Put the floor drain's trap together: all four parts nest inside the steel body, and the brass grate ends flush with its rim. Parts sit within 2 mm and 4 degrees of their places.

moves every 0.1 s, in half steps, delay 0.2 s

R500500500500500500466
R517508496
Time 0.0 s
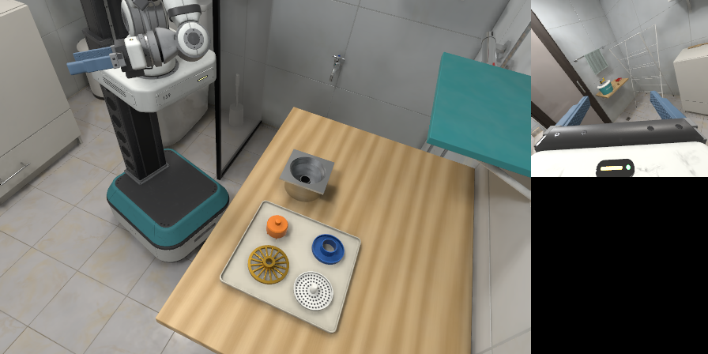C548 R411598400408507462467535588110e433526479

R543518488502498499500
R572530478508490497500
R589540474514484496500
R595544472520478494500
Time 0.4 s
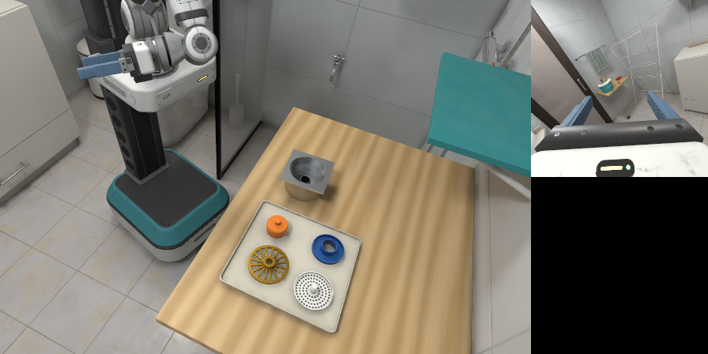C548 R419602397409509460465533587091e437528476

R595546472523474494500
R593544474524472493500
R593544474523472492500
R595544472525472490500
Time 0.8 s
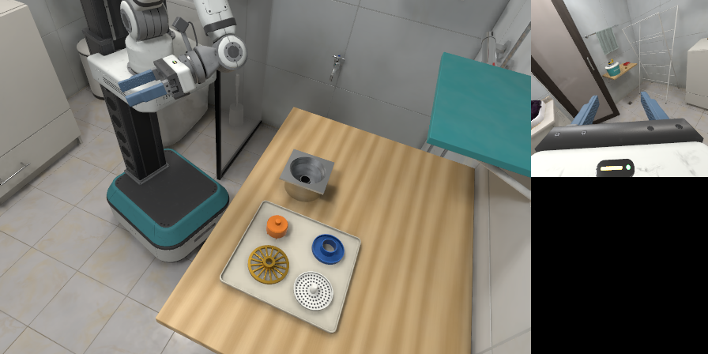C548 R439611392418520447450521584076e446532473

R595544472526472492500
R595544472524472493500
R593544474523472492500
R594544475525472490500
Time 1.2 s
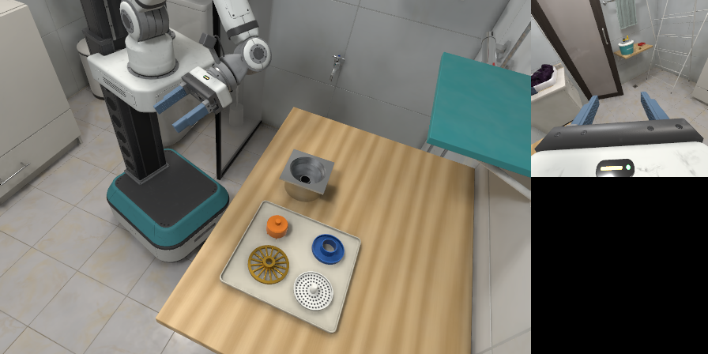C548 R460621386431535437435509576076e453535471

R594544475525472490500
R595546477523472492500
R595546477524470493500
R595544477526470492500
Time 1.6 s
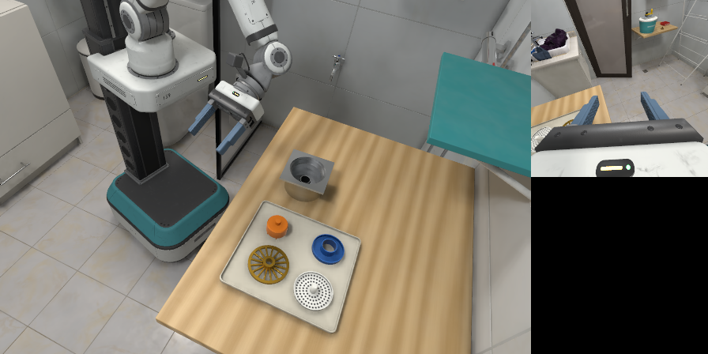C548 R480631381447550432422502562076e459539469

R595542477525472490500
R595544477523472492500
R596546478523472492500
R596546478525472490500
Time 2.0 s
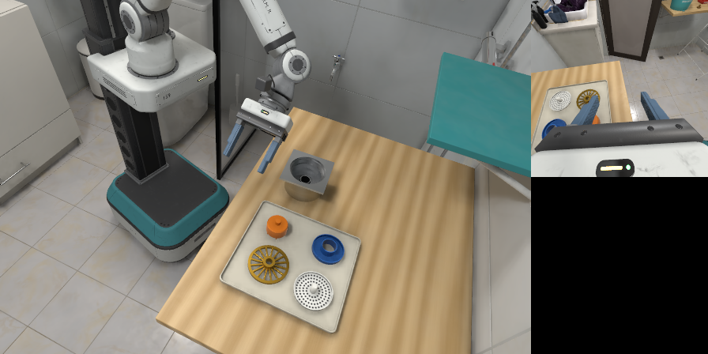C548 R501640376464565433410496544076e466545465

R594544478526472492500
R593546476524472493500
R593546476523472492500
R591548477525472490500
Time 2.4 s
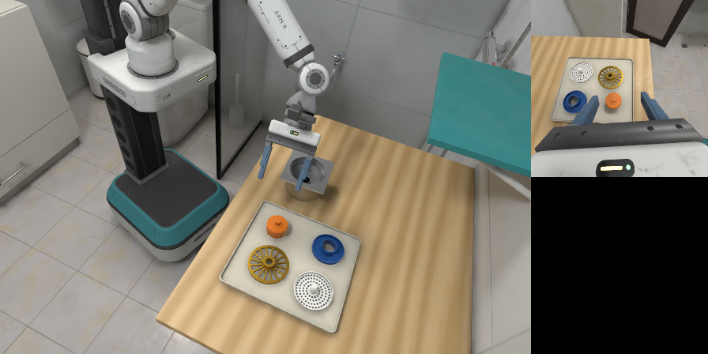C548 R521650372481578440403495524076e473554459

R589550474525472490500
R588556470522474493500
R585560465517480493500
R568558464514486496500
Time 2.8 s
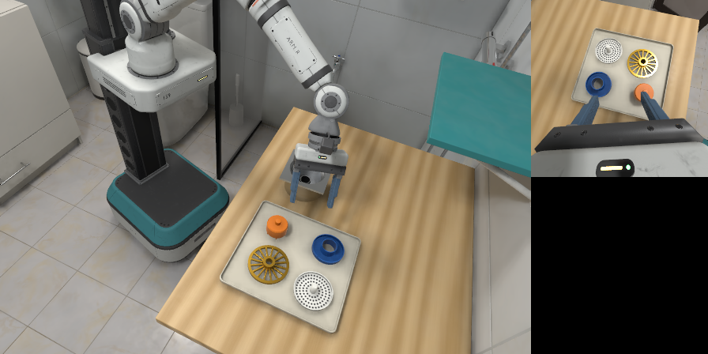C548 R538659367495587451400498506076e478563453

R543552464
R520536472
R507516488
hold
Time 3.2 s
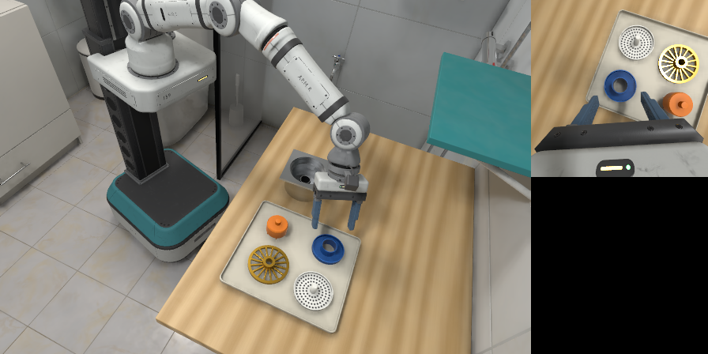C548 R551671360500591458400499498076e485584445

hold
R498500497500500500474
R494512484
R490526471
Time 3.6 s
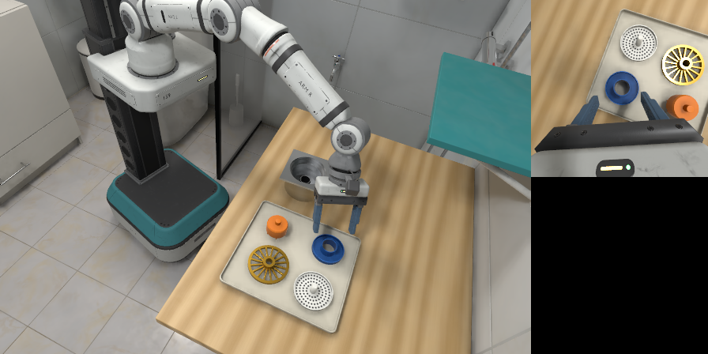C548 R551672359501591458400500498076e486587444

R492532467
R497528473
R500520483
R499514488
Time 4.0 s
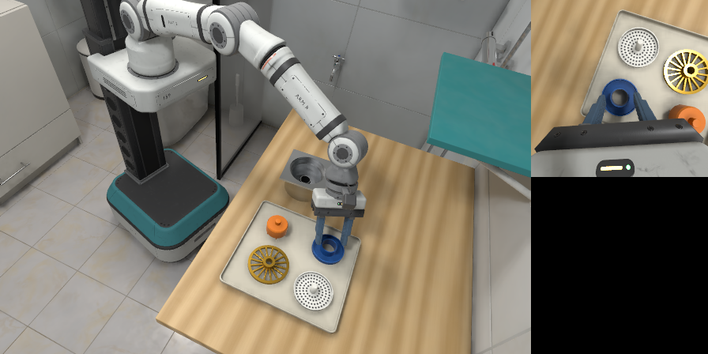C548 R550678353500591458400500498050e486595440

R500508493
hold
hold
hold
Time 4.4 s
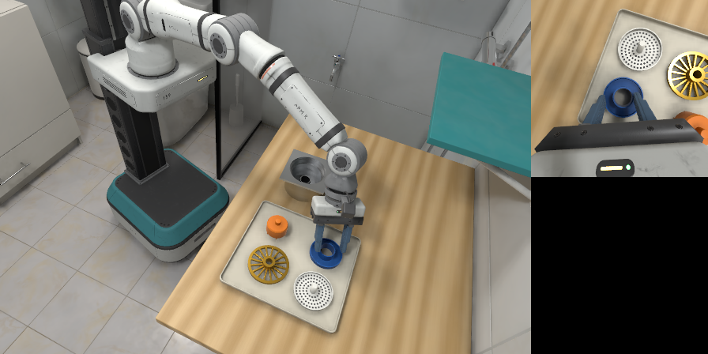C548 R550680352501591458400500498050e486598439

R496500493
R492500488
R493500486
R494500487
hold
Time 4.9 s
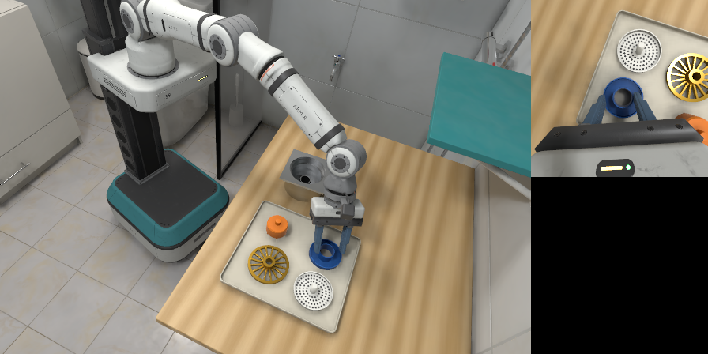C548 R549680350501591458400500498050e486599438

hold
hold
hold
hold
R496498493
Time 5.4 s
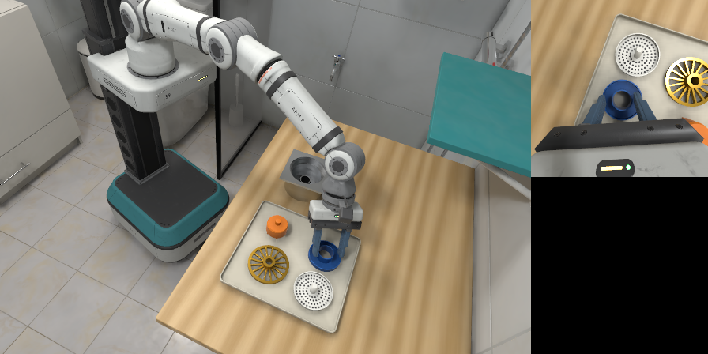C548 R548680349501591458400500498050e485600438

R492498488
R493500490
hold
hold
hold
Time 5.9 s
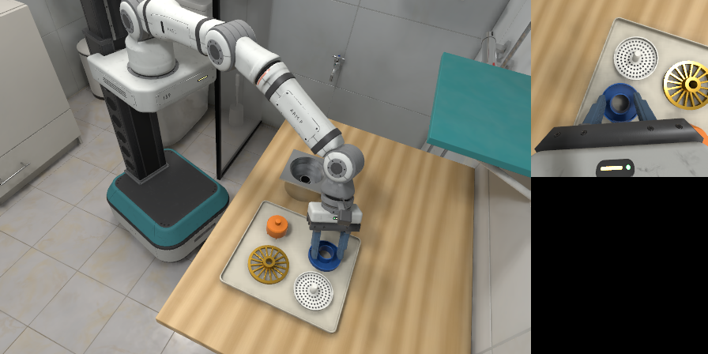C548 R547680347501591458400500498050e485601437

R498500501500500500483
hold
hold
R500498500
hold
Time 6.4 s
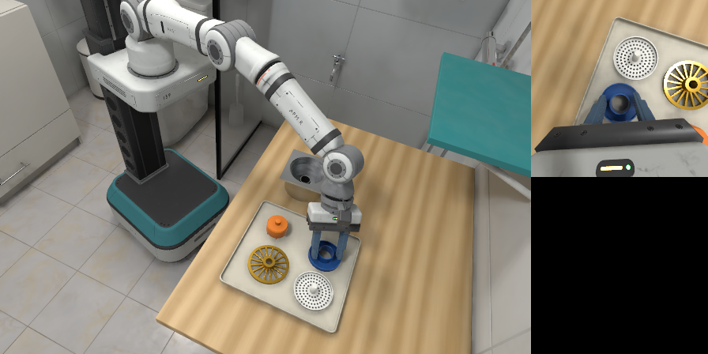C548 R547680347501591458400500498039e485601437

hold
R500496500500500500496
R498476501
R497450507
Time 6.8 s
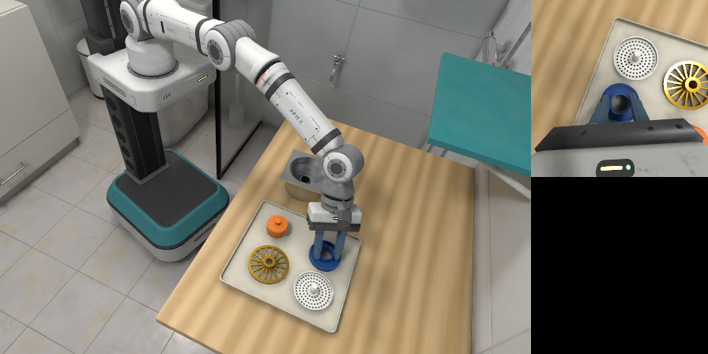C548 R547680347500591458400500498036e485601437

R495426525
R494416545
R490428572
R485452592500502500500
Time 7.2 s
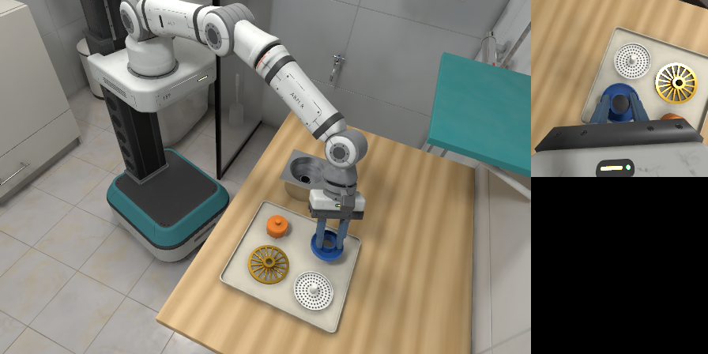C548 R546666352501591458400500498035e483587441

R483474603
R482486606
R481492607503502501500
R482494609
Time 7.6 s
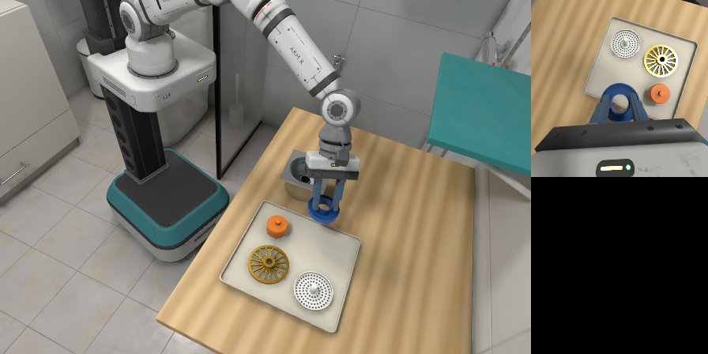C548 R544659370501590457400500499035e480569450

R483498608501502502500
R484506602
R488518578500502500500
R491524552
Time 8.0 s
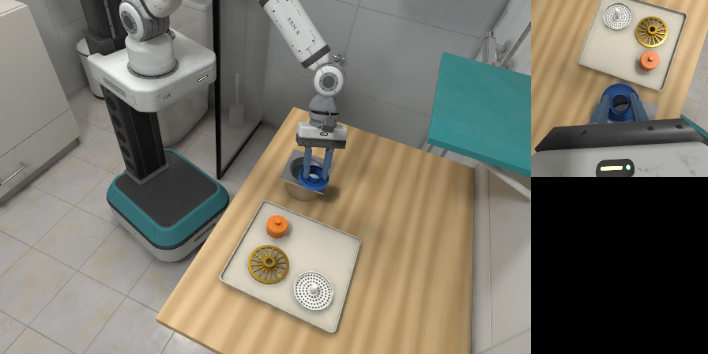C548 R540659392500590457400500500035e477555463

R495518525
R498508508
hold
hold
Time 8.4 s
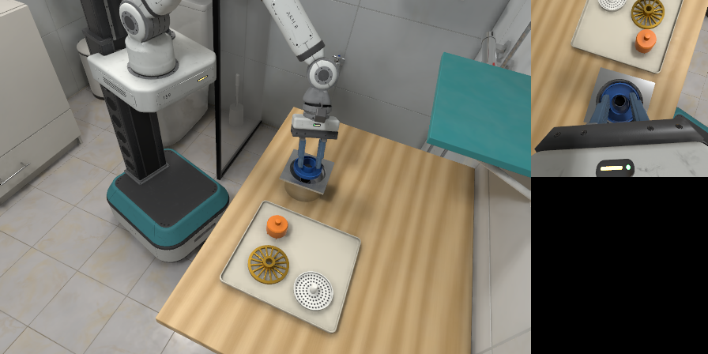C548 R538662402500590457400500500035e477551468

hold
R502502499
R502506499
R502510499
R502510499
R500510500
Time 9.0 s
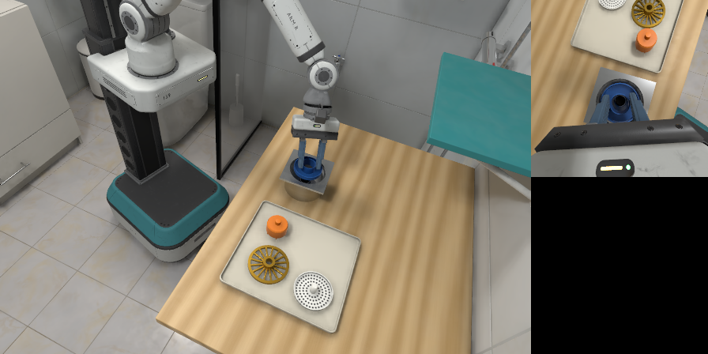C548 R539663402500591458400500500035e477552468

R500510500
R500512500
R500512500
R500510500
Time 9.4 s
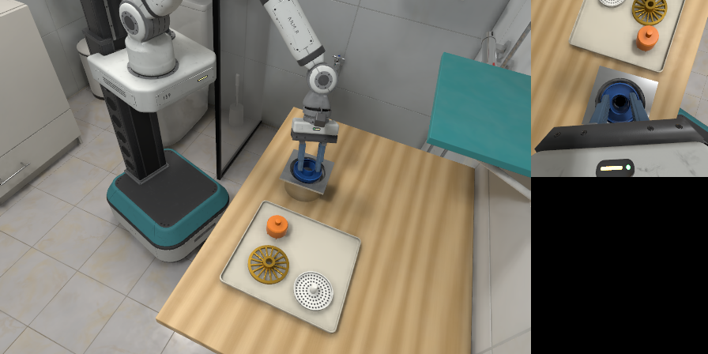C548 R539666402500591458400500500035e478553467

R500510500
R500510500
R498510501
R498510501
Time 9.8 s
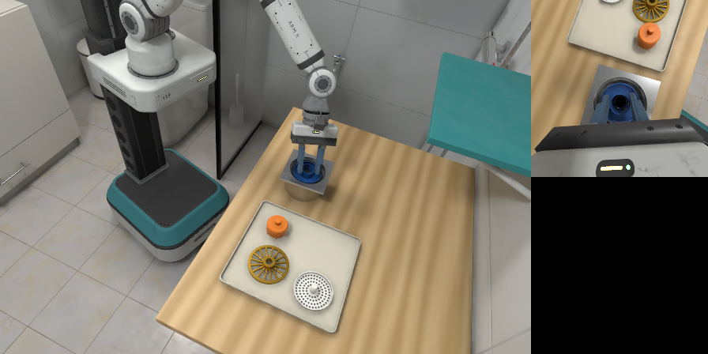C548 R539668402500591458400500500035e479555467

R500510500
R500512500
R500512500
R500510500
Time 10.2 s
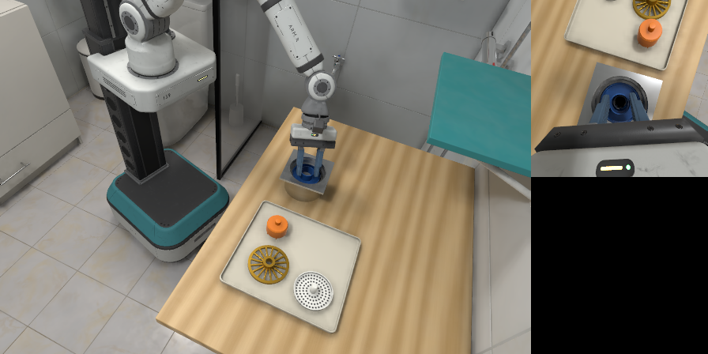C548 R539671402500591458400500500035e480556466

R500510500
R500510500
R500510500
R500510500
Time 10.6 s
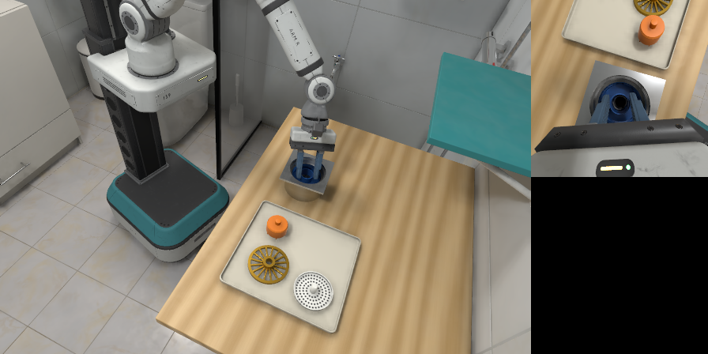C548 R539673402500591458400500500035e481557465

R500512500
R500512500
R500510500
R500510500
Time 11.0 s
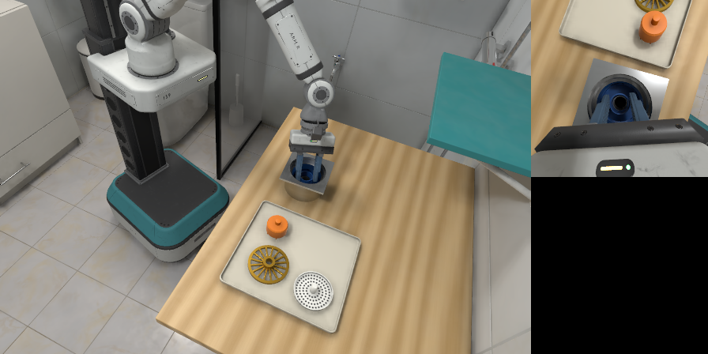C548 R539675402500591458400500500035e482558465

R500510500
R500512500
R500510500
R500508500
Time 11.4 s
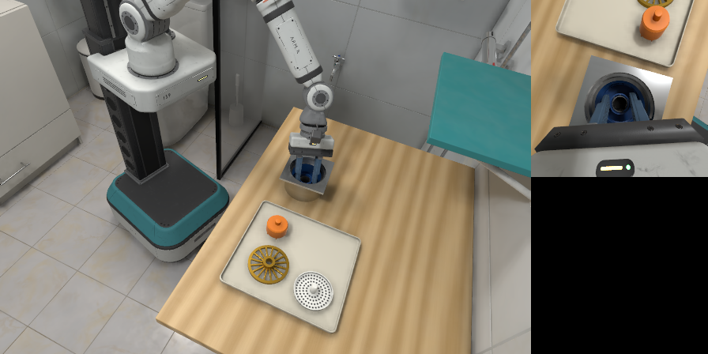C548 R539678402500591458400500500035e483560464

hold
hold
R498500501
hold
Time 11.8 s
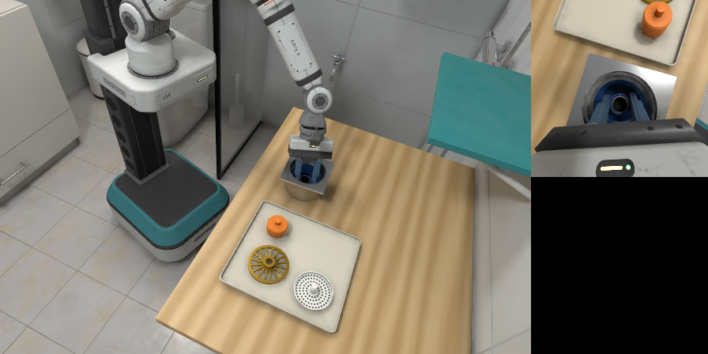C548 R539679402500591458400500500036e483560464

R500500500500500500510
R500500500500500500505
hold
hold
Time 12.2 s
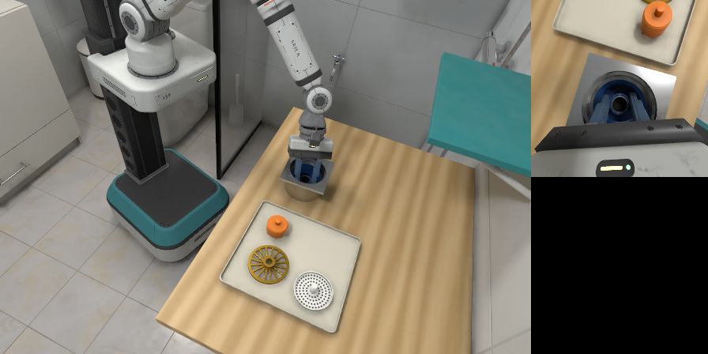C548 R539680402500591458400500500036e483560464

hold
hold
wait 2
R500470500
R500442500
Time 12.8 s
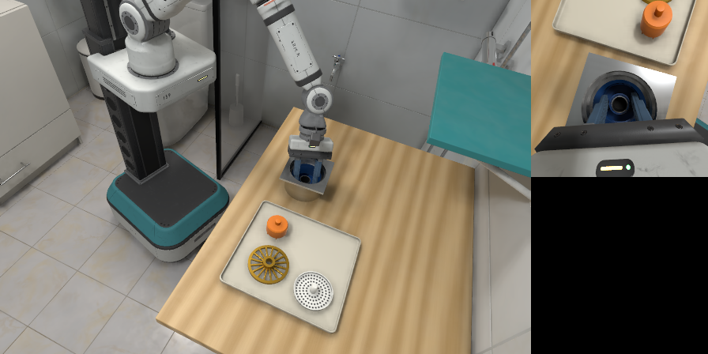C548 R539680402500591458400500500041e483560464

R497422499
R492426491497502499500
R477442465488502501500
R459464439479504502500
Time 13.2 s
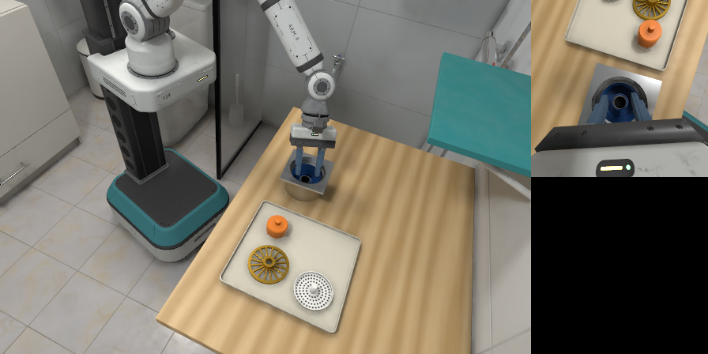C548 R539667402500590457400500500041e480555466

R447484418472506502500
R441500409469506501500
R441512405468506502500
R443520408469506501500
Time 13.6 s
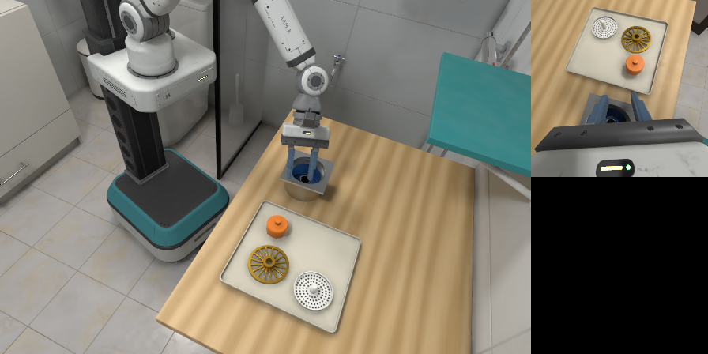C548 R528661385497581441400500504041e474552463

R459528424477504501500
R475532445486502500500
R490520471
R497508492
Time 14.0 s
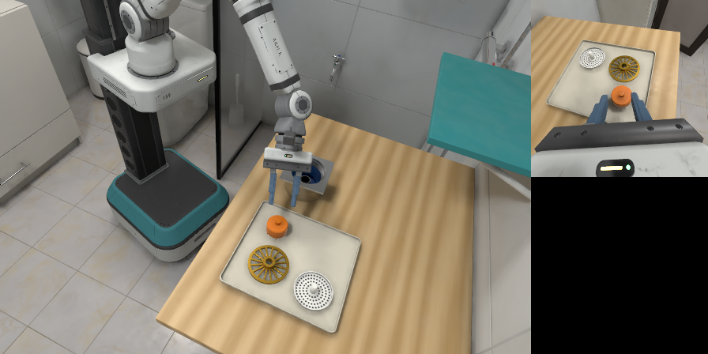C548 R519667369495570429400500507041e474558455

R498500501
hold
R499502498500500500491
R499514491
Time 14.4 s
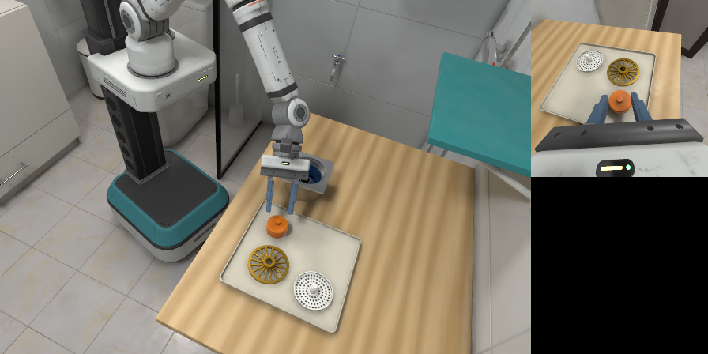C548 R519668368495570429400500507041e474559454

R499528484
R499530484
R499520488
R499508496
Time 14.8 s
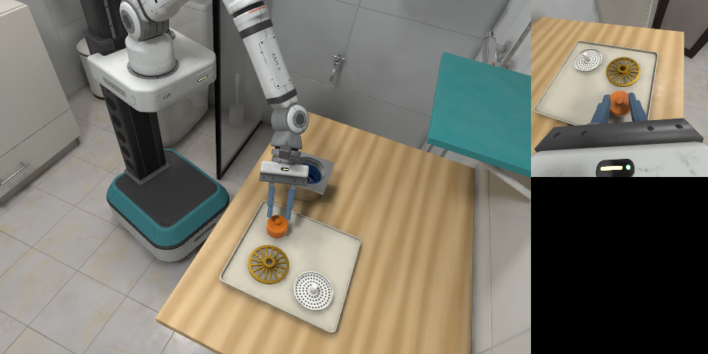C548 R518673365495570429400500507032e475562452

hold
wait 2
R500498500500500500478
hold
R500500500
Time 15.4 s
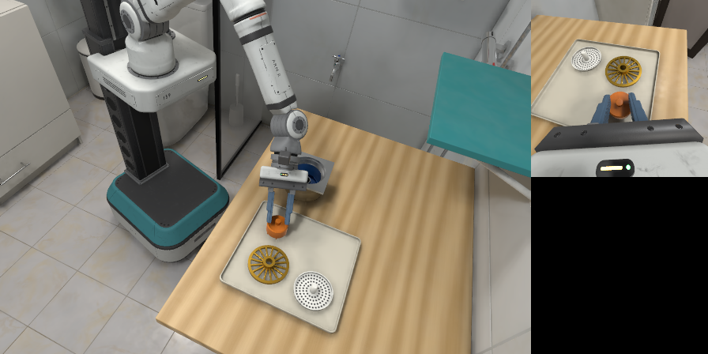C548 R518674365495570429400500507032e476563451

hold
hold
hold
R501486502
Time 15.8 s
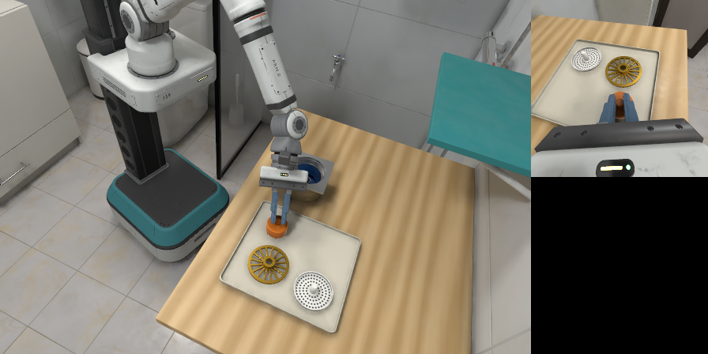C548 R518674365495570429400500507013e476563451

R499464503500498500497
R505438511500492500497
R515420526500480500497
R530422548500470500497
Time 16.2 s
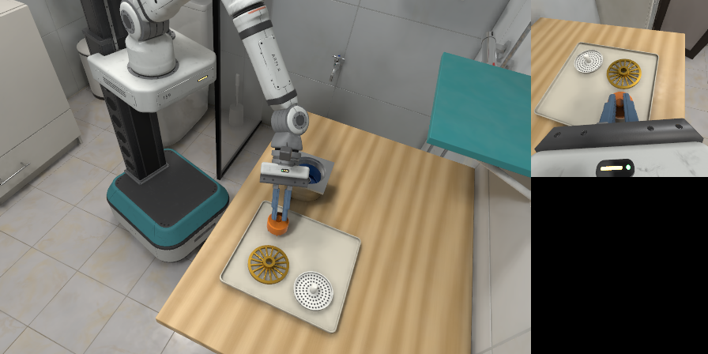C548 R519667366497570428400500505013e473559454

R540438570500466500497
R547460584500466500497
R553478592500466500497
R554490594500466500497
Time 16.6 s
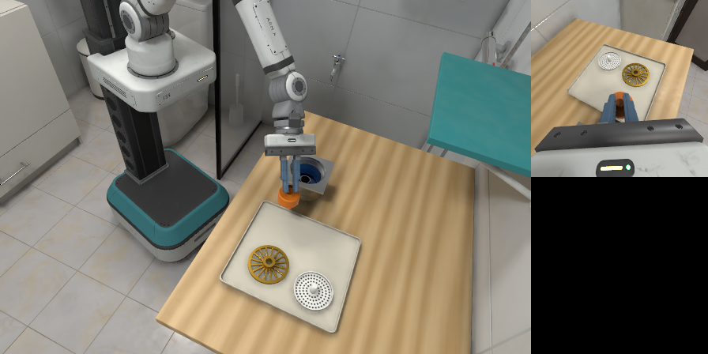C548 R527653379513570430402500482013e468547464

R553498592500466500497
R544508579500472500497
R530522559500484500497
R518524534500494500497
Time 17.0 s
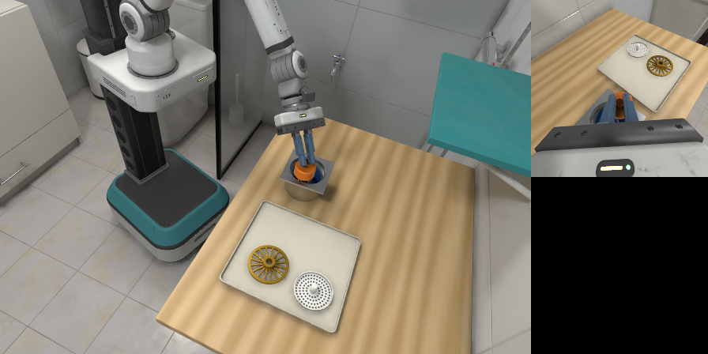C548 R537653398529569434409500459013e468542473

R509514513500498500497
R501502502502498499497
R497498499502500499497
R499498498500500500497
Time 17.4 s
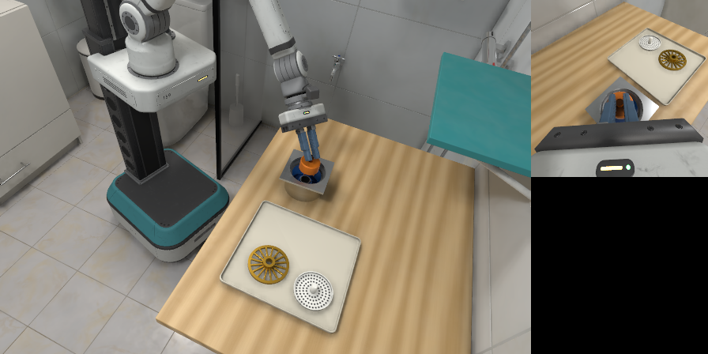C548 R540656403531570435410500456013e470543474

R500500500500500500497
R500500500500500500497
R500498500500500500497
R500498500500500500497
R500498500500500500497
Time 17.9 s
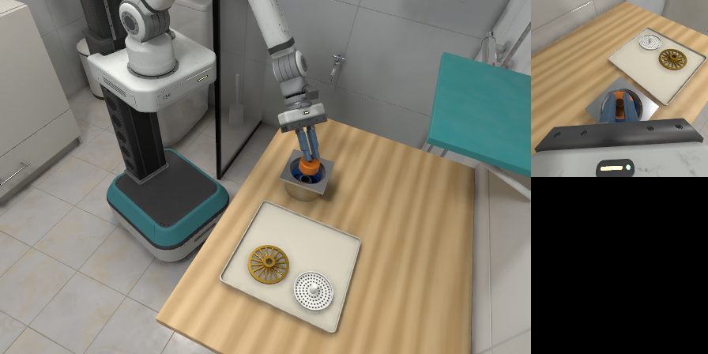C548 R540656403531570436410500456013e470543474

R500500500500500500497
R500502500500500500497
R498506501500500500497
R498508501500500500497
R500510500500500500497
R500510500500500500497
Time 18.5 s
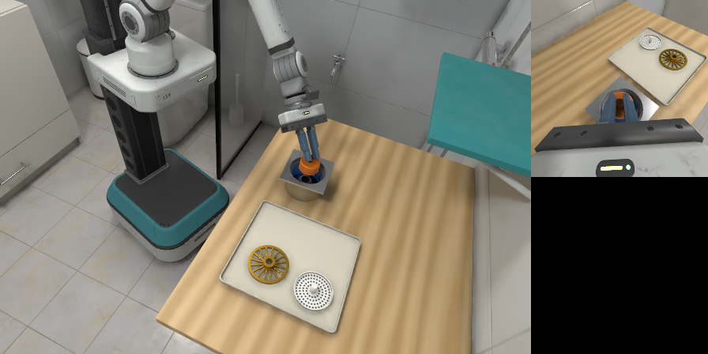C548 R540656403531570436410500456013e470544474

R500510500500500500497
R500512500500500500505
R500512500
R500512500
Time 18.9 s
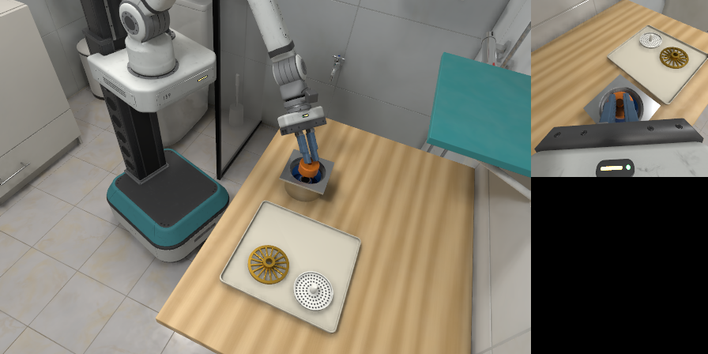C548 R540659403531570436410500456013e472545473

R498510501
R498510501
R500510500
R500510500
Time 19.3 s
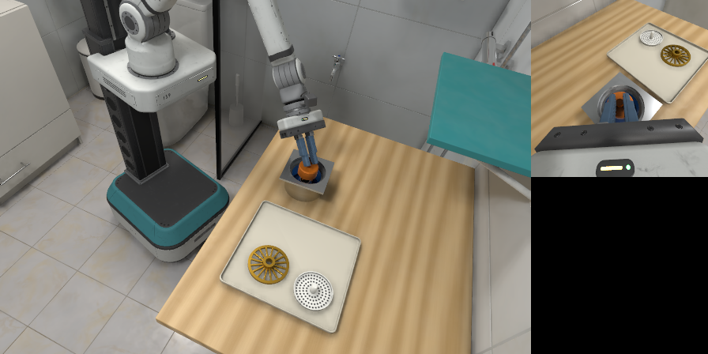C548 R540661403531570436410500456013e473546472

R500512500
R500512500
R500510500
R500510500
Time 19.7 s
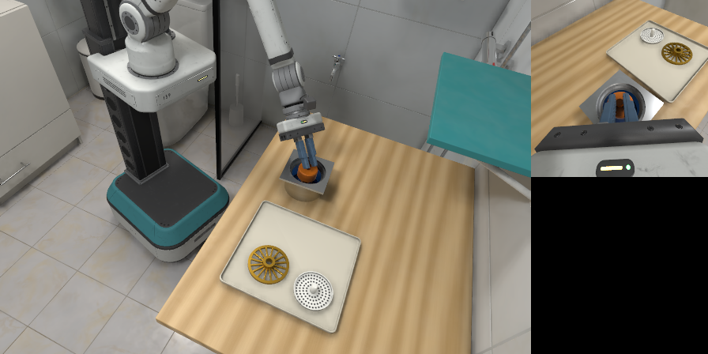C548 R540664403531570436410500456013e474547471

R500510500
R500510500
R500510500
R498510501
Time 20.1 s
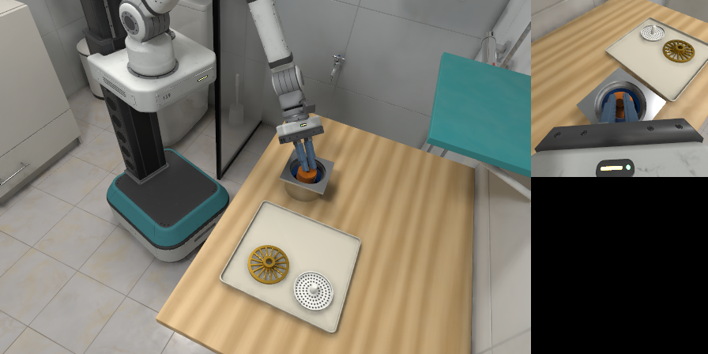C548 R540666403531570436410500456013e475549470

R500510500
R500512500
R500512500
R500510500
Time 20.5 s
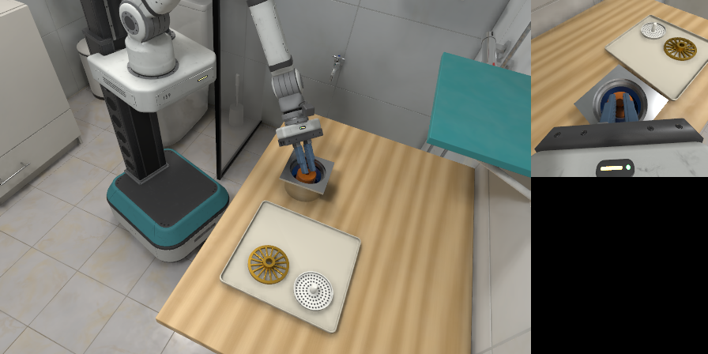C548 R540669403531570436410500456013e477551470

R500510500
R500510500
R500510500
R500510500
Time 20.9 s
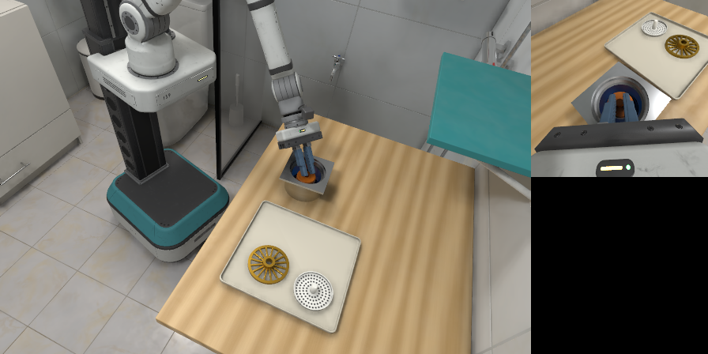C548 R540671403531570436410500456013e478552469

R500510500
R500508500
R500500500
hold
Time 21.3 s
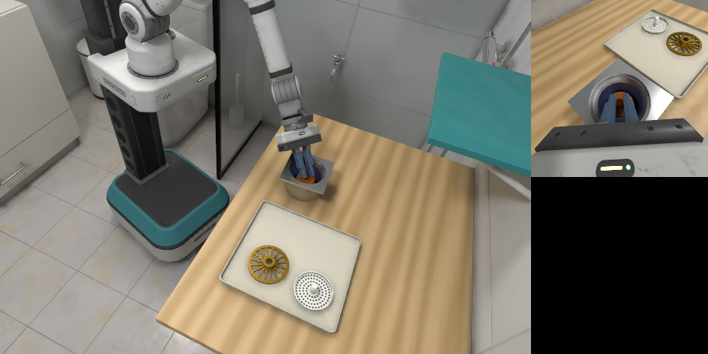C548 R540673403531570435410500456013e479553468

hold
hold
hold
hold
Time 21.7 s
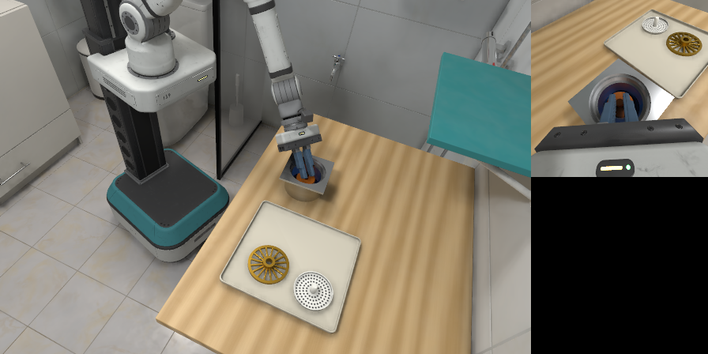C548 R540673403531570436410500456013e479553468

R498500501500500500518
hold
hold
hold
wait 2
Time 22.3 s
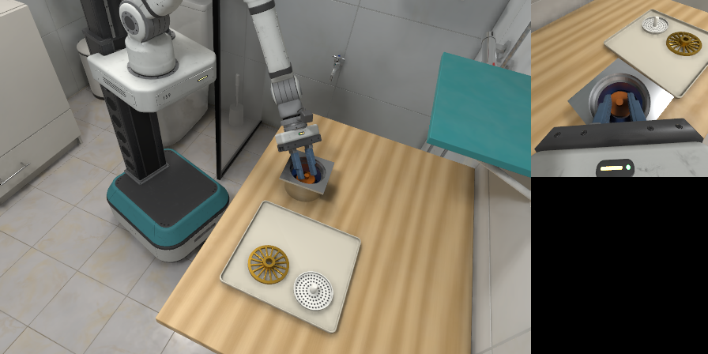C548 R540673403531570436410500456031e479553468

R500472500
R499446496
R497440478497502499500
R496456455496504498500
R498478422493508497500
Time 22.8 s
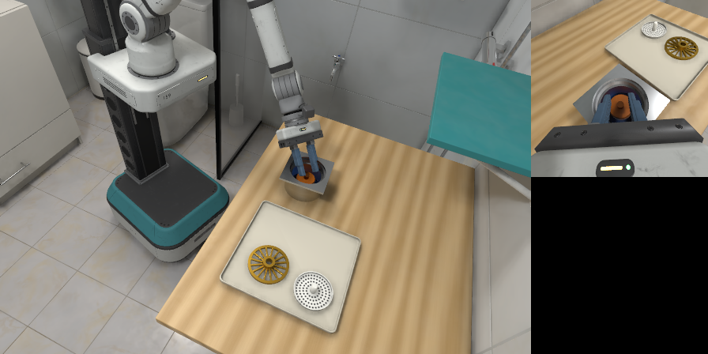C548 R540666402531569435410500456031e474548470

R497492399492512498500
R496504390489514498500
R495510388488514496500
R493514389488514496500
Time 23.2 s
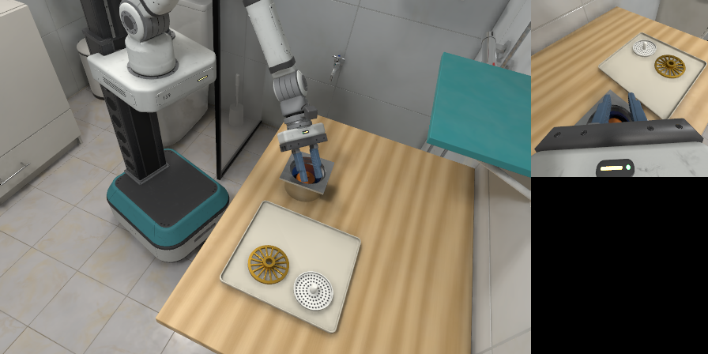C548 R539662384528566430407499463031e474553462

R495514388489514495500
R495514388488514496500
R496516390488514496500
R497520391488514496500
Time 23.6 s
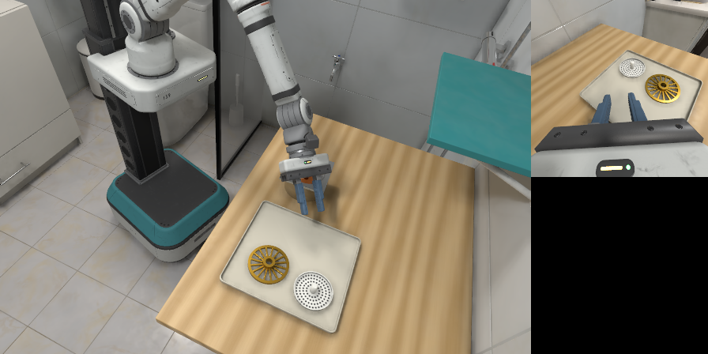C548 R538664364523560423404499471031e476562453

R497524396491512497500
R500528413492508498500
R502528436
R504518466
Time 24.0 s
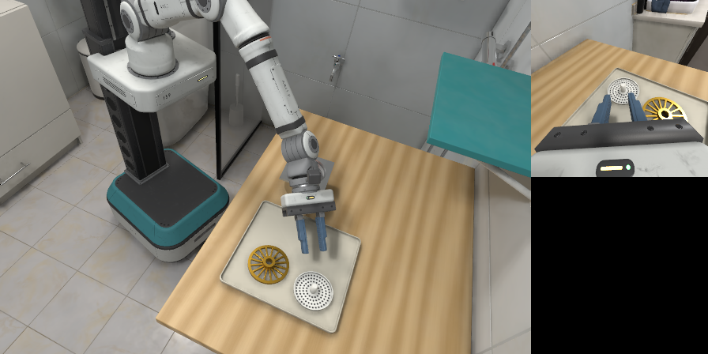C548 R537669338516553417402500482031e479581440

R501506490499500498500
hold
hold
R503518486
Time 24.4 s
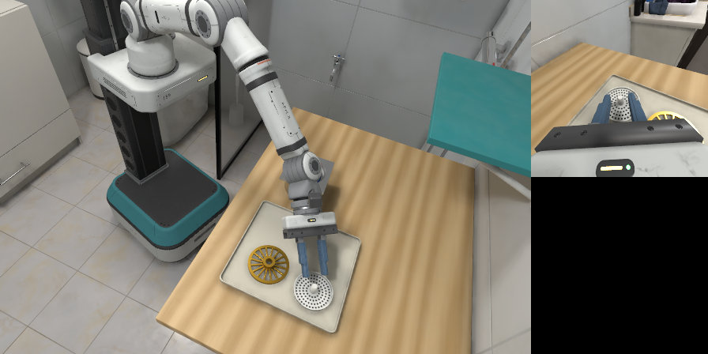C548 R537673332515551416402500482031e479586438

R504532473
R504534473
R503520483
R501508494
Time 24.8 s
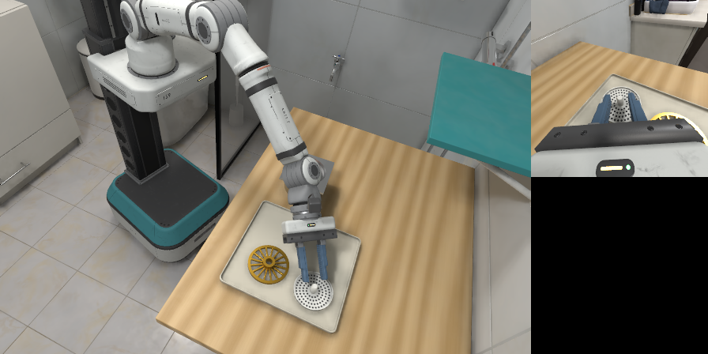C548 R538676329515552416402500482031e479590436

hold
R500500500
hold
R500500500500500500479
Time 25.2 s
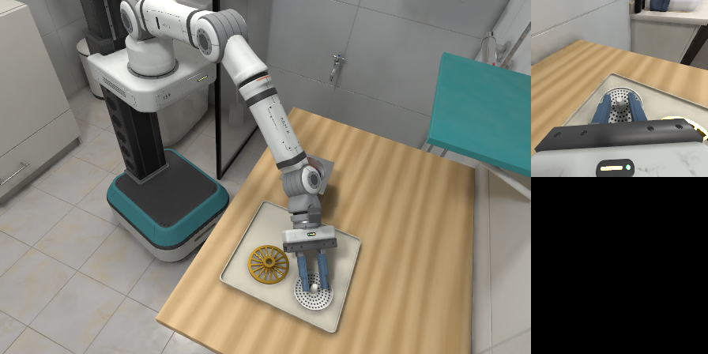C548 R538679327515551416402500482031e480594435

hold
hold
hold
hold
hold
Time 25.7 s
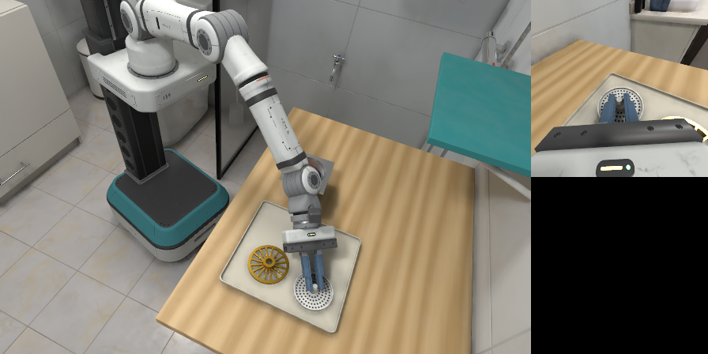C548 R538679327515551416402500482013e480594435

R500496500500500500497
R499476503500500500497
R500452507500500500497
R501432526500496500505
R500428550500494500500
R500438575500492500500
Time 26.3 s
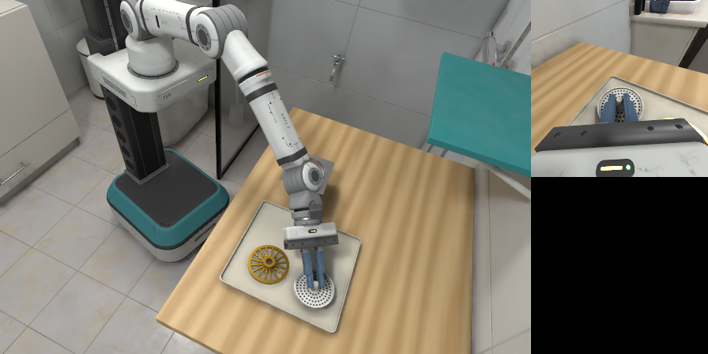C548 R538673328515551416402500482013e478587437

R501458591500490500500
R502476600500488500500
R503486604500488500500
R501490605501490502500
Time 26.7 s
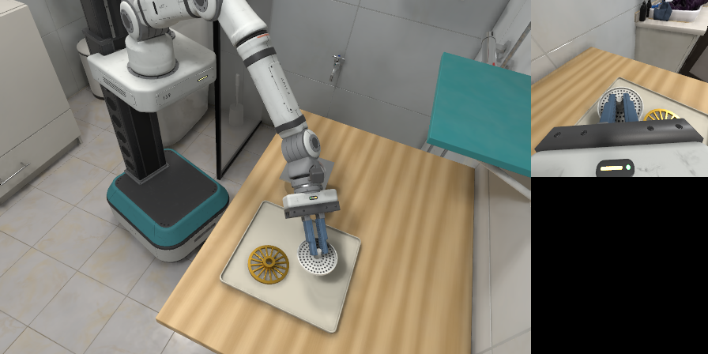C548 R538661344521551417403500475013e476569447

R501492605501490502500
R503492604500488500500
R503492604500488500500
R503492604502490499500
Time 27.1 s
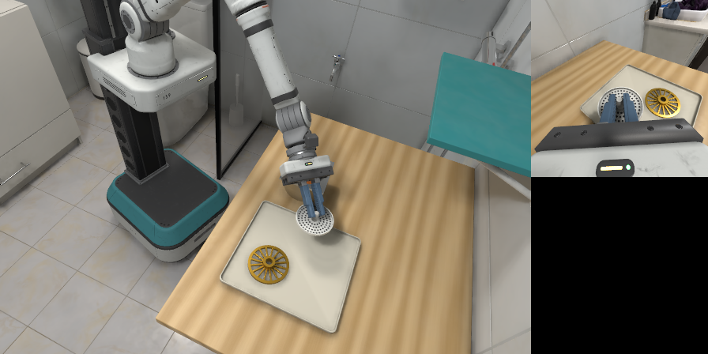C548 R539659366528551419405500467013e475558457

R503492604502490499500
R502496603500490500500
R501502598500490500500
R501514577
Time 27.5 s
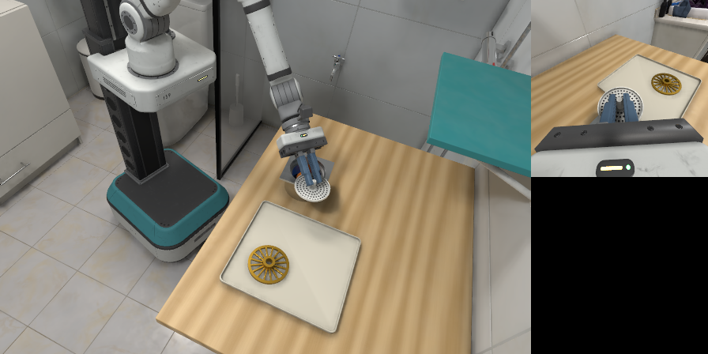C548 R539657389535551421408500460013e475550468

R502524549
R500520522
R500508507
R498500501500498500500
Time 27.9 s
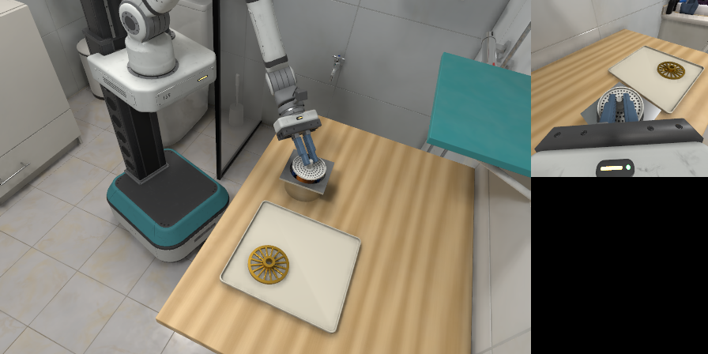C548 R540660403537551423410500457013e477549473

hold
hold
hold
R499504498
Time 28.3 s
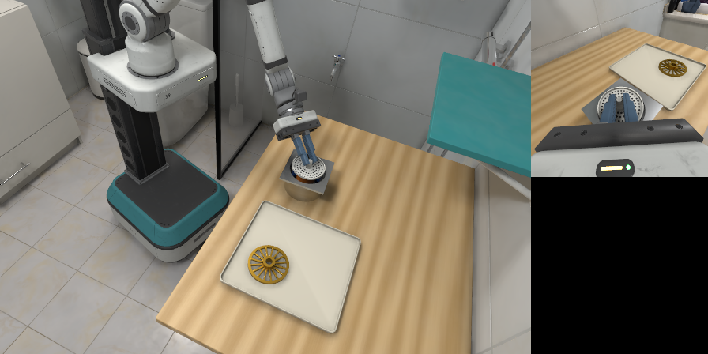C548 R539661403538551423410500456013e477549473

R499508498
R500510500
R500508500
R500508500
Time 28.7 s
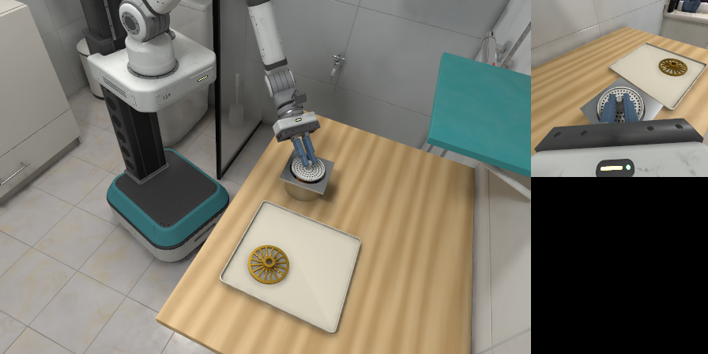C548 R539662403538551423410500456013e478550472

R500508500
R500510500
R500510500
R500510500
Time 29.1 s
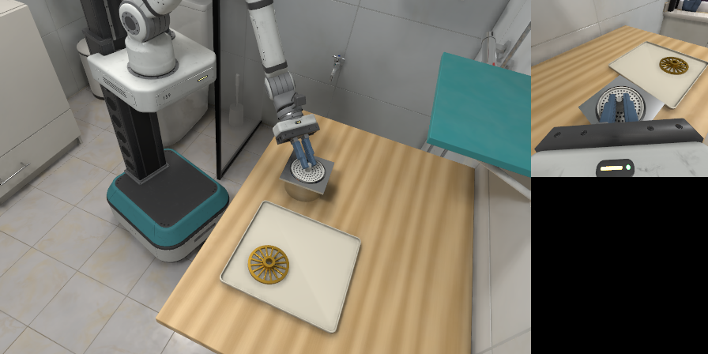C548 R539664403538551423410500456013e479551471

R500508500
R500508500
R500508500
hold
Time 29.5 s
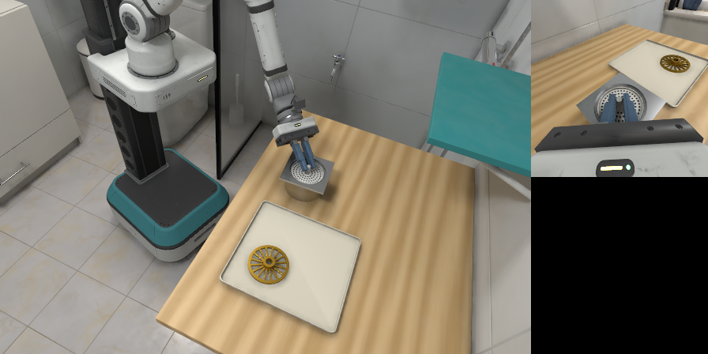C548 R539666403538551423410500456013e480552471

hold
hold
R500500500500500500517
hold
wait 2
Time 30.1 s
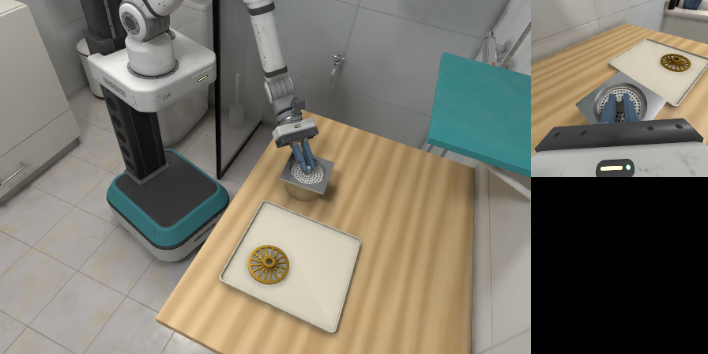C548 R539667403538551423410500456013e480553471

hold
hold
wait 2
R494478509500500500514
R488458511500502500500
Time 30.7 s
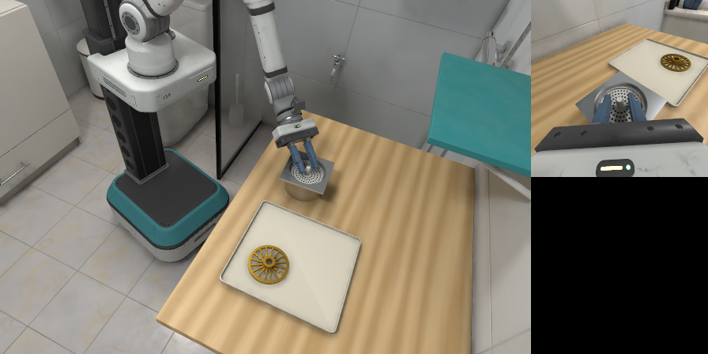C548 R539667403538551423410500456030e480553471

R477454494500504500500
R470468467500506500500
R463488434500510500500
R459500414500514500500
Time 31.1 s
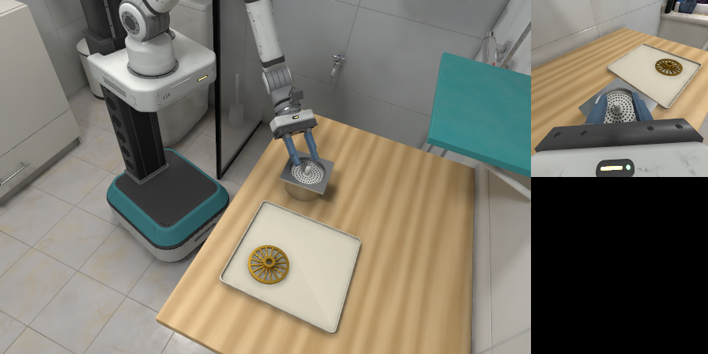C548 R535659401536551422409500459044e474547472

R458512405500518500500
R459516403500518500500
R459520403500516500500
R460520404500516500500
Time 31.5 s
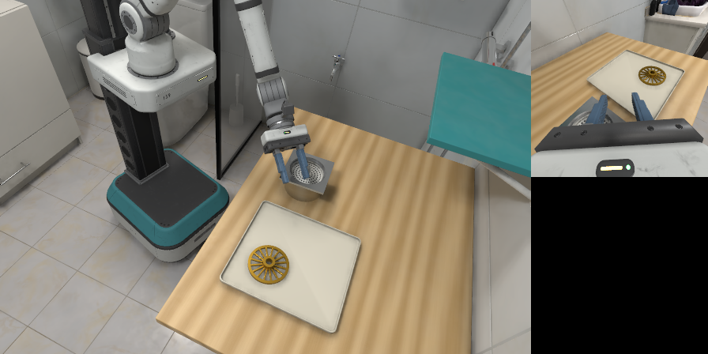C548 R527661382526551418405500469044e472551462

R461520406498516501500
R461522406498518501500
R464530406500516500500
R468536413500514500500
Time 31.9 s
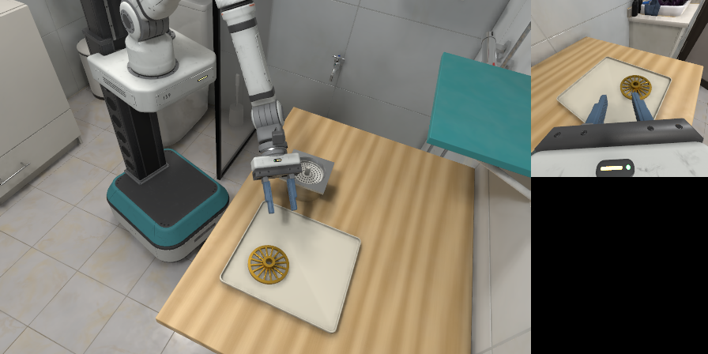C548 R519665364518551416402500479044e471557454

R479540432500510500500
R489538452
R496522476500502500500
R499508491
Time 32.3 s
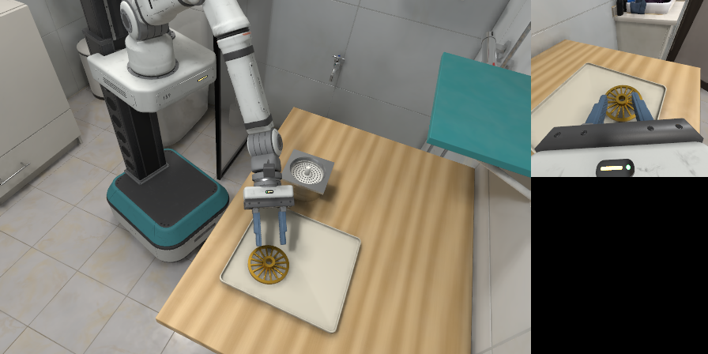C548 R513674346510552415401500488044e471569441

R501498502
hold
R500500500
R501512490
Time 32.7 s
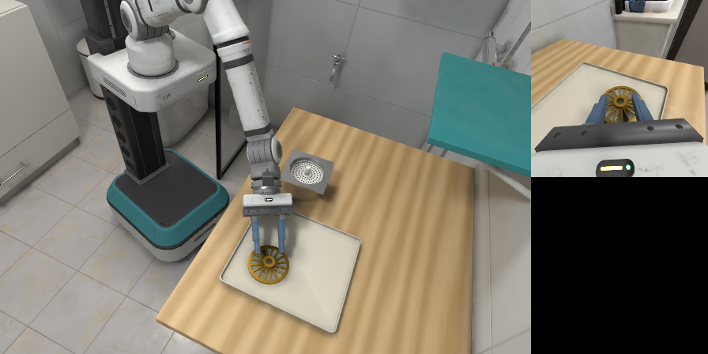C548 R513675345509552415401500489044e471571441

R501524480
R501526480
R501516487
R499508496
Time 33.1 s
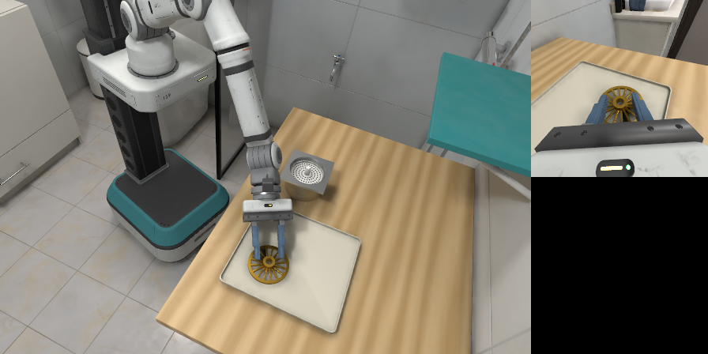C548 R513679342509552415401500489044e472575438

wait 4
R500500500500500500476
hold
hold
hold
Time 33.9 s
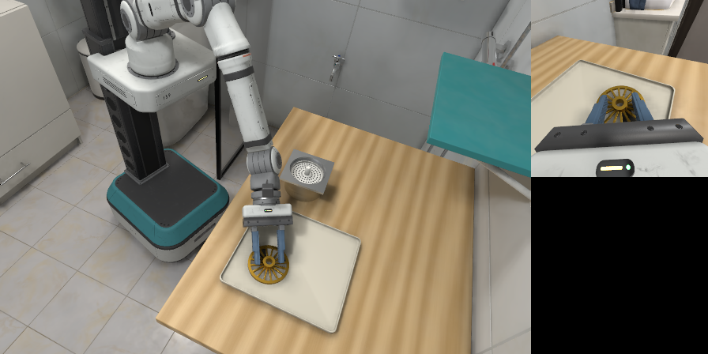C548 R513680341509552415401500489044e472576437

hold
hold
R500494500
R501476502
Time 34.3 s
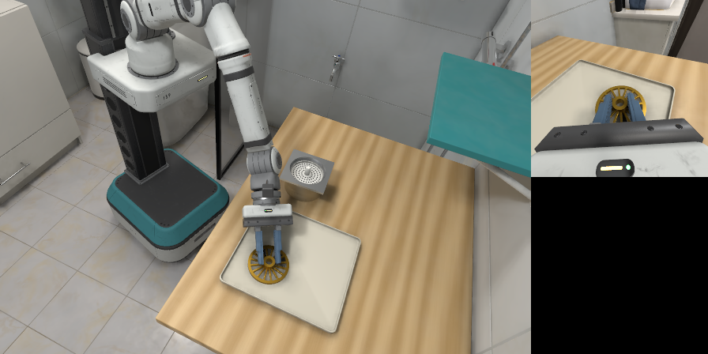C548 R513680341509552415401500489028e472576437

R503452508500498500490
R510434529500494500500
R521430553498490501500
R533440574498486501500
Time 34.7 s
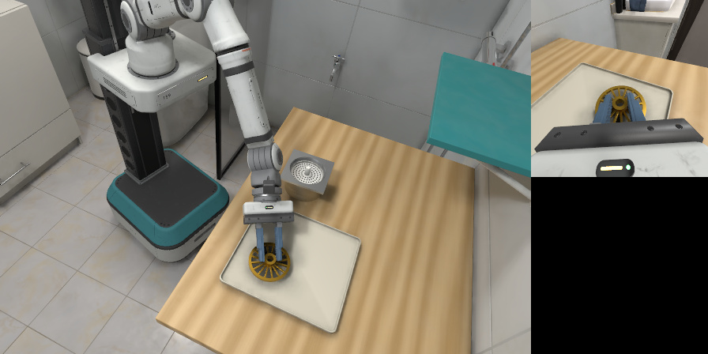C548 R514673342510552415401500488028e470569441

R536458586500486500500
R538472592500484500500
R540478596500484500500
R541480597499484498500
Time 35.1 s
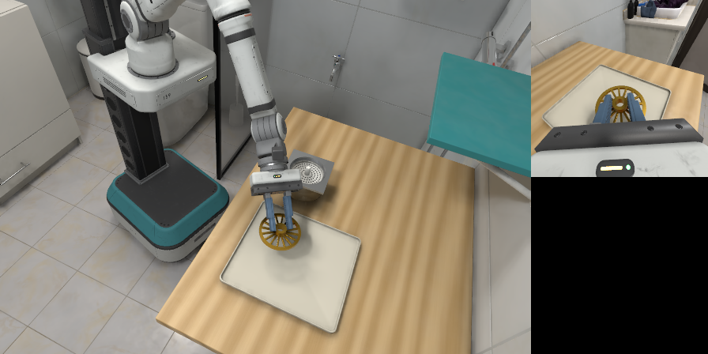C548 R521662358518552416402500478028e470557452

R540482596500484500500
R540482596500484500500
R542482595500486500500
R540486596500486500500
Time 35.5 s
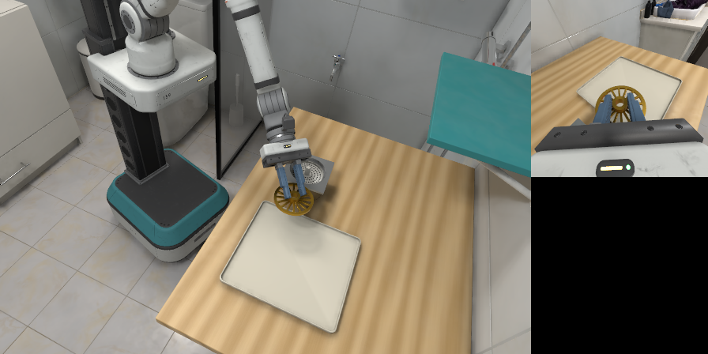C548 R529658379528551419406499467028e472550463

R539492590500486500500
R528508570502490499500
R519518545
R509516520
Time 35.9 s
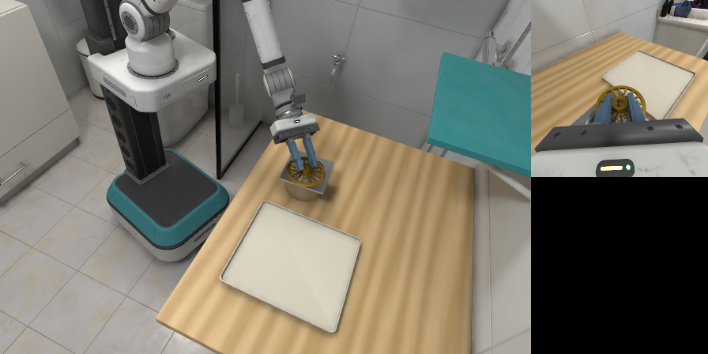C548 R538656399536551422410500457028e474547472

hold
R498498501
hold
hold
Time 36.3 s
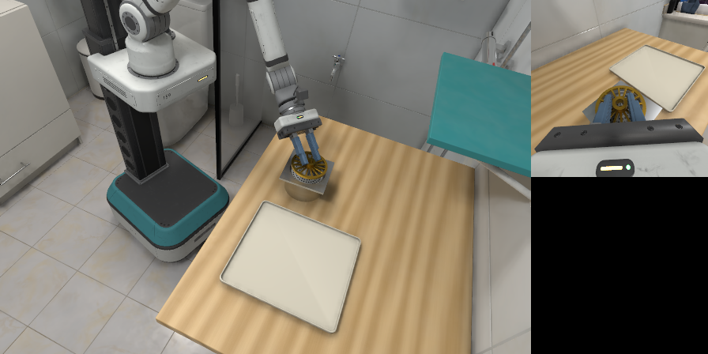C548 R540659403537552423410500457028e476548473

R500500500
R500502500
R500506500
R500506500
R498508501
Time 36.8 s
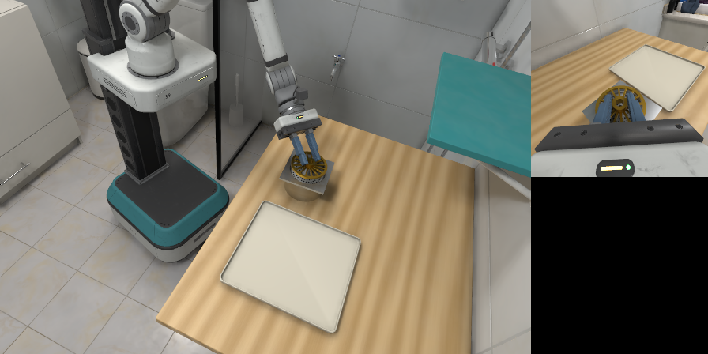C548 R540659403537552423410500457028e476549473

R498508501
R500508500
R500508500
R500508500
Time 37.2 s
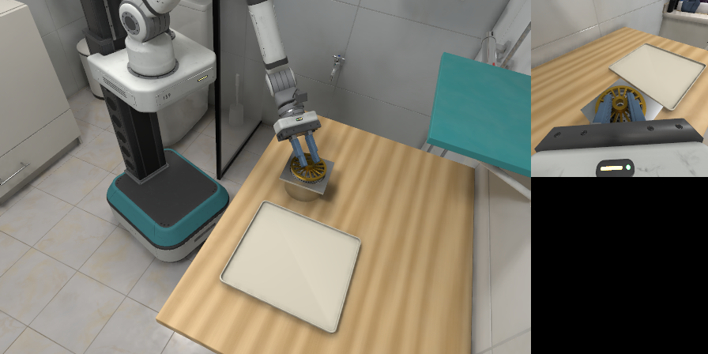C548 R540661403537552423410500457028e477550472

R498508501
R500506500
R500508500
R500508500
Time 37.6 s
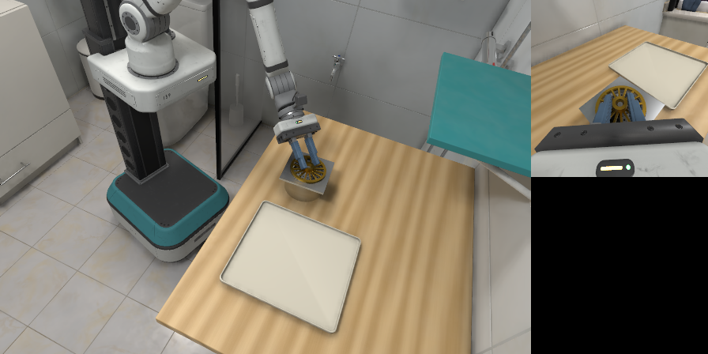C548 R540663403537552423410500457028e478551472

hold
R498500501
hold
hold
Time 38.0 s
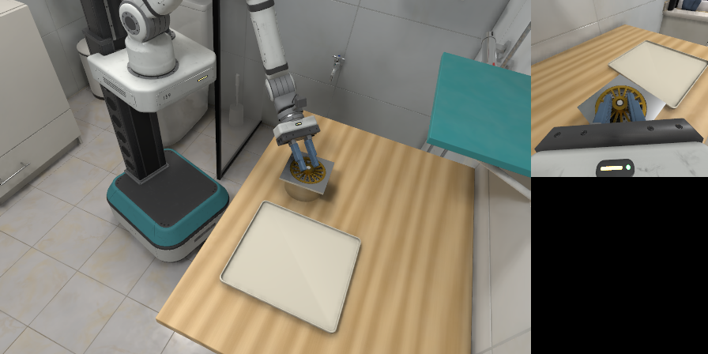C548 R540665403537552423410500457028e479552471

R500500500500500500513
hold
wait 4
R500498500
hold
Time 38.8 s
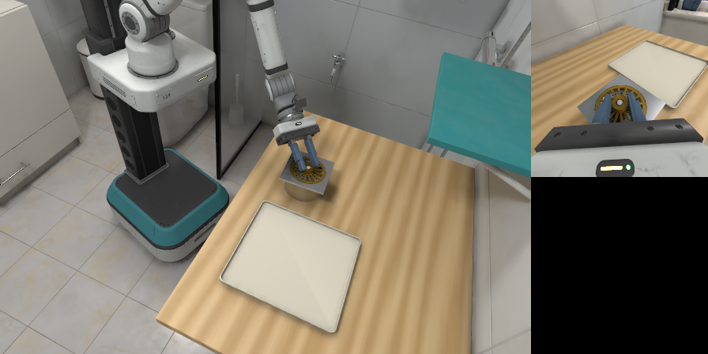C548 R540665403537552423410500457034e479552471

hold
hold
R494478509500500500540
R491456518500500500540
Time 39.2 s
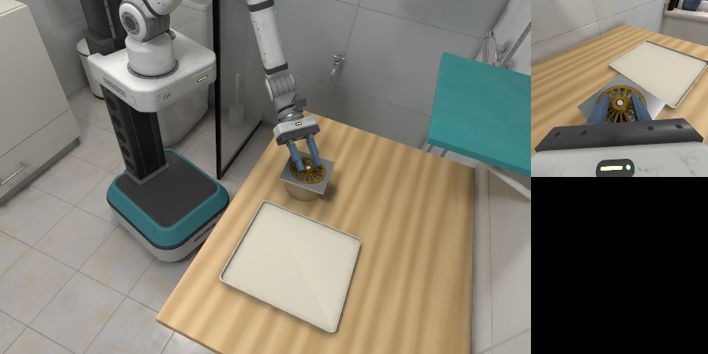C548 R540665403537552423410500457041e479552471

R488440525500500500540
R486436526500500500540
R486434526500500500540
R486434526500500500540
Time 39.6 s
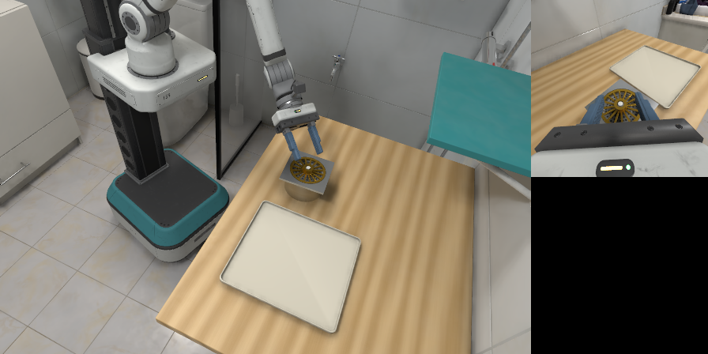C548 R537653407537552423410500456065e472543477

R486434526500500500537
R488436525
R488442525
R489452519
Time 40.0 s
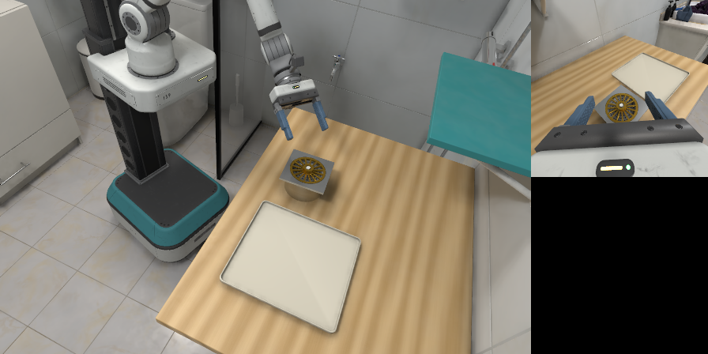C548 R535639413538551423410500456101e462535485

R495472511
R499490503
hold
hold
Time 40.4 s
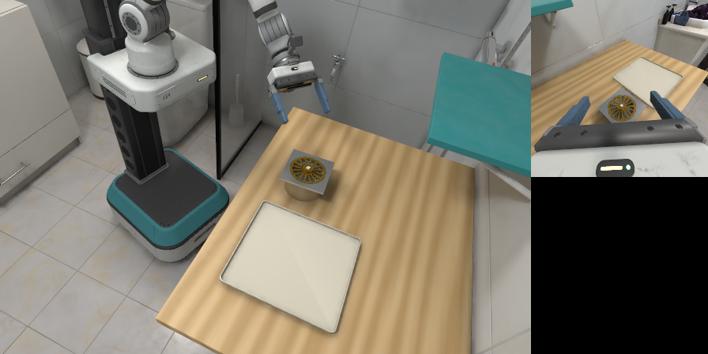C548 R533633416538552423410500456110e457531488

hold
hold
hold
hold
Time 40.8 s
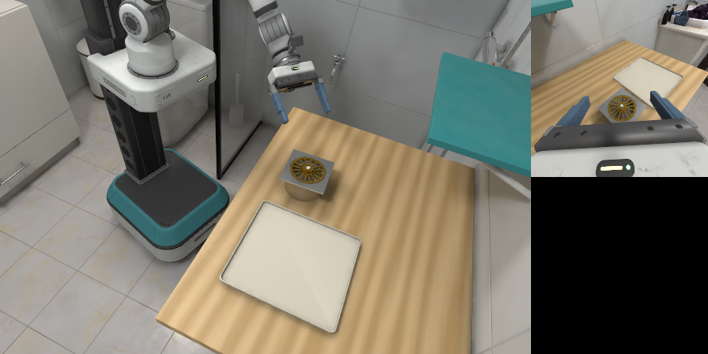C548 R533633415537552423410500456110e457531488

hold
hold
hold
hold
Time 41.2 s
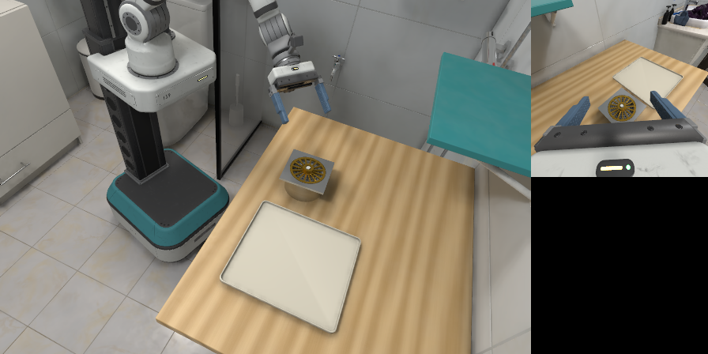C548 R533633415537552423410500456110e457531488

done
